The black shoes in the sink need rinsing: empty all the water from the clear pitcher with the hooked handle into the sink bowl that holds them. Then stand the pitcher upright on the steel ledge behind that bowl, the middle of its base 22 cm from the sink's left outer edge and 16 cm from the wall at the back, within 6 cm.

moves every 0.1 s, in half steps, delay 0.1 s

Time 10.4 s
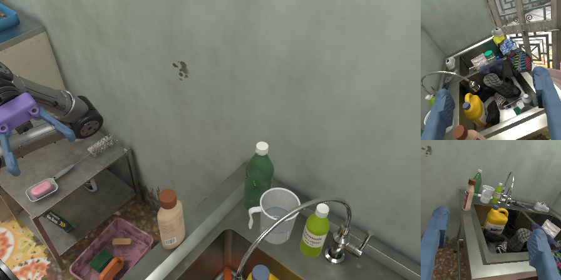C545 R369673303586507550551495414100e291743270 L422635372564529429424513436100e408683454

hold
L504502501502498501500
L514504500503496502500
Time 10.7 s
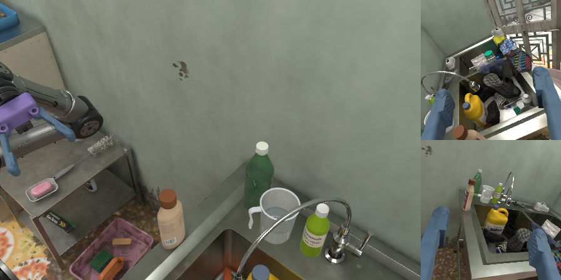C545 R369673303586507550551495414100e291743270 L422635372564530429424513436100e408683454

L530510502508490503500
L548518505511482505500
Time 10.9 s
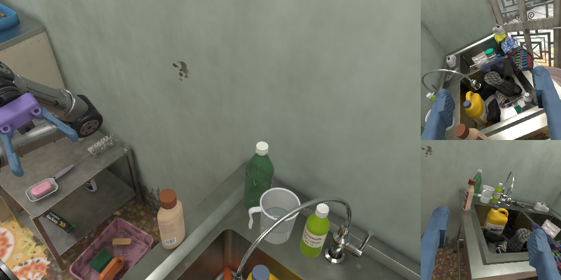C545 R369673303586507550551495414100e291743270 L424636372566531431425513435100e407682454

L566524507511476508500
L581530511515472510495
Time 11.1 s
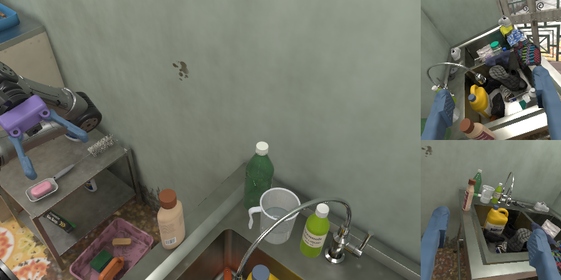C545 R369673303586507550551495414100e291743270 L432639373571537440432514428100e407679456

L590536512516470512500
L593540514516468512492
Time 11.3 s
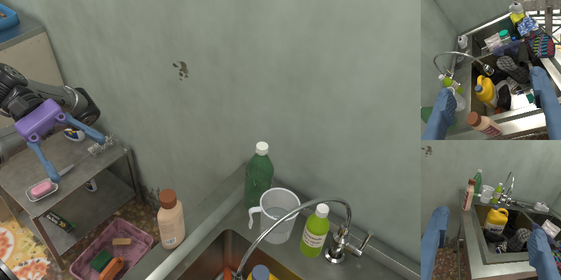C545 R369673303586507550551495414100e291743270 L442643374575544451440516422095e406676457

L594544516514468512500
L593548517511468513489
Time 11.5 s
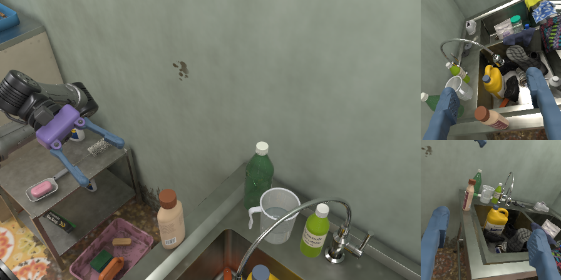C545 R369673303586507550551495414100e291743270 L450646375577549460446518418087e406673457

L592550519511470513500
L593552522509472511488
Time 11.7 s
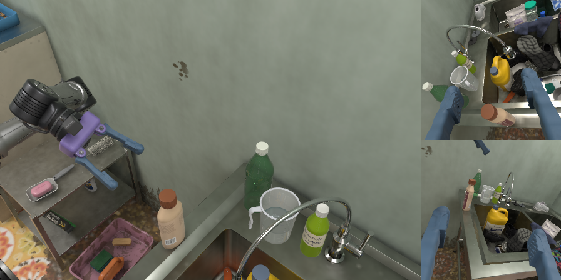C545 R369673303586507550551495414100e291743270 L463653378579556474457519412076e405666458

L591554523505472511500
L589556524502474511488
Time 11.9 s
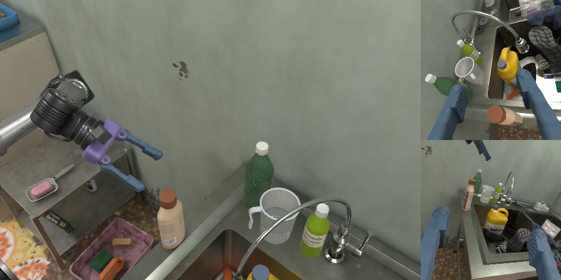C545 R369673303586507550551495414100e291743270 L470658380579559481464520409064e405663458

L586558524502474511500
L585560526499474512491e511456478
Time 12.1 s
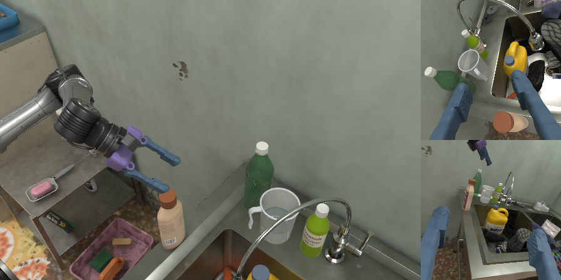C545 R369673303586507550551495414100e291743270 L480664382577563490472519406052e405658457

L581562528497476510500
L580564530496478509497
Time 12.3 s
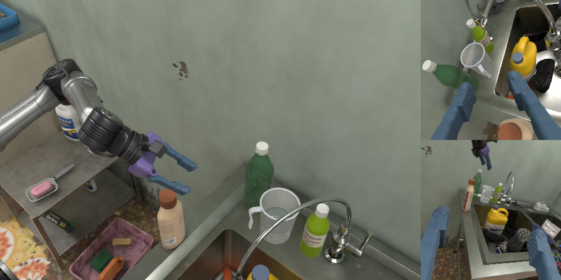C545 R369673303586507550551495414100e291743270 L491672386574567499482518403043e407651452

L577566530493480510500
L574570530490480510500
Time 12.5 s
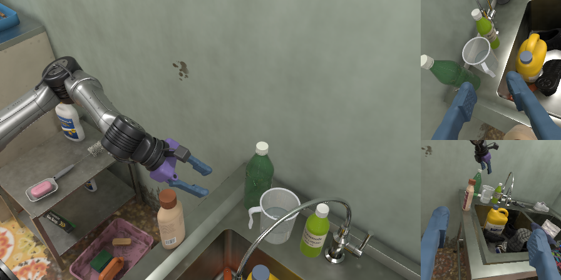C545 R369673303586507550551495414100e291743270 L500680389572570503489515402040e409647449

L570574530489480509500
L565578529488482506500
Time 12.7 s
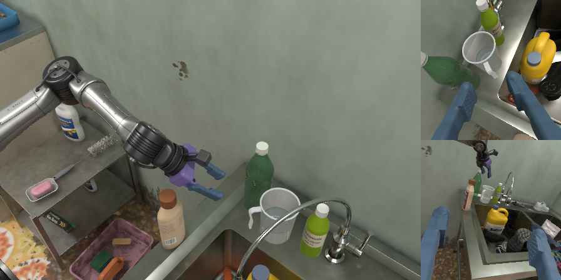C545 R369673303586507550551495414100e291743270 L506686392569572505495512401040e410646447

L557582526488484506500
L548586522488484506500
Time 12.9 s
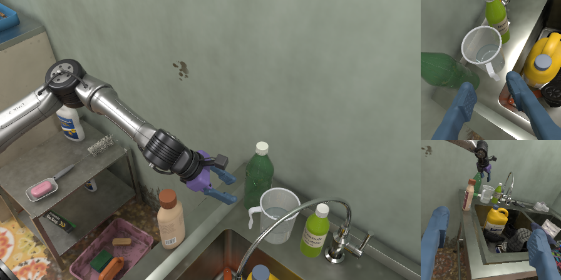C545 R369673303586507550551495414100e291743270 L514697396566575507503507400040e415646441

L536578515488486504500
L523566509489490502500
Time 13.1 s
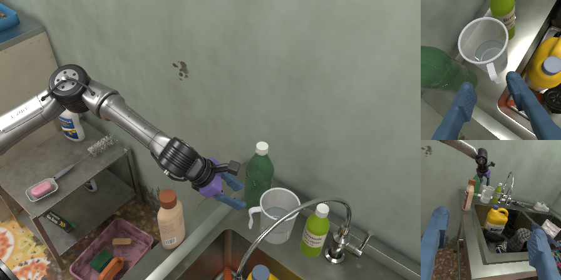C545 R369673303586507550551495414100e291743270 L518704397564576508507505400040e416647438

L514550505493494503500
L507532500496498502500
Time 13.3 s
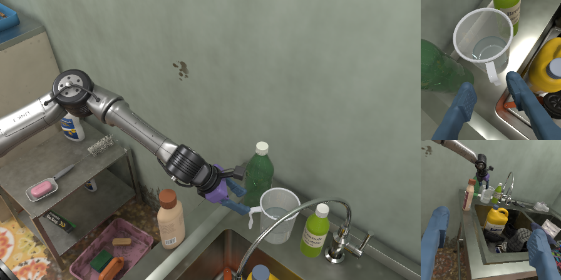C545 R369673303586507550551495414100e291743270 L520710398563577507510501401040e418648436

L503516500
hold
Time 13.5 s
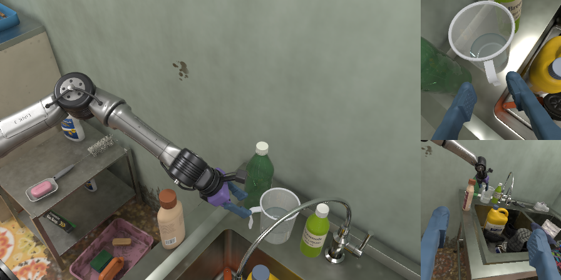C545 R369673303586507550551495414100e291743270 L520713398563577507511500401040e419649434

hold
hold
L506506499
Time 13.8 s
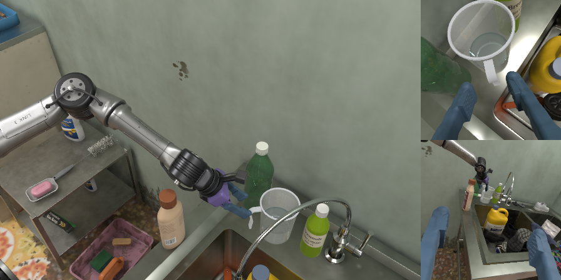C545 R369673303586507550551495414100e291743270 L520714399563577507511500401040e419649434

L514514500500500500491
L526526501
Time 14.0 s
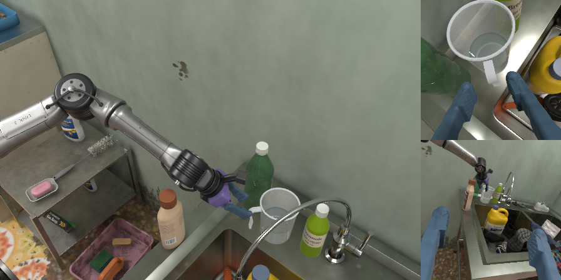C545 R369673303586507550551495414100e291743270 L522715399563577507511500401040e420650433

L532534500500500500486
L532536500
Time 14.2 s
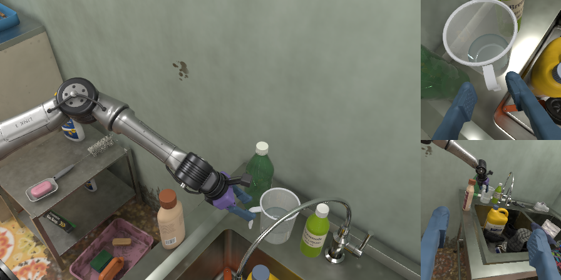C545 R369673303586507550551495414100e291743270 L524718399563578507511500401032e421650431

L526530501
L518518503
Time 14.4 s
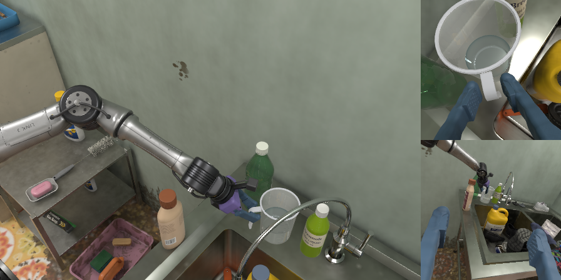C545 R369673303586507550551495414100e291743270 L528722399563578507511500401026e424652427

L510510503
L506504499
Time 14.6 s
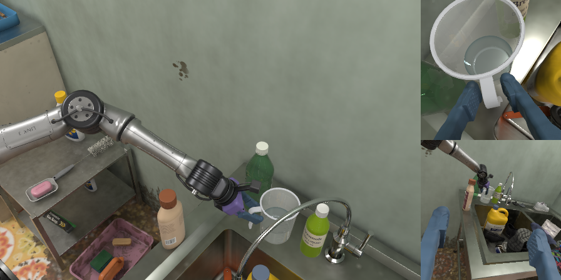C545 R369673303586507550551495414100e291743270 L530724399563578507511500401026e425654424

hold
hold
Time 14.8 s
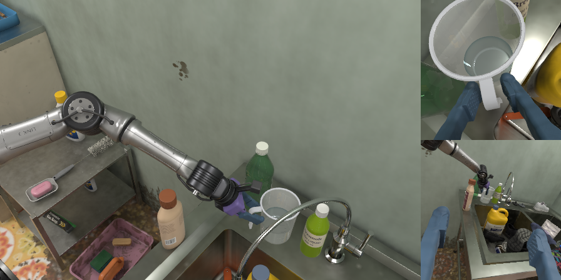C545 R369673303586507550551495414100e291743270 L530724399563577507511500401027e425654424

L500500500500500500474
hold
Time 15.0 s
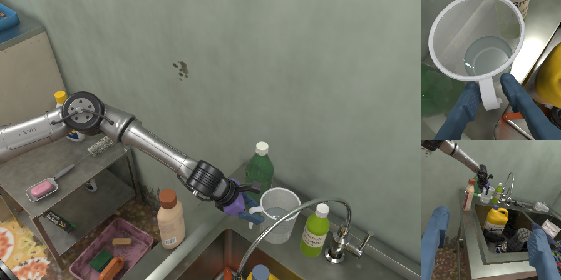C545 R369673303586507550551495414100e291743270 L530724399563577507511500401026e425654424

hold
hold
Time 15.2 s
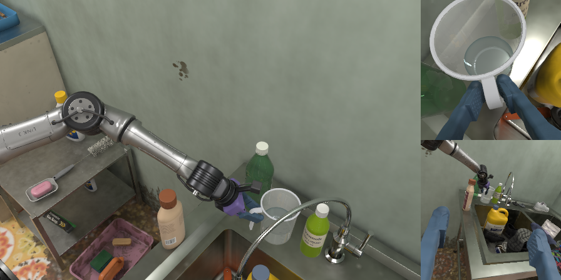C545 R369673303586507550551495414100e291743270 L530724399563577507511500401006e425654424

hold
hold
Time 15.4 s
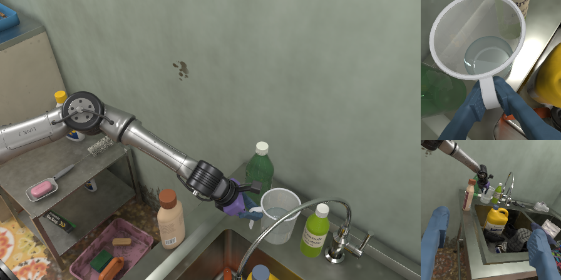C545 R369673303586507550551495414100e291743270 L530724399563577507511500401002e425654424

hold
hold
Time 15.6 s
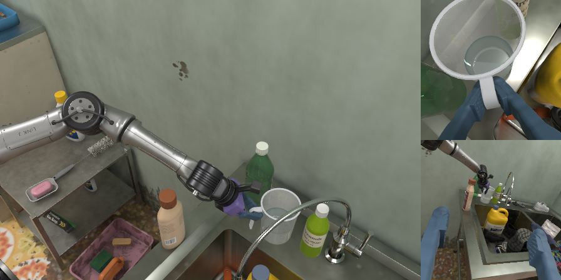C545 R369673303586507550551495414100e291743270 L530724399563577507511500401002e425654424

L500492500
L500482500
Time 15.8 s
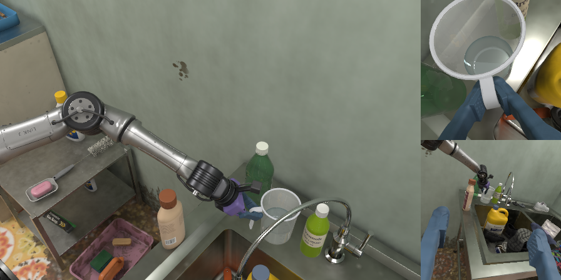C545 R369673303586507550551495414100e291743270 L530724399563577507511500401002e425654424

L500464500
L500452500
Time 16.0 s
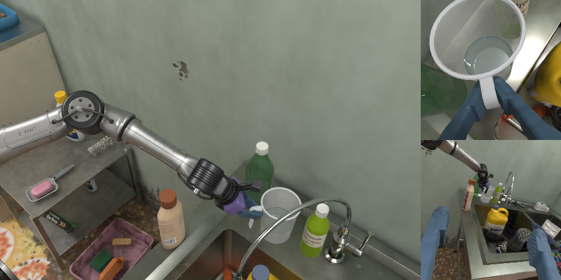C545 R370673303586507550551495414100e291743270 L530721399562578507511500401002e425653424

L500450500
L500460500
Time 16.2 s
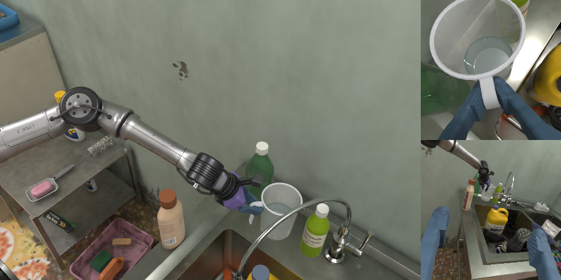C545 R369673303586507550551495414100e291743270 L530715399562578507511500401002e424651425

L501476498
hold
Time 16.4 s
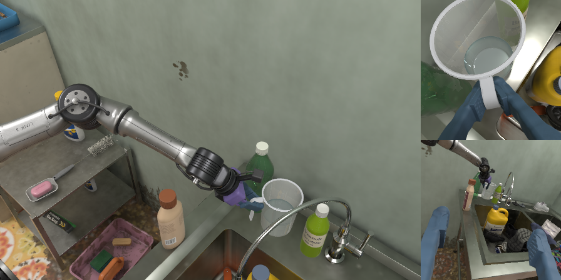C545 R369673303586507550551495414100e291743270 L530713399562578507511500401002e424650426

hold
L500496500501500496500
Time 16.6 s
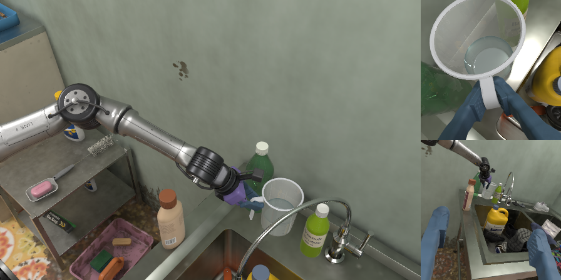C545 R369673303586507550551495414100e291743270 L530713399562578507511500401002e424650425

hold
L500496500500500497500
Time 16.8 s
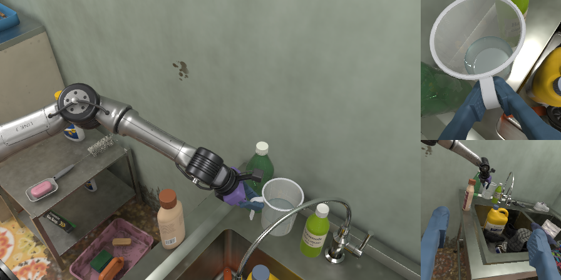C545 R369673303586507550551495414100e291743270 L530713399563577507511500401002e423650426

L498496499
L493490495
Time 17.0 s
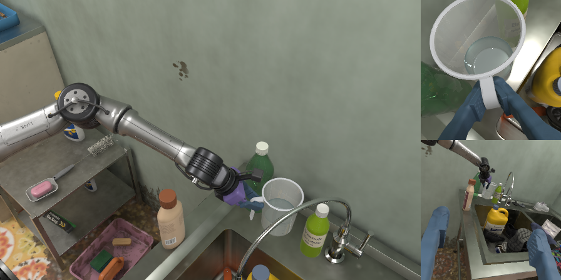C545 R369673303586507550551495414100e291743270 L530713399563577507511500401002e423650426

L487484494501504498500
L478476489503512500500
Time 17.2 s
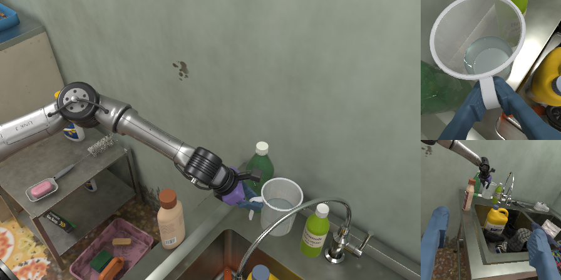C545 R369673303586507550551495414100e291743270 L529712398563577507510500401002e423650426

L470472486504518501500
L468470487508526503500
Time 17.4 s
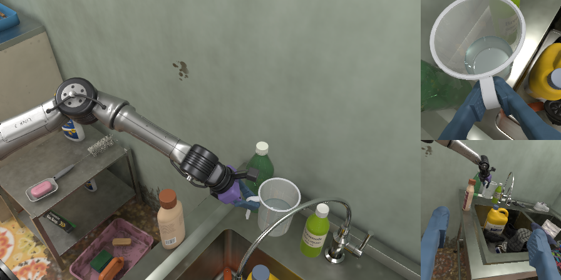C545 R369673303586507550551495414100e291743270 L525709397563578503503502400002e421648431

L468472490513530506500
L471474492517532507500
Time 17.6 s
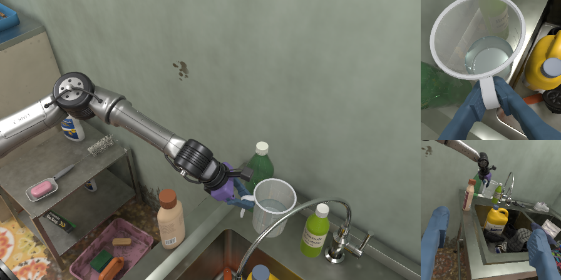C545 R369673303586507550551495414100e291743270 L521706396560580500491506401002e419647434

L474478491518534506500
L474484491519532504500
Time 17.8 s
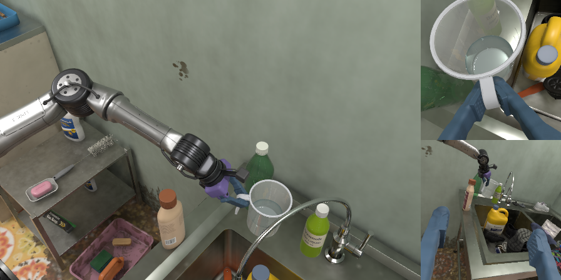C545 R369673303586507550551495414100e291743270 L519704395558582498478513403002e418647436

L476486493519532504500
L477490491522532503500
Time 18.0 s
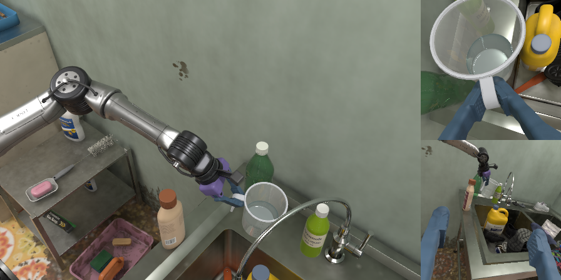C545 R369673303586507550551495414100e291743270 L516703394556583497469518407002e417646436

L477494491523530502500
L475496490524528500500
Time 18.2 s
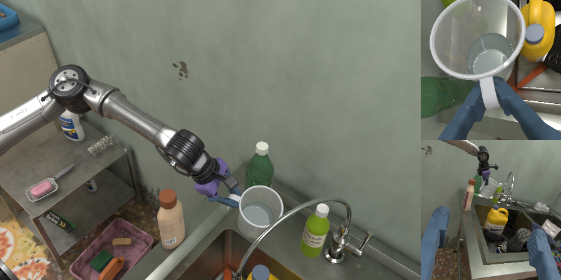C545 R369673303586507550551495414100e291743270 L513702393554584498455527415002e417645437

L475496487526526501500
L476498485528524498500
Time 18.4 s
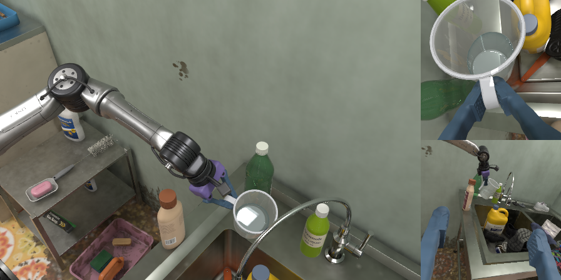C545 R369673303586507550551495414100e291743270 L511702392554584500449532421002e416645437

L477500484530522496500
L479498485531520498500
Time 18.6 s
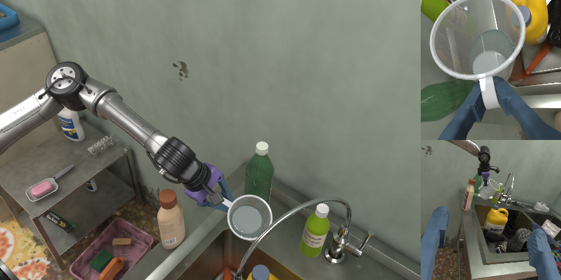C545 R369673303586507550551495414100e291743270 L509702390554584505442541430002e416643436

L483492486534518497500
L491486489535512495500
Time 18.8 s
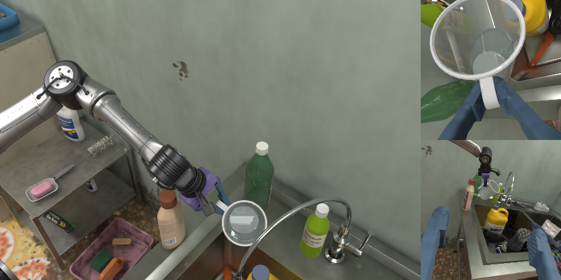C545 R369673303586507550551495414100e291743270 L506702388555582513437552443002e417639433

L498484489535510493500
L501488491532508493500
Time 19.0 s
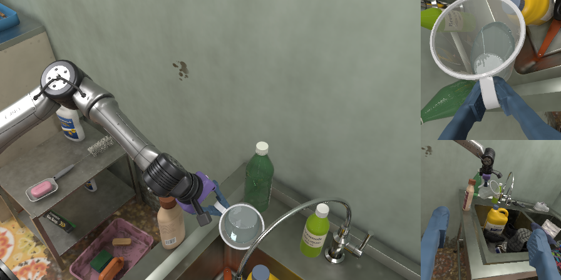C545 R369673303586507550551495414100e291743270 L506701388557580520436558450002e417638430

L503492492527508492500
L503494492522508493500
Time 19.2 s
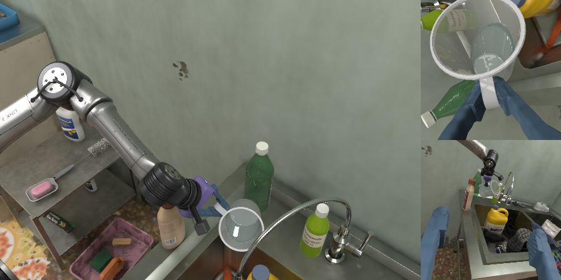C545 R369673303586507550551495414100e291743270 L507700387560574529436567462002e418634423

L500496493519506494500
L502496494518506496500
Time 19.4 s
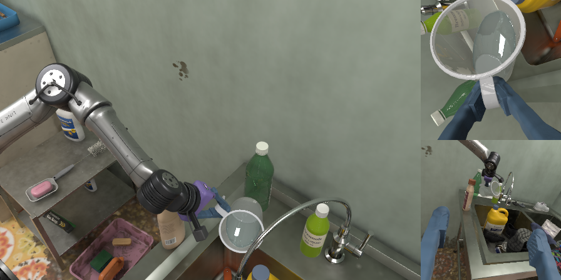C545 R369673303586507550551495414100e291743270 L507700386562571533436570468002e418633420

L503496492515506496500
L502498494515506493500
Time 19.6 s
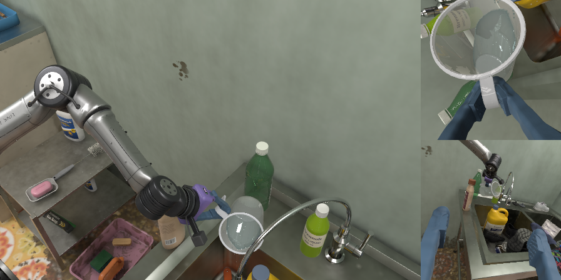C545 R369673303586507550551495414100e291743270 L507700385563569535436572473002e419633419

L500498493515506493500
L500498493516506494500e506502482
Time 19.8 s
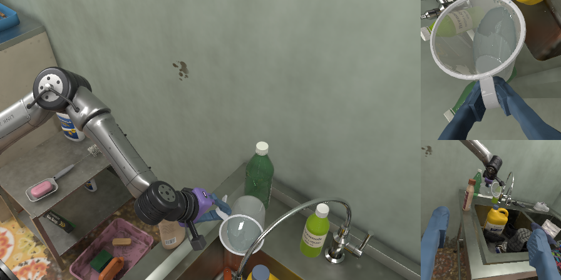C545 R369673303586507550551495414100e291743270 L507700384566565537437575480002e419632416

L500498493516506494500
L500500493515506493500
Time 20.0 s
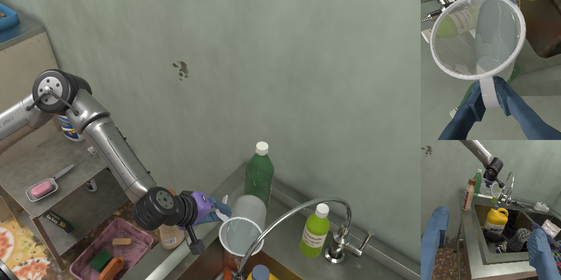C545 R369673303586507550551495414100e291743270 L507700384568562540438577486002e420632414

L500500493515506493500
L501500491516506494500
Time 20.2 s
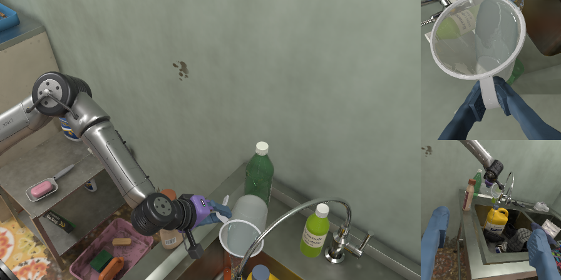C545 R369673303586507550551495414100e291743270 L508700383570559541439579490002e420632413

L501500491516506494500e506508487
L500500493513506495500e508512496
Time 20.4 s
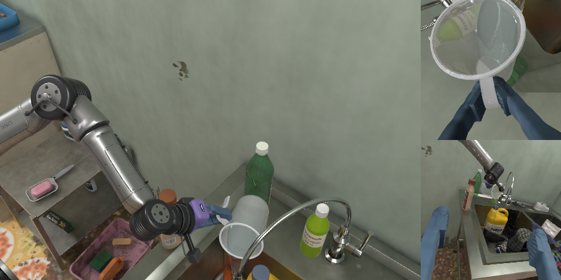C545 R369673303586507550551495414100e291743270 L508700382572554544441581498002e421633410

L499502492513506495500
L499500492515508493500
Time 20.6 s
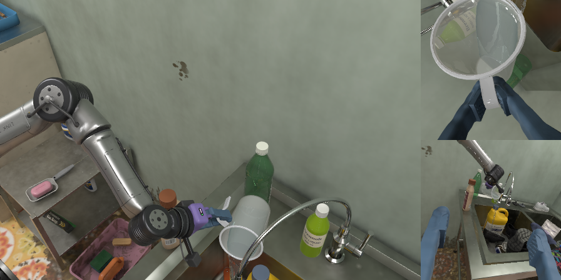C545 R369673303586507550551495414100e291743270 L508701381573552544442581502002e421633410

L500498490515508493500e504504488
L499500492515506493500e506510492
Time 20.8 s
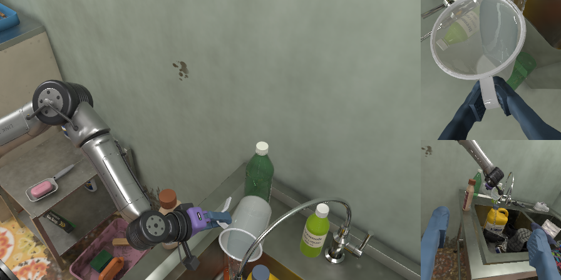C545 R369673303586507550551495414100e291743270 L508701380576547545444582509002e421633408

L499500492516506492500
L498498489517508490500e506510492
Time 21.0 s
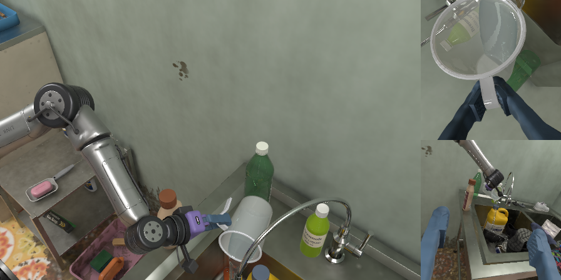C545 R369673303586507550551495414100e291743270 L508701379578543546446583514002e422634407

L496498488520510489500e507512490
L496498485524510487500e508514486
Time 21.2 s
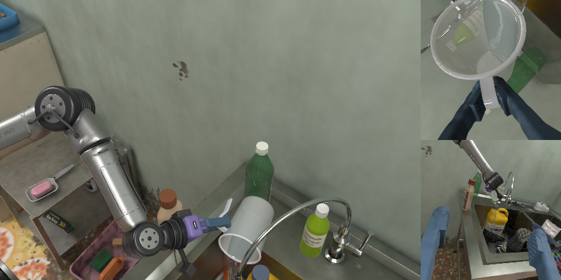C545 R369673303586507550551495414100e291743270 L508701378581537546450584522002e423635406

L494494481528510485500e509516484
L492492480528510485500e505510479
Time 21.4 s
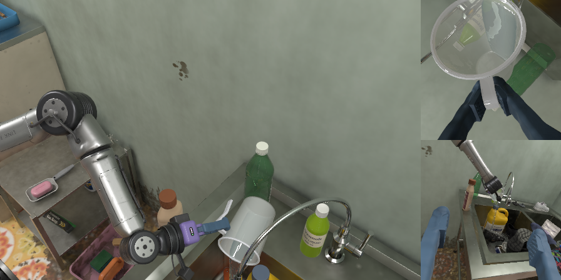C545 R369673303586507550551495414100e291743270 L507700376585526545457583535002e424638403

L493494483525510486500
L492496487520508489500
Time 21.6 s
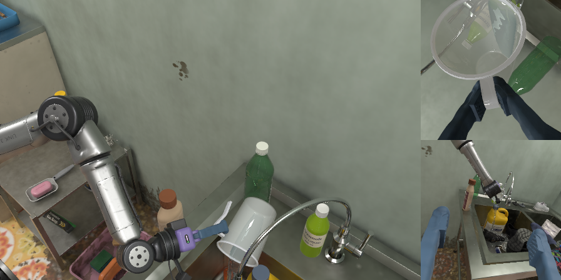C545 R369673303586507550551495414100e291743270 L506700374588519544461582542002e424638402

L494496491513504492500
hold
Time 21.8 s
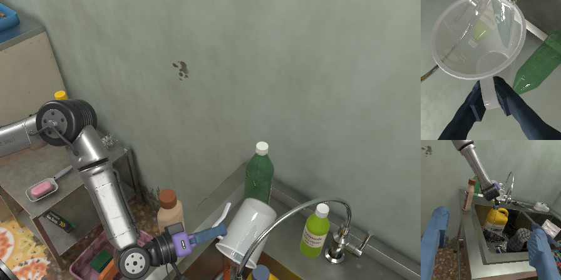C545 R369673303586507550551495414100e291743270 L506699373589512543466580549002e424638398

hold
L500500500500500500500
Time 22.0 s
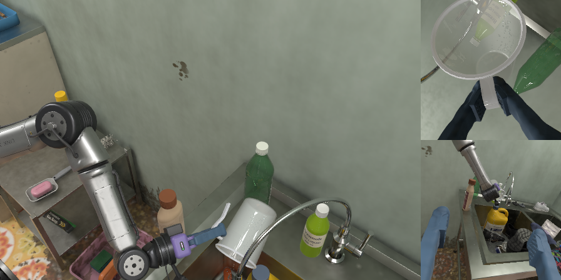C545 R369673303586507550551495414100e291743270 L506699372589511543466580549002e424638398

hold
hold
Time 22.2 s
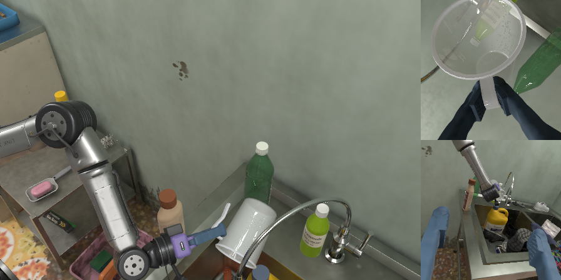C545 R369673303586507550551495414100e291743270 L506699372589511543466580549002e424638398

hold
hold
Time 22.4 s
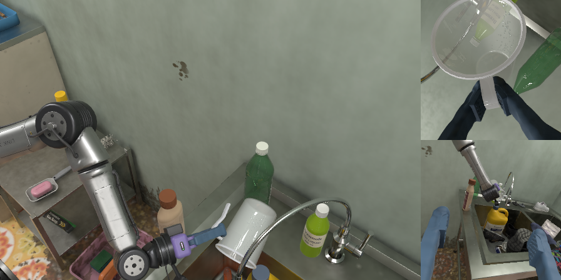C545 R369673303586507550551495414100e291743270 L506699372589511543466580549002e424638398

hold
hold
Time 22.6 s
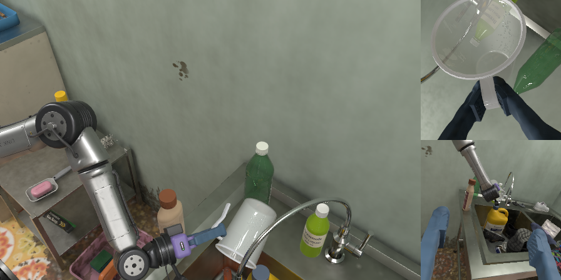C545 R369673303586507550551495414100e291743270 L506699372589511543466580549002e424638398

hold
hold
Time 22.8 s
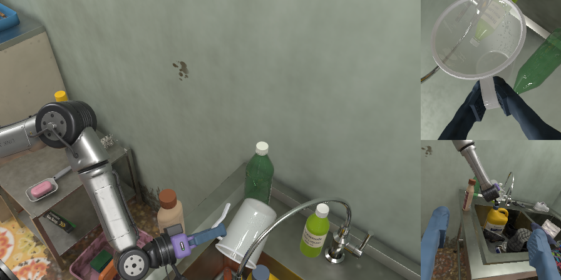C545 R369673303586507550551495414100e291743270 L506699372589511543466580549002e424638398

hold
hold
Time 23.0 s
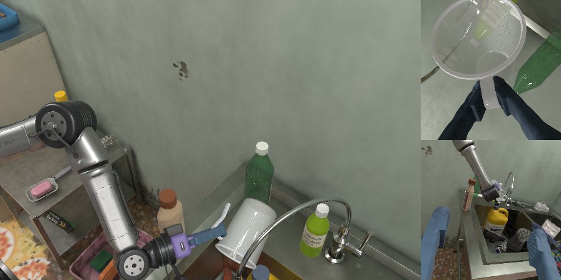C545 R369673303586507550551495414100e291743270 L506699372589511543466580549002e424638398

hold
hold
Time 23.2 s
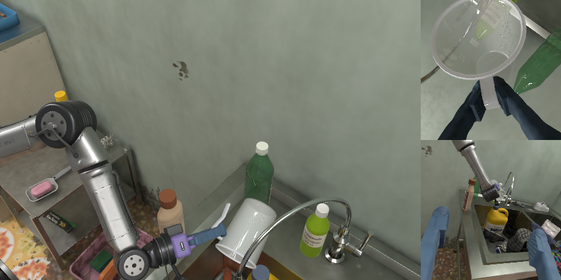C545 R369673303586507550551495414100e291743270 L506699372589511543466580549002e424638398

hold
hold
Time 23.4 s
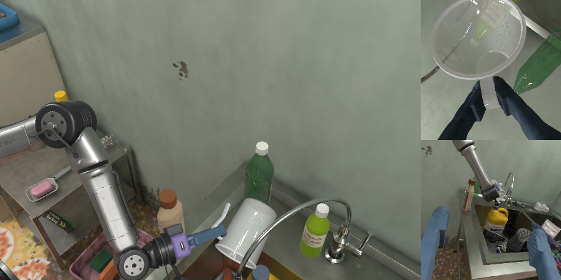C545 R369673303586507550551495414100e291743270 L506699372589511543466580549002e424638398

hold
hold
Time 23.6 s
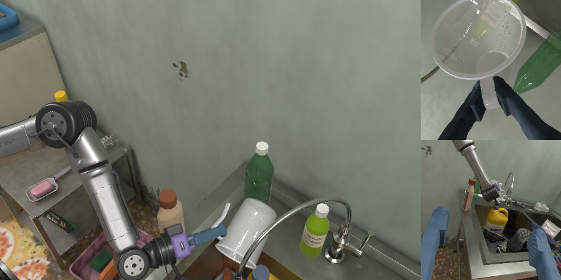C545 R369673303586507550551495414100e291743270 L506699372589511543466580549002e424638398

hold
hold
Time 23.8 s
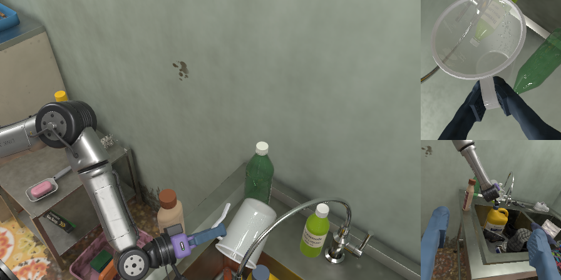C545 R369673303586507550551495414100e291743270 L506699372589511543466580549002e424638398

hold
hold
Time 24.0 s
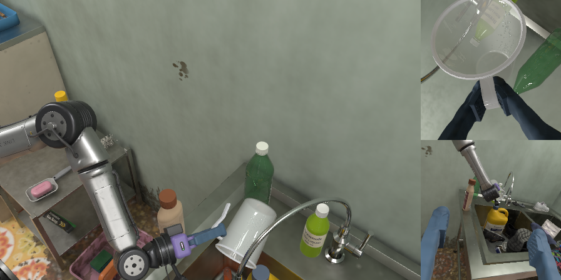C545 R369673303586507550551495414100e291743270 L506699372589511543466580549002e424638398

hold
hold
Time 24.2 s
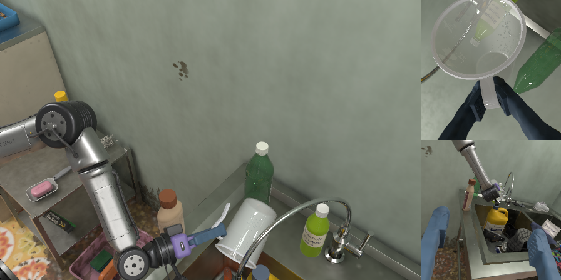C545 R369673303586507550551495414100e291743270 L506699372589511543466580549002e424638398

hold
hold
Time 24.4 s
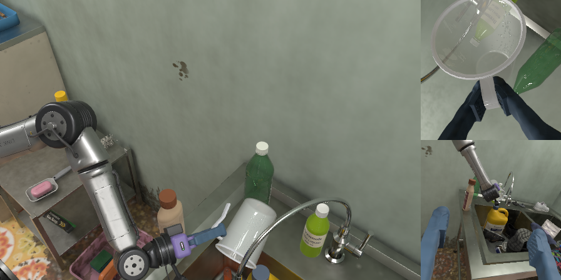C545 R369673303586507550551495414100e291743270 L506699372589511543466580549002e424638398

hold
hold
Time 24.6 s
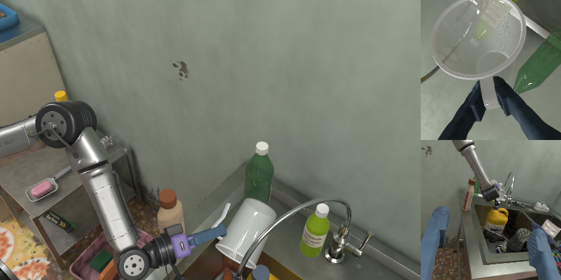C545 R369673303586507550551495414100e291743270 L506699372589511543466580549002e424638398

hold
hold
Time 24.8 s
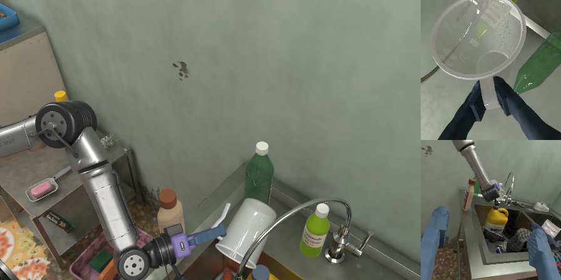C545 R369673303586507550551495414100e291743270 L506699372589511543466580549002e424638398

hold
hold
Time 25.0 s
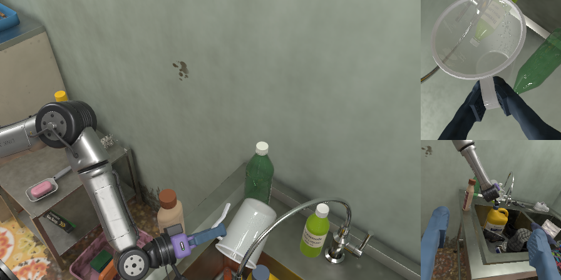C545 R369673303586507550551495414100e291743270 L506699372589511543466580549002e424638398

hold
hold
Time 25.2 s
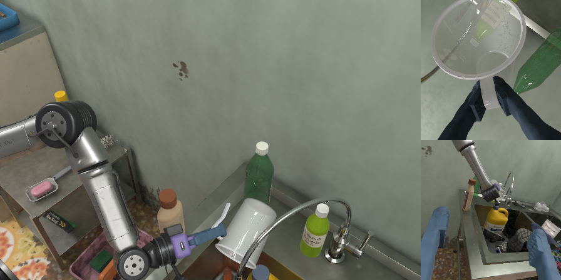C545 R369673303586507550551495414100e291743270 L506699372589511543466580549002e424638398

hold
hold
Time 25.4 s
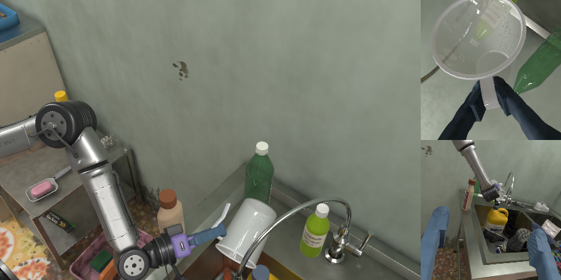C545 R369673303586507550551495414100e291743270 L506699372589511543466580549002e424638398

hold
hold
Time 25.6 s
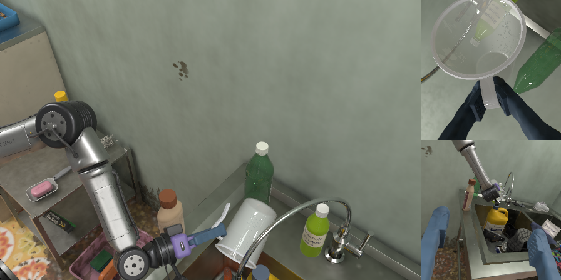C545 R369673303586507550551495414100e291743270 L506699372589511543466580549002e424638398

hold
hold
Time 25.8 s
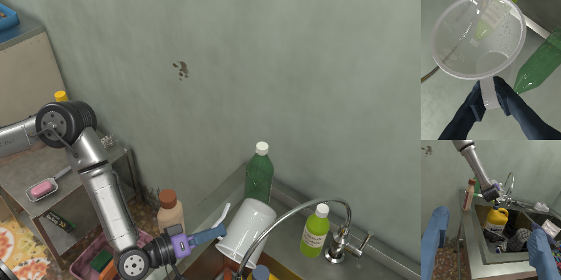C545 R369673303586507550551495414100e291743270 L506699372589511543466580549002e424638398

hold
hold
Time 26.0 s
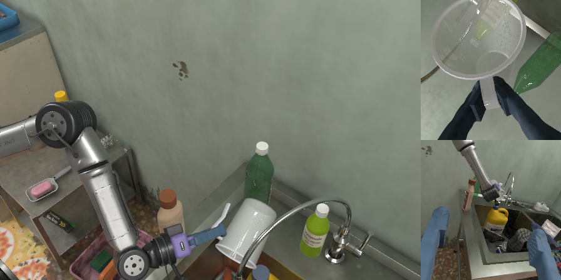C545 R369673303586507550551495414100e291743270 L506699372589511543466580549002e424638398

hold
hold
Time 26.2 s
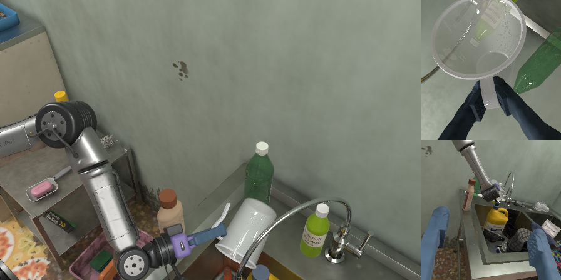C545 R369673303586507550551495414100e291743270 L506699372589511543466580549002e424638398

hold
hold
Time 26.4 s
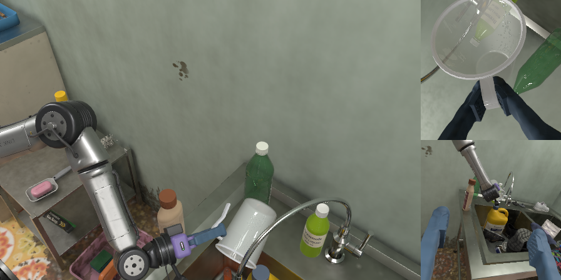C545 R369673303586507550551495414100e291743270 L506699372589511543466580549002e424638398

hold
hold
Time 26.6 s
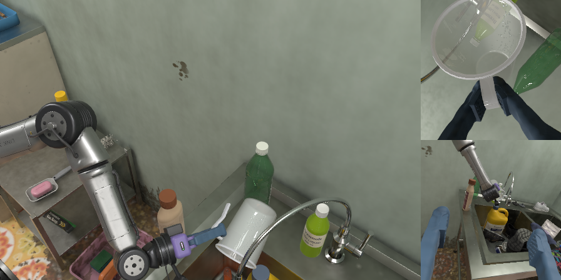C545 R369673303586507550551495414100e291743270 L506699372589511543466580549002e424638398

hold
hold
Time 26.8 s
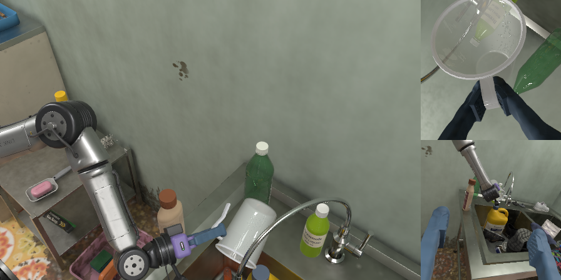C545 R369673303586507550551495414100e291743270 L506699372589511543466580549002e424638398

hold
hold
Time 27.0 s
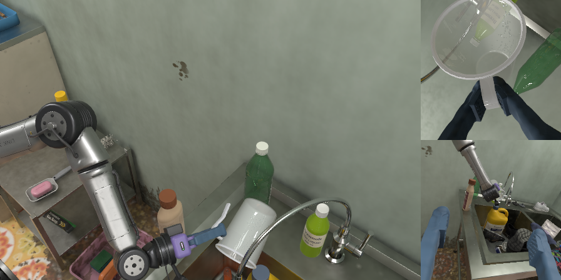C545 R369673303586507550551495414100e291743270 L506699372589511543466580549002e424638398

hold
hold
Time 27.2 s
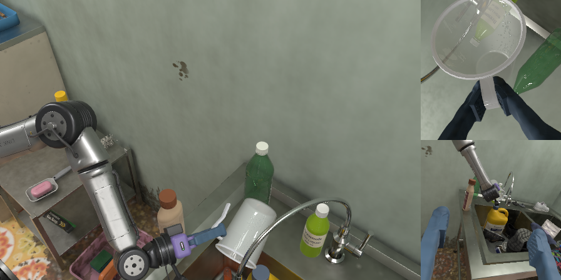C545 R369673303586507550551495414100e291743270 L506699372589511543466580549002e424638398

hold
hold
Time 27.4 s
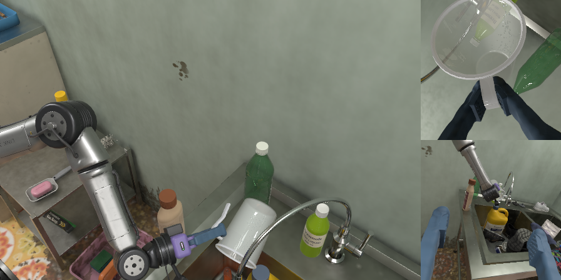C545 R369673303586507550551495414100e291743270 L506699372589511543466580549002e424638398

hold
hold
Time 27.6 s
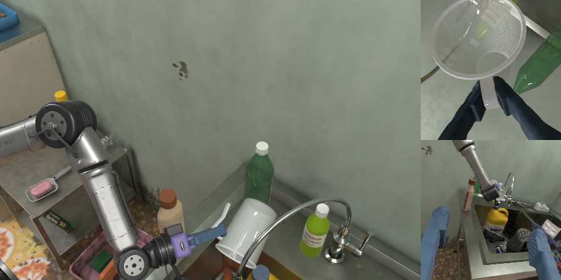C545 R369673303586507550551495414100e291743270 L506699372589511543466580549002e424638398

hold
hold
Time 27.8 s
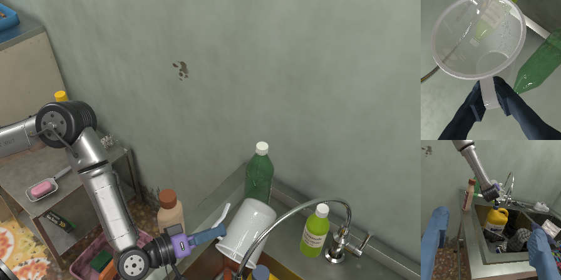C545 R369673303586507550551495414100e291743270 L506699372589511543466580549002e424638398

hold
hold
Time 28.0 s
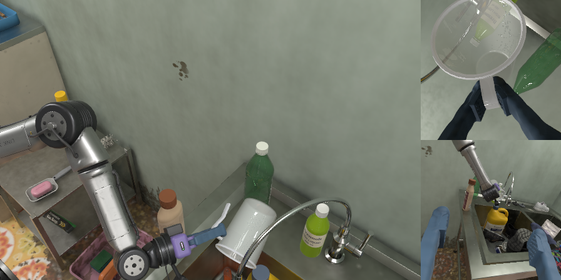C545 R369673303586507550551495414100e291743270 L506699372589511543466580549002e424638398

hold
hold
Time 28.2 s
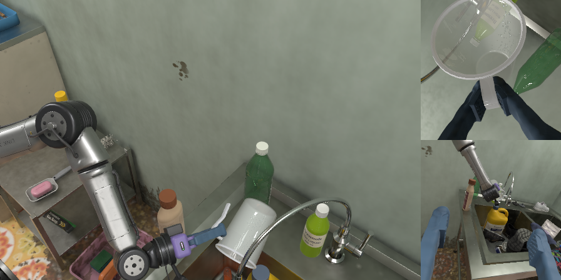C545 R369673303586507550551495414100e291743270 L506699372589511543466580549002e424638398

hold
hold
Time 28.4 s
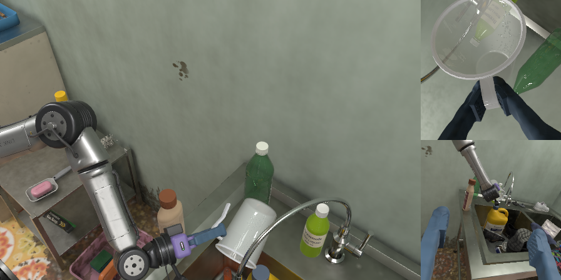C545 R369673303586507550551495414100e291743270 L506699372589511543466580549002e424638398

hold
hold
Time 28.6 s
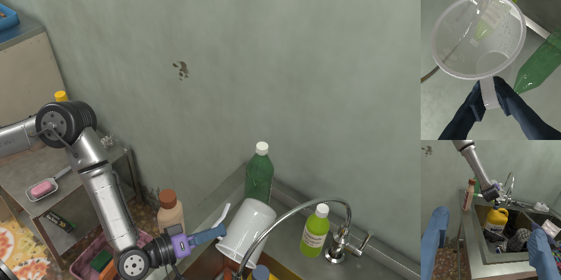C545 R369673303586507550551495414100e291743270 L506699372589511543466580549002e424638398

hold
hold
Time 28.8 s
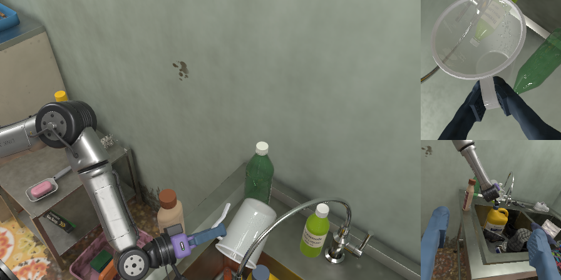C545 R369673303586507550551495414100e291743270 L506699372589511543466580549002e424638398

L500498503496498499500
L500496503490496500500
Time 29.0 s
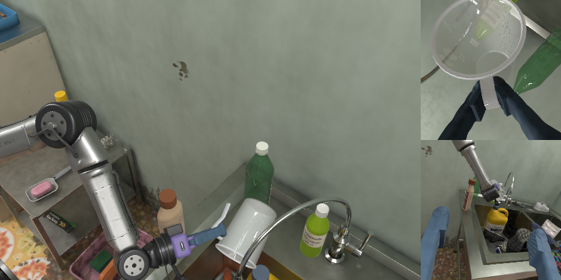C545 R369673303586507550551495414100e291743270 L506699373589512544466581548002e424638398

L504496505480494501500
L506496509472492502500
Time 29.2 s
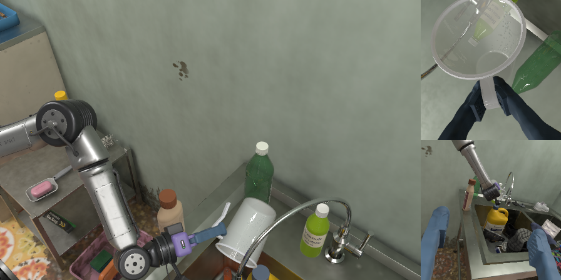C545 R369673303586507550551495414100e291743270 L506699373589514544465583544002e424638399

L510498514467490501500
L511500515466488500500
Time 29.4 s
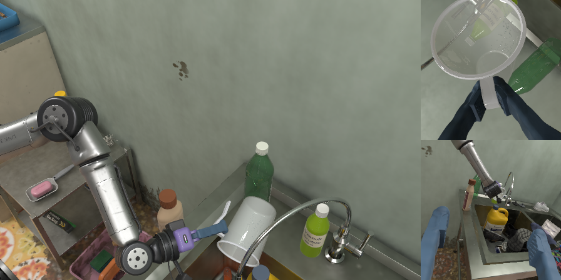C545 R369673303586507550551495414100e291743270 L507699375586522546462588529002e424638403

L513504516464488499500
L514504518464488499500
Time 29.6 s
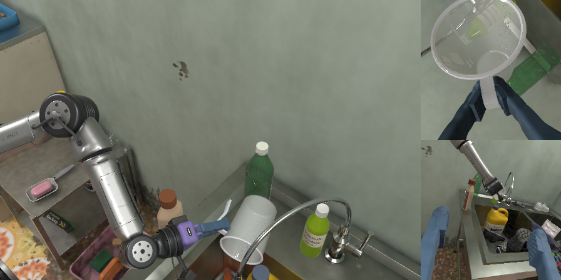C545 R369673303586507550551495414100e291743270 L508699376584528546461591515002e424639406

L515504520466488500500
L517506522466488500500
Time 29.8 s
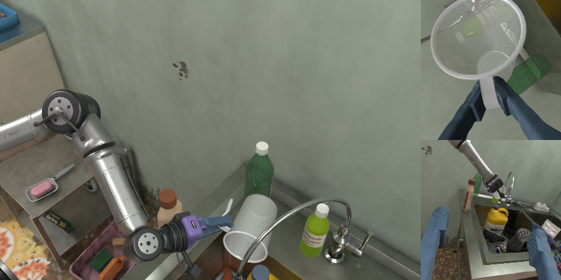C545 R369673303586507550551495414100e291743270 L510700379582535546461592501002e424640409

L515508520466486500500
L515510520466486500500
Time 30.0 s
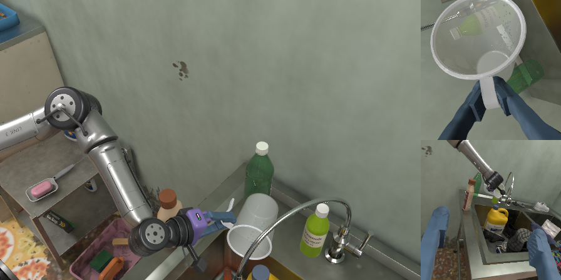C545 R369673303586507550551495414100e291743270 L512701381579541545461591487002e424641412

L514510518464486499500
L513510516465486497500
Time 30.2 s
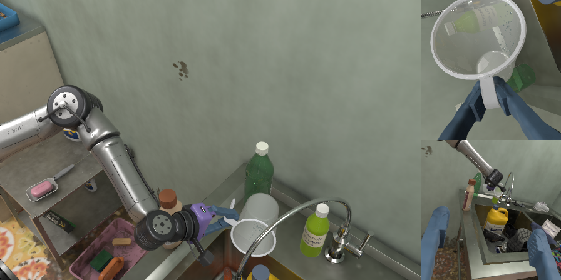C545 R369673303586507550551495414100e291743270 L513702383577545544461589476002e424642414

L511510515467486498500
L511508515467486498500
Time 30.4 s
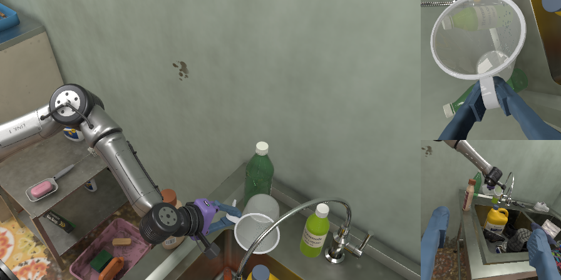C545 R369673303586507550551495414100e291743270 L514703384575551542464585462002e424643416

L510508514467486498500
L509508511465484497500e497502515
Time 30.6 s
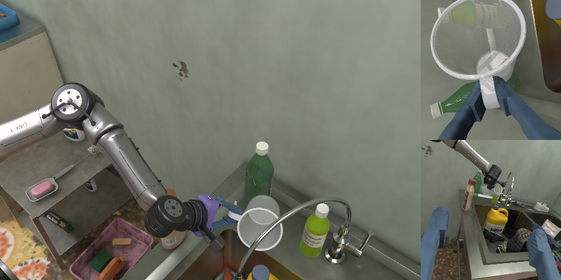C545 R369673303586507550551495414100e291743270 L516704386573557538467578446002e424645420

L509510511467484498500
L509508511467484498500
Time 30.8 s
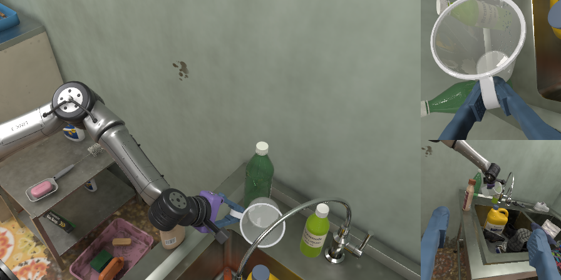C545 R369673303586507550551495414100e291743270 L517705387571560536471572437002e424645421

L507510510467484498500
L509508509468484497500
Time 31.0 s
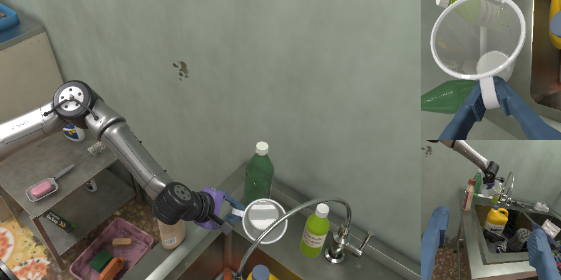C545 R369673303586507550551495414100e291743270 L518706388569565532475563427002e423646422

L509508509468482497500
L509508509465482497500e497502510
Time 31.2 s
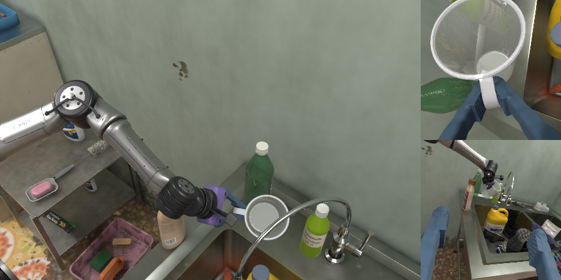C545 R369673303586507550551495414100e291743270 L519707390568568527482551416002e423648425

L509508511465482497500e497500510
L512508511468482497500
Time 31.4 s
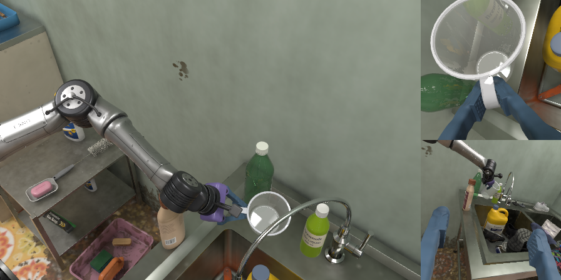C545 R369673303586507550551495414100e291743270 L520708391566571523489540409002e423648426

L514510512470482498500
L514514512467482498500e497508510
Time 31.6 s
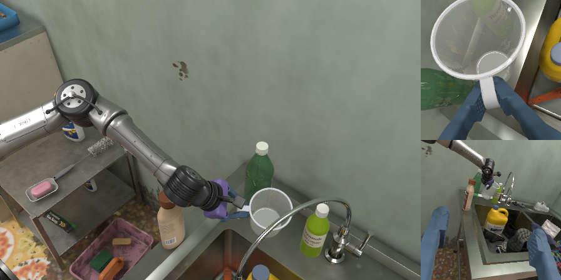C545 R369673303586507550551495414100e291743270 L521709392566573520494531405002e423649427

L517514514467482498500e498504506
L518518516468482497500e501508506
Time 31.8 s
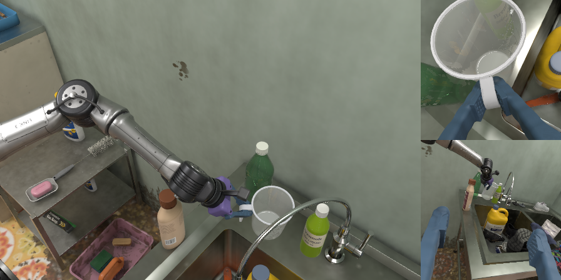C545 R369673303586507550551495414100e291743270 L523711394564575514502516401002e422650428

L521528519473484496500e503506500
L524538522480488498500e506510492
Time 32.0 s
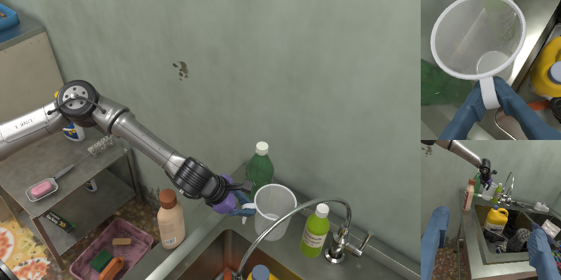C545 R369673303586507550551495414100e291743270 L525714396565576510509505401002e423651428

L518544516488494499500e509510484
L510544510e508506481
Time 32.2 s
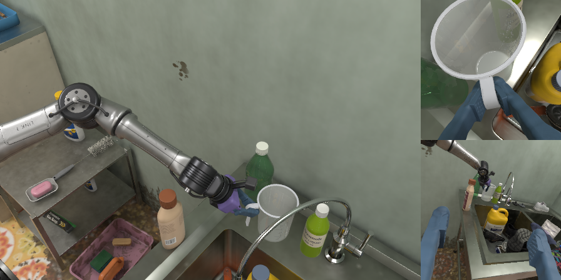C545 R369673303586507550551495414100e291743270 L527718397564576508512500401002e423651427

L504530505
L502516501
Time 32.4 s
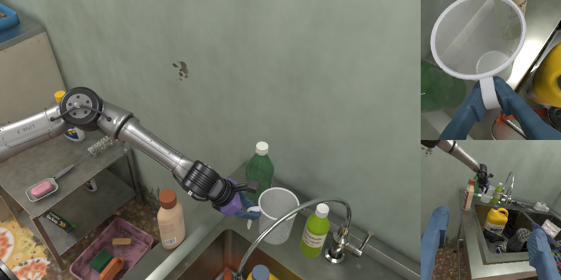C545 R369673303586507550551495414100e291743270 L528723398565576507512500401002e424653425

L500506500
hold
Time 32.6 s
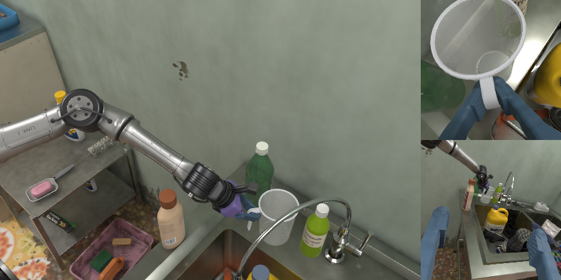C545 R369673303586507550551495414100e291743270 L528724398565576508512500401002e425653424

hold
L499504502499500502530
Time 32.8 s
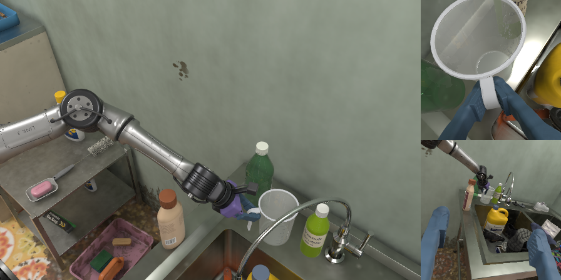C545 R369673303586507550551495414100e291743270 L528724398565576508512500401002e425653424

hold
hold
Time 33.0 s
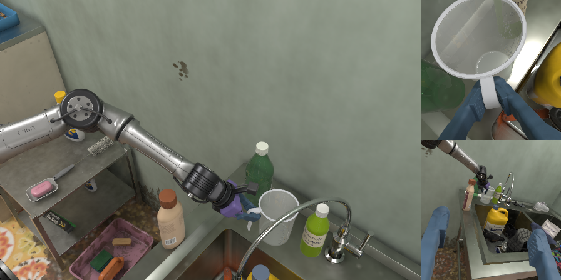C545 R369673303586507550551495414100e291743270 L528724398564576508512500401024e425653425

hold
hold
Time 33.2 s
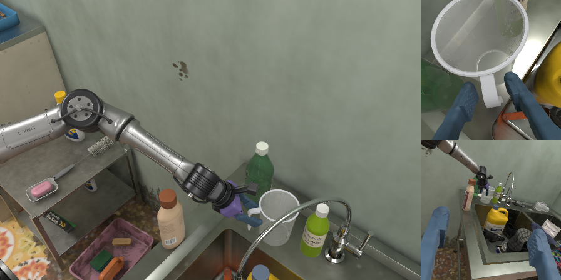C545 R369673303586507550551495414100e291743270 L528724398564576507512500401036e425653425

hold
L498496499
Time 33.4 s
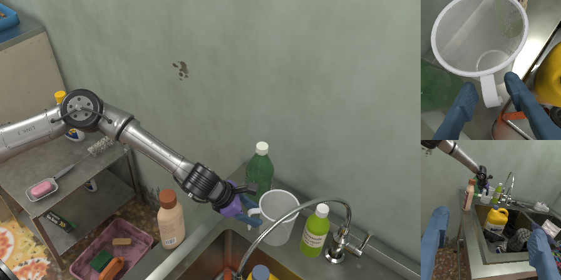C545 R369673303586507550551495414100e291743270 L528724398564576507512500401036e425653425

L494490498
L487476498500500500505
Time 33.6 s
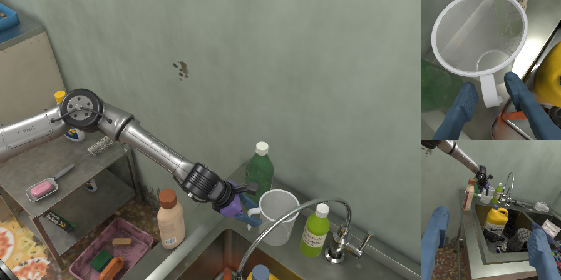C545 R369673303586507550551495414100e291743270 L528723398564576507512500401036e424652425

L480460498
L473444496500500500512
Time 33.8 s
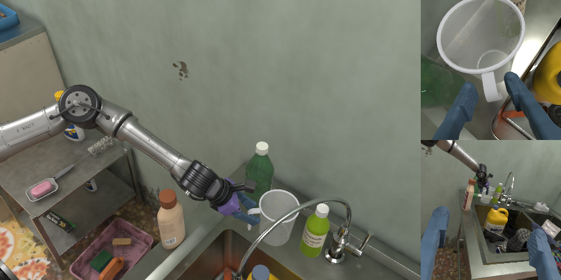C545 R369673303586507550551495414100e291743270 L526721398564576507512500401040e424651426

L468430497
L468420497500500500505
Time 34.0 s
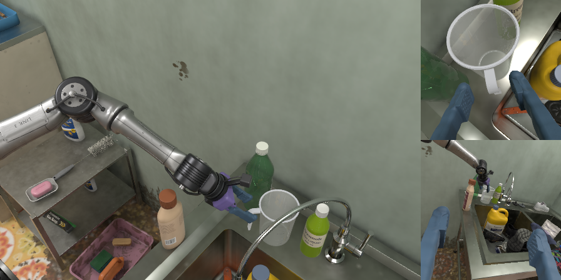C545 R369673303586507550551495414100e291743270 L522711397565576507512500401048e420647432

L472416498
L477422498
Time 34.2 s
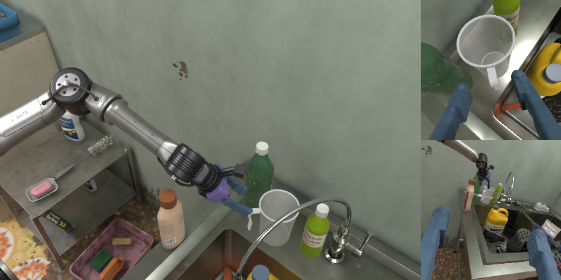C545 R369673303586507550551495414100e291743270 L519702397565576507512499401053e417644436

L480434498
L487452498
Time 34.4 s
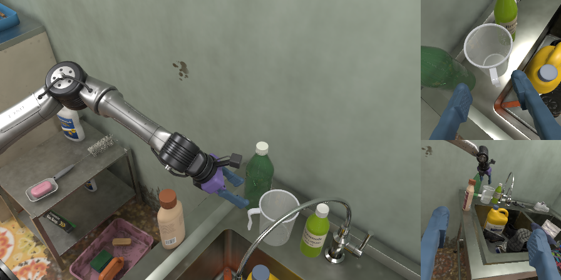C545 R369673303586507550551495414100e291743270 L517696397565576507512499401053e416643437

L493468500e497496505
L497482500502500501503e498500503
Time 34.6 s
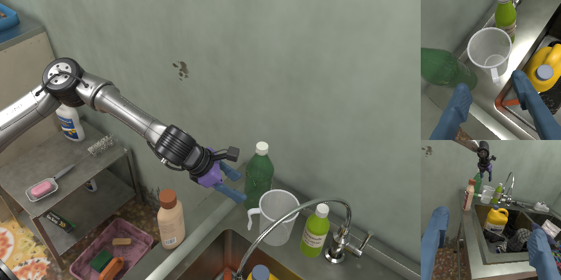C545 R369673303586507550551495414100e291743270 L516691397565576507512500401053e414642438

L499496502500500500503
hold
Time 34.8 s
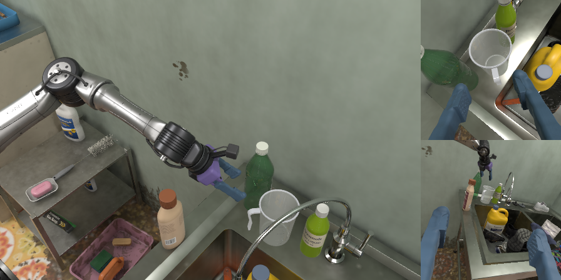C545 R369673303586507550551495414100e291743270 L515690397564576507512500401056e414642439

L500500500
hold
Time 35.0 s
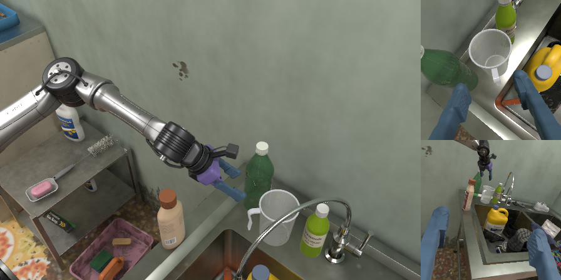C545 R369673303586507550551495414100e291743270 L515690397565576507512499401056e414642439

hold
hold
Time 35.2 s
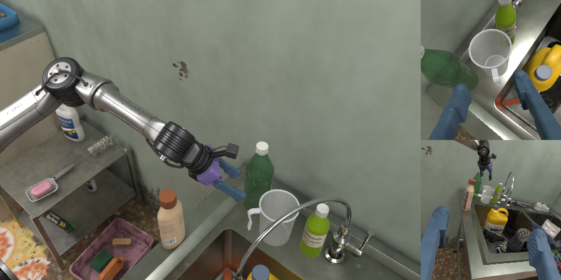C545 R369673303586507550551495414100e291743270 L515690397565576507512500401056e414642439

hold
hold
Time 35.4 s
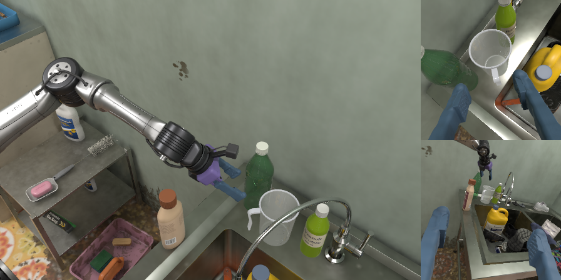C545 R369673303586507550551495414100e291743270 L515690397565576507512499401056e414642439

hold
hold
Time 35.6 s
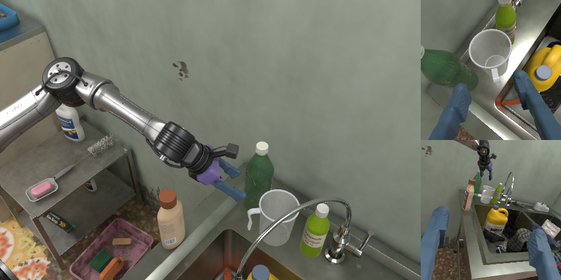C545 R369673303586507550551495414100e291743270 L515690397565576507512500401056e414642439

hold
hold
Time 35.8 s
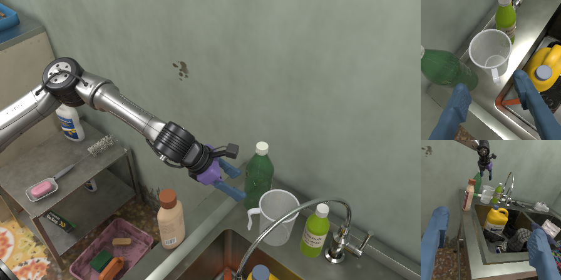C545 R369673303586507550551495414100e291743270 L515690397565576507512500401056e414642439

hold
hold
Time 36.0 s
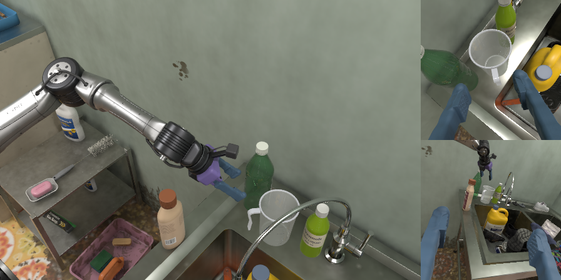C545 R369673303586507550551495414100e291743270 L515690397565576507512500401056e414642439

hold
hold
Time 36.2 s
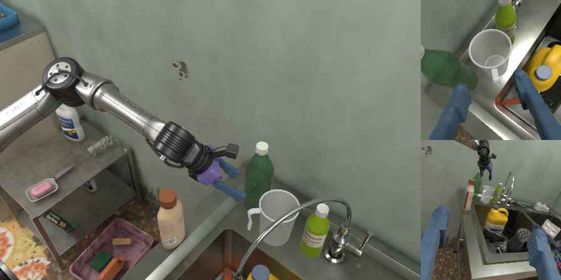C545 R369673303586507550551495414100e291743270 L515690397565576507512500401056e414642439

hold
hold
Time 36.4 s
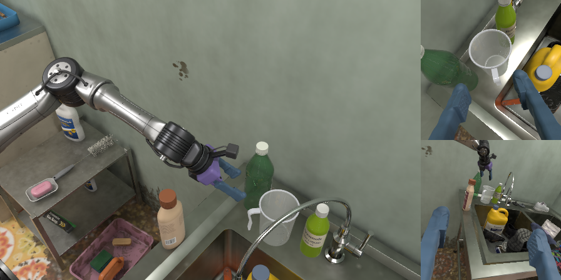C545 R369673303586507550551495414100e291743270 L515690397565576507512500401056e414642439

done
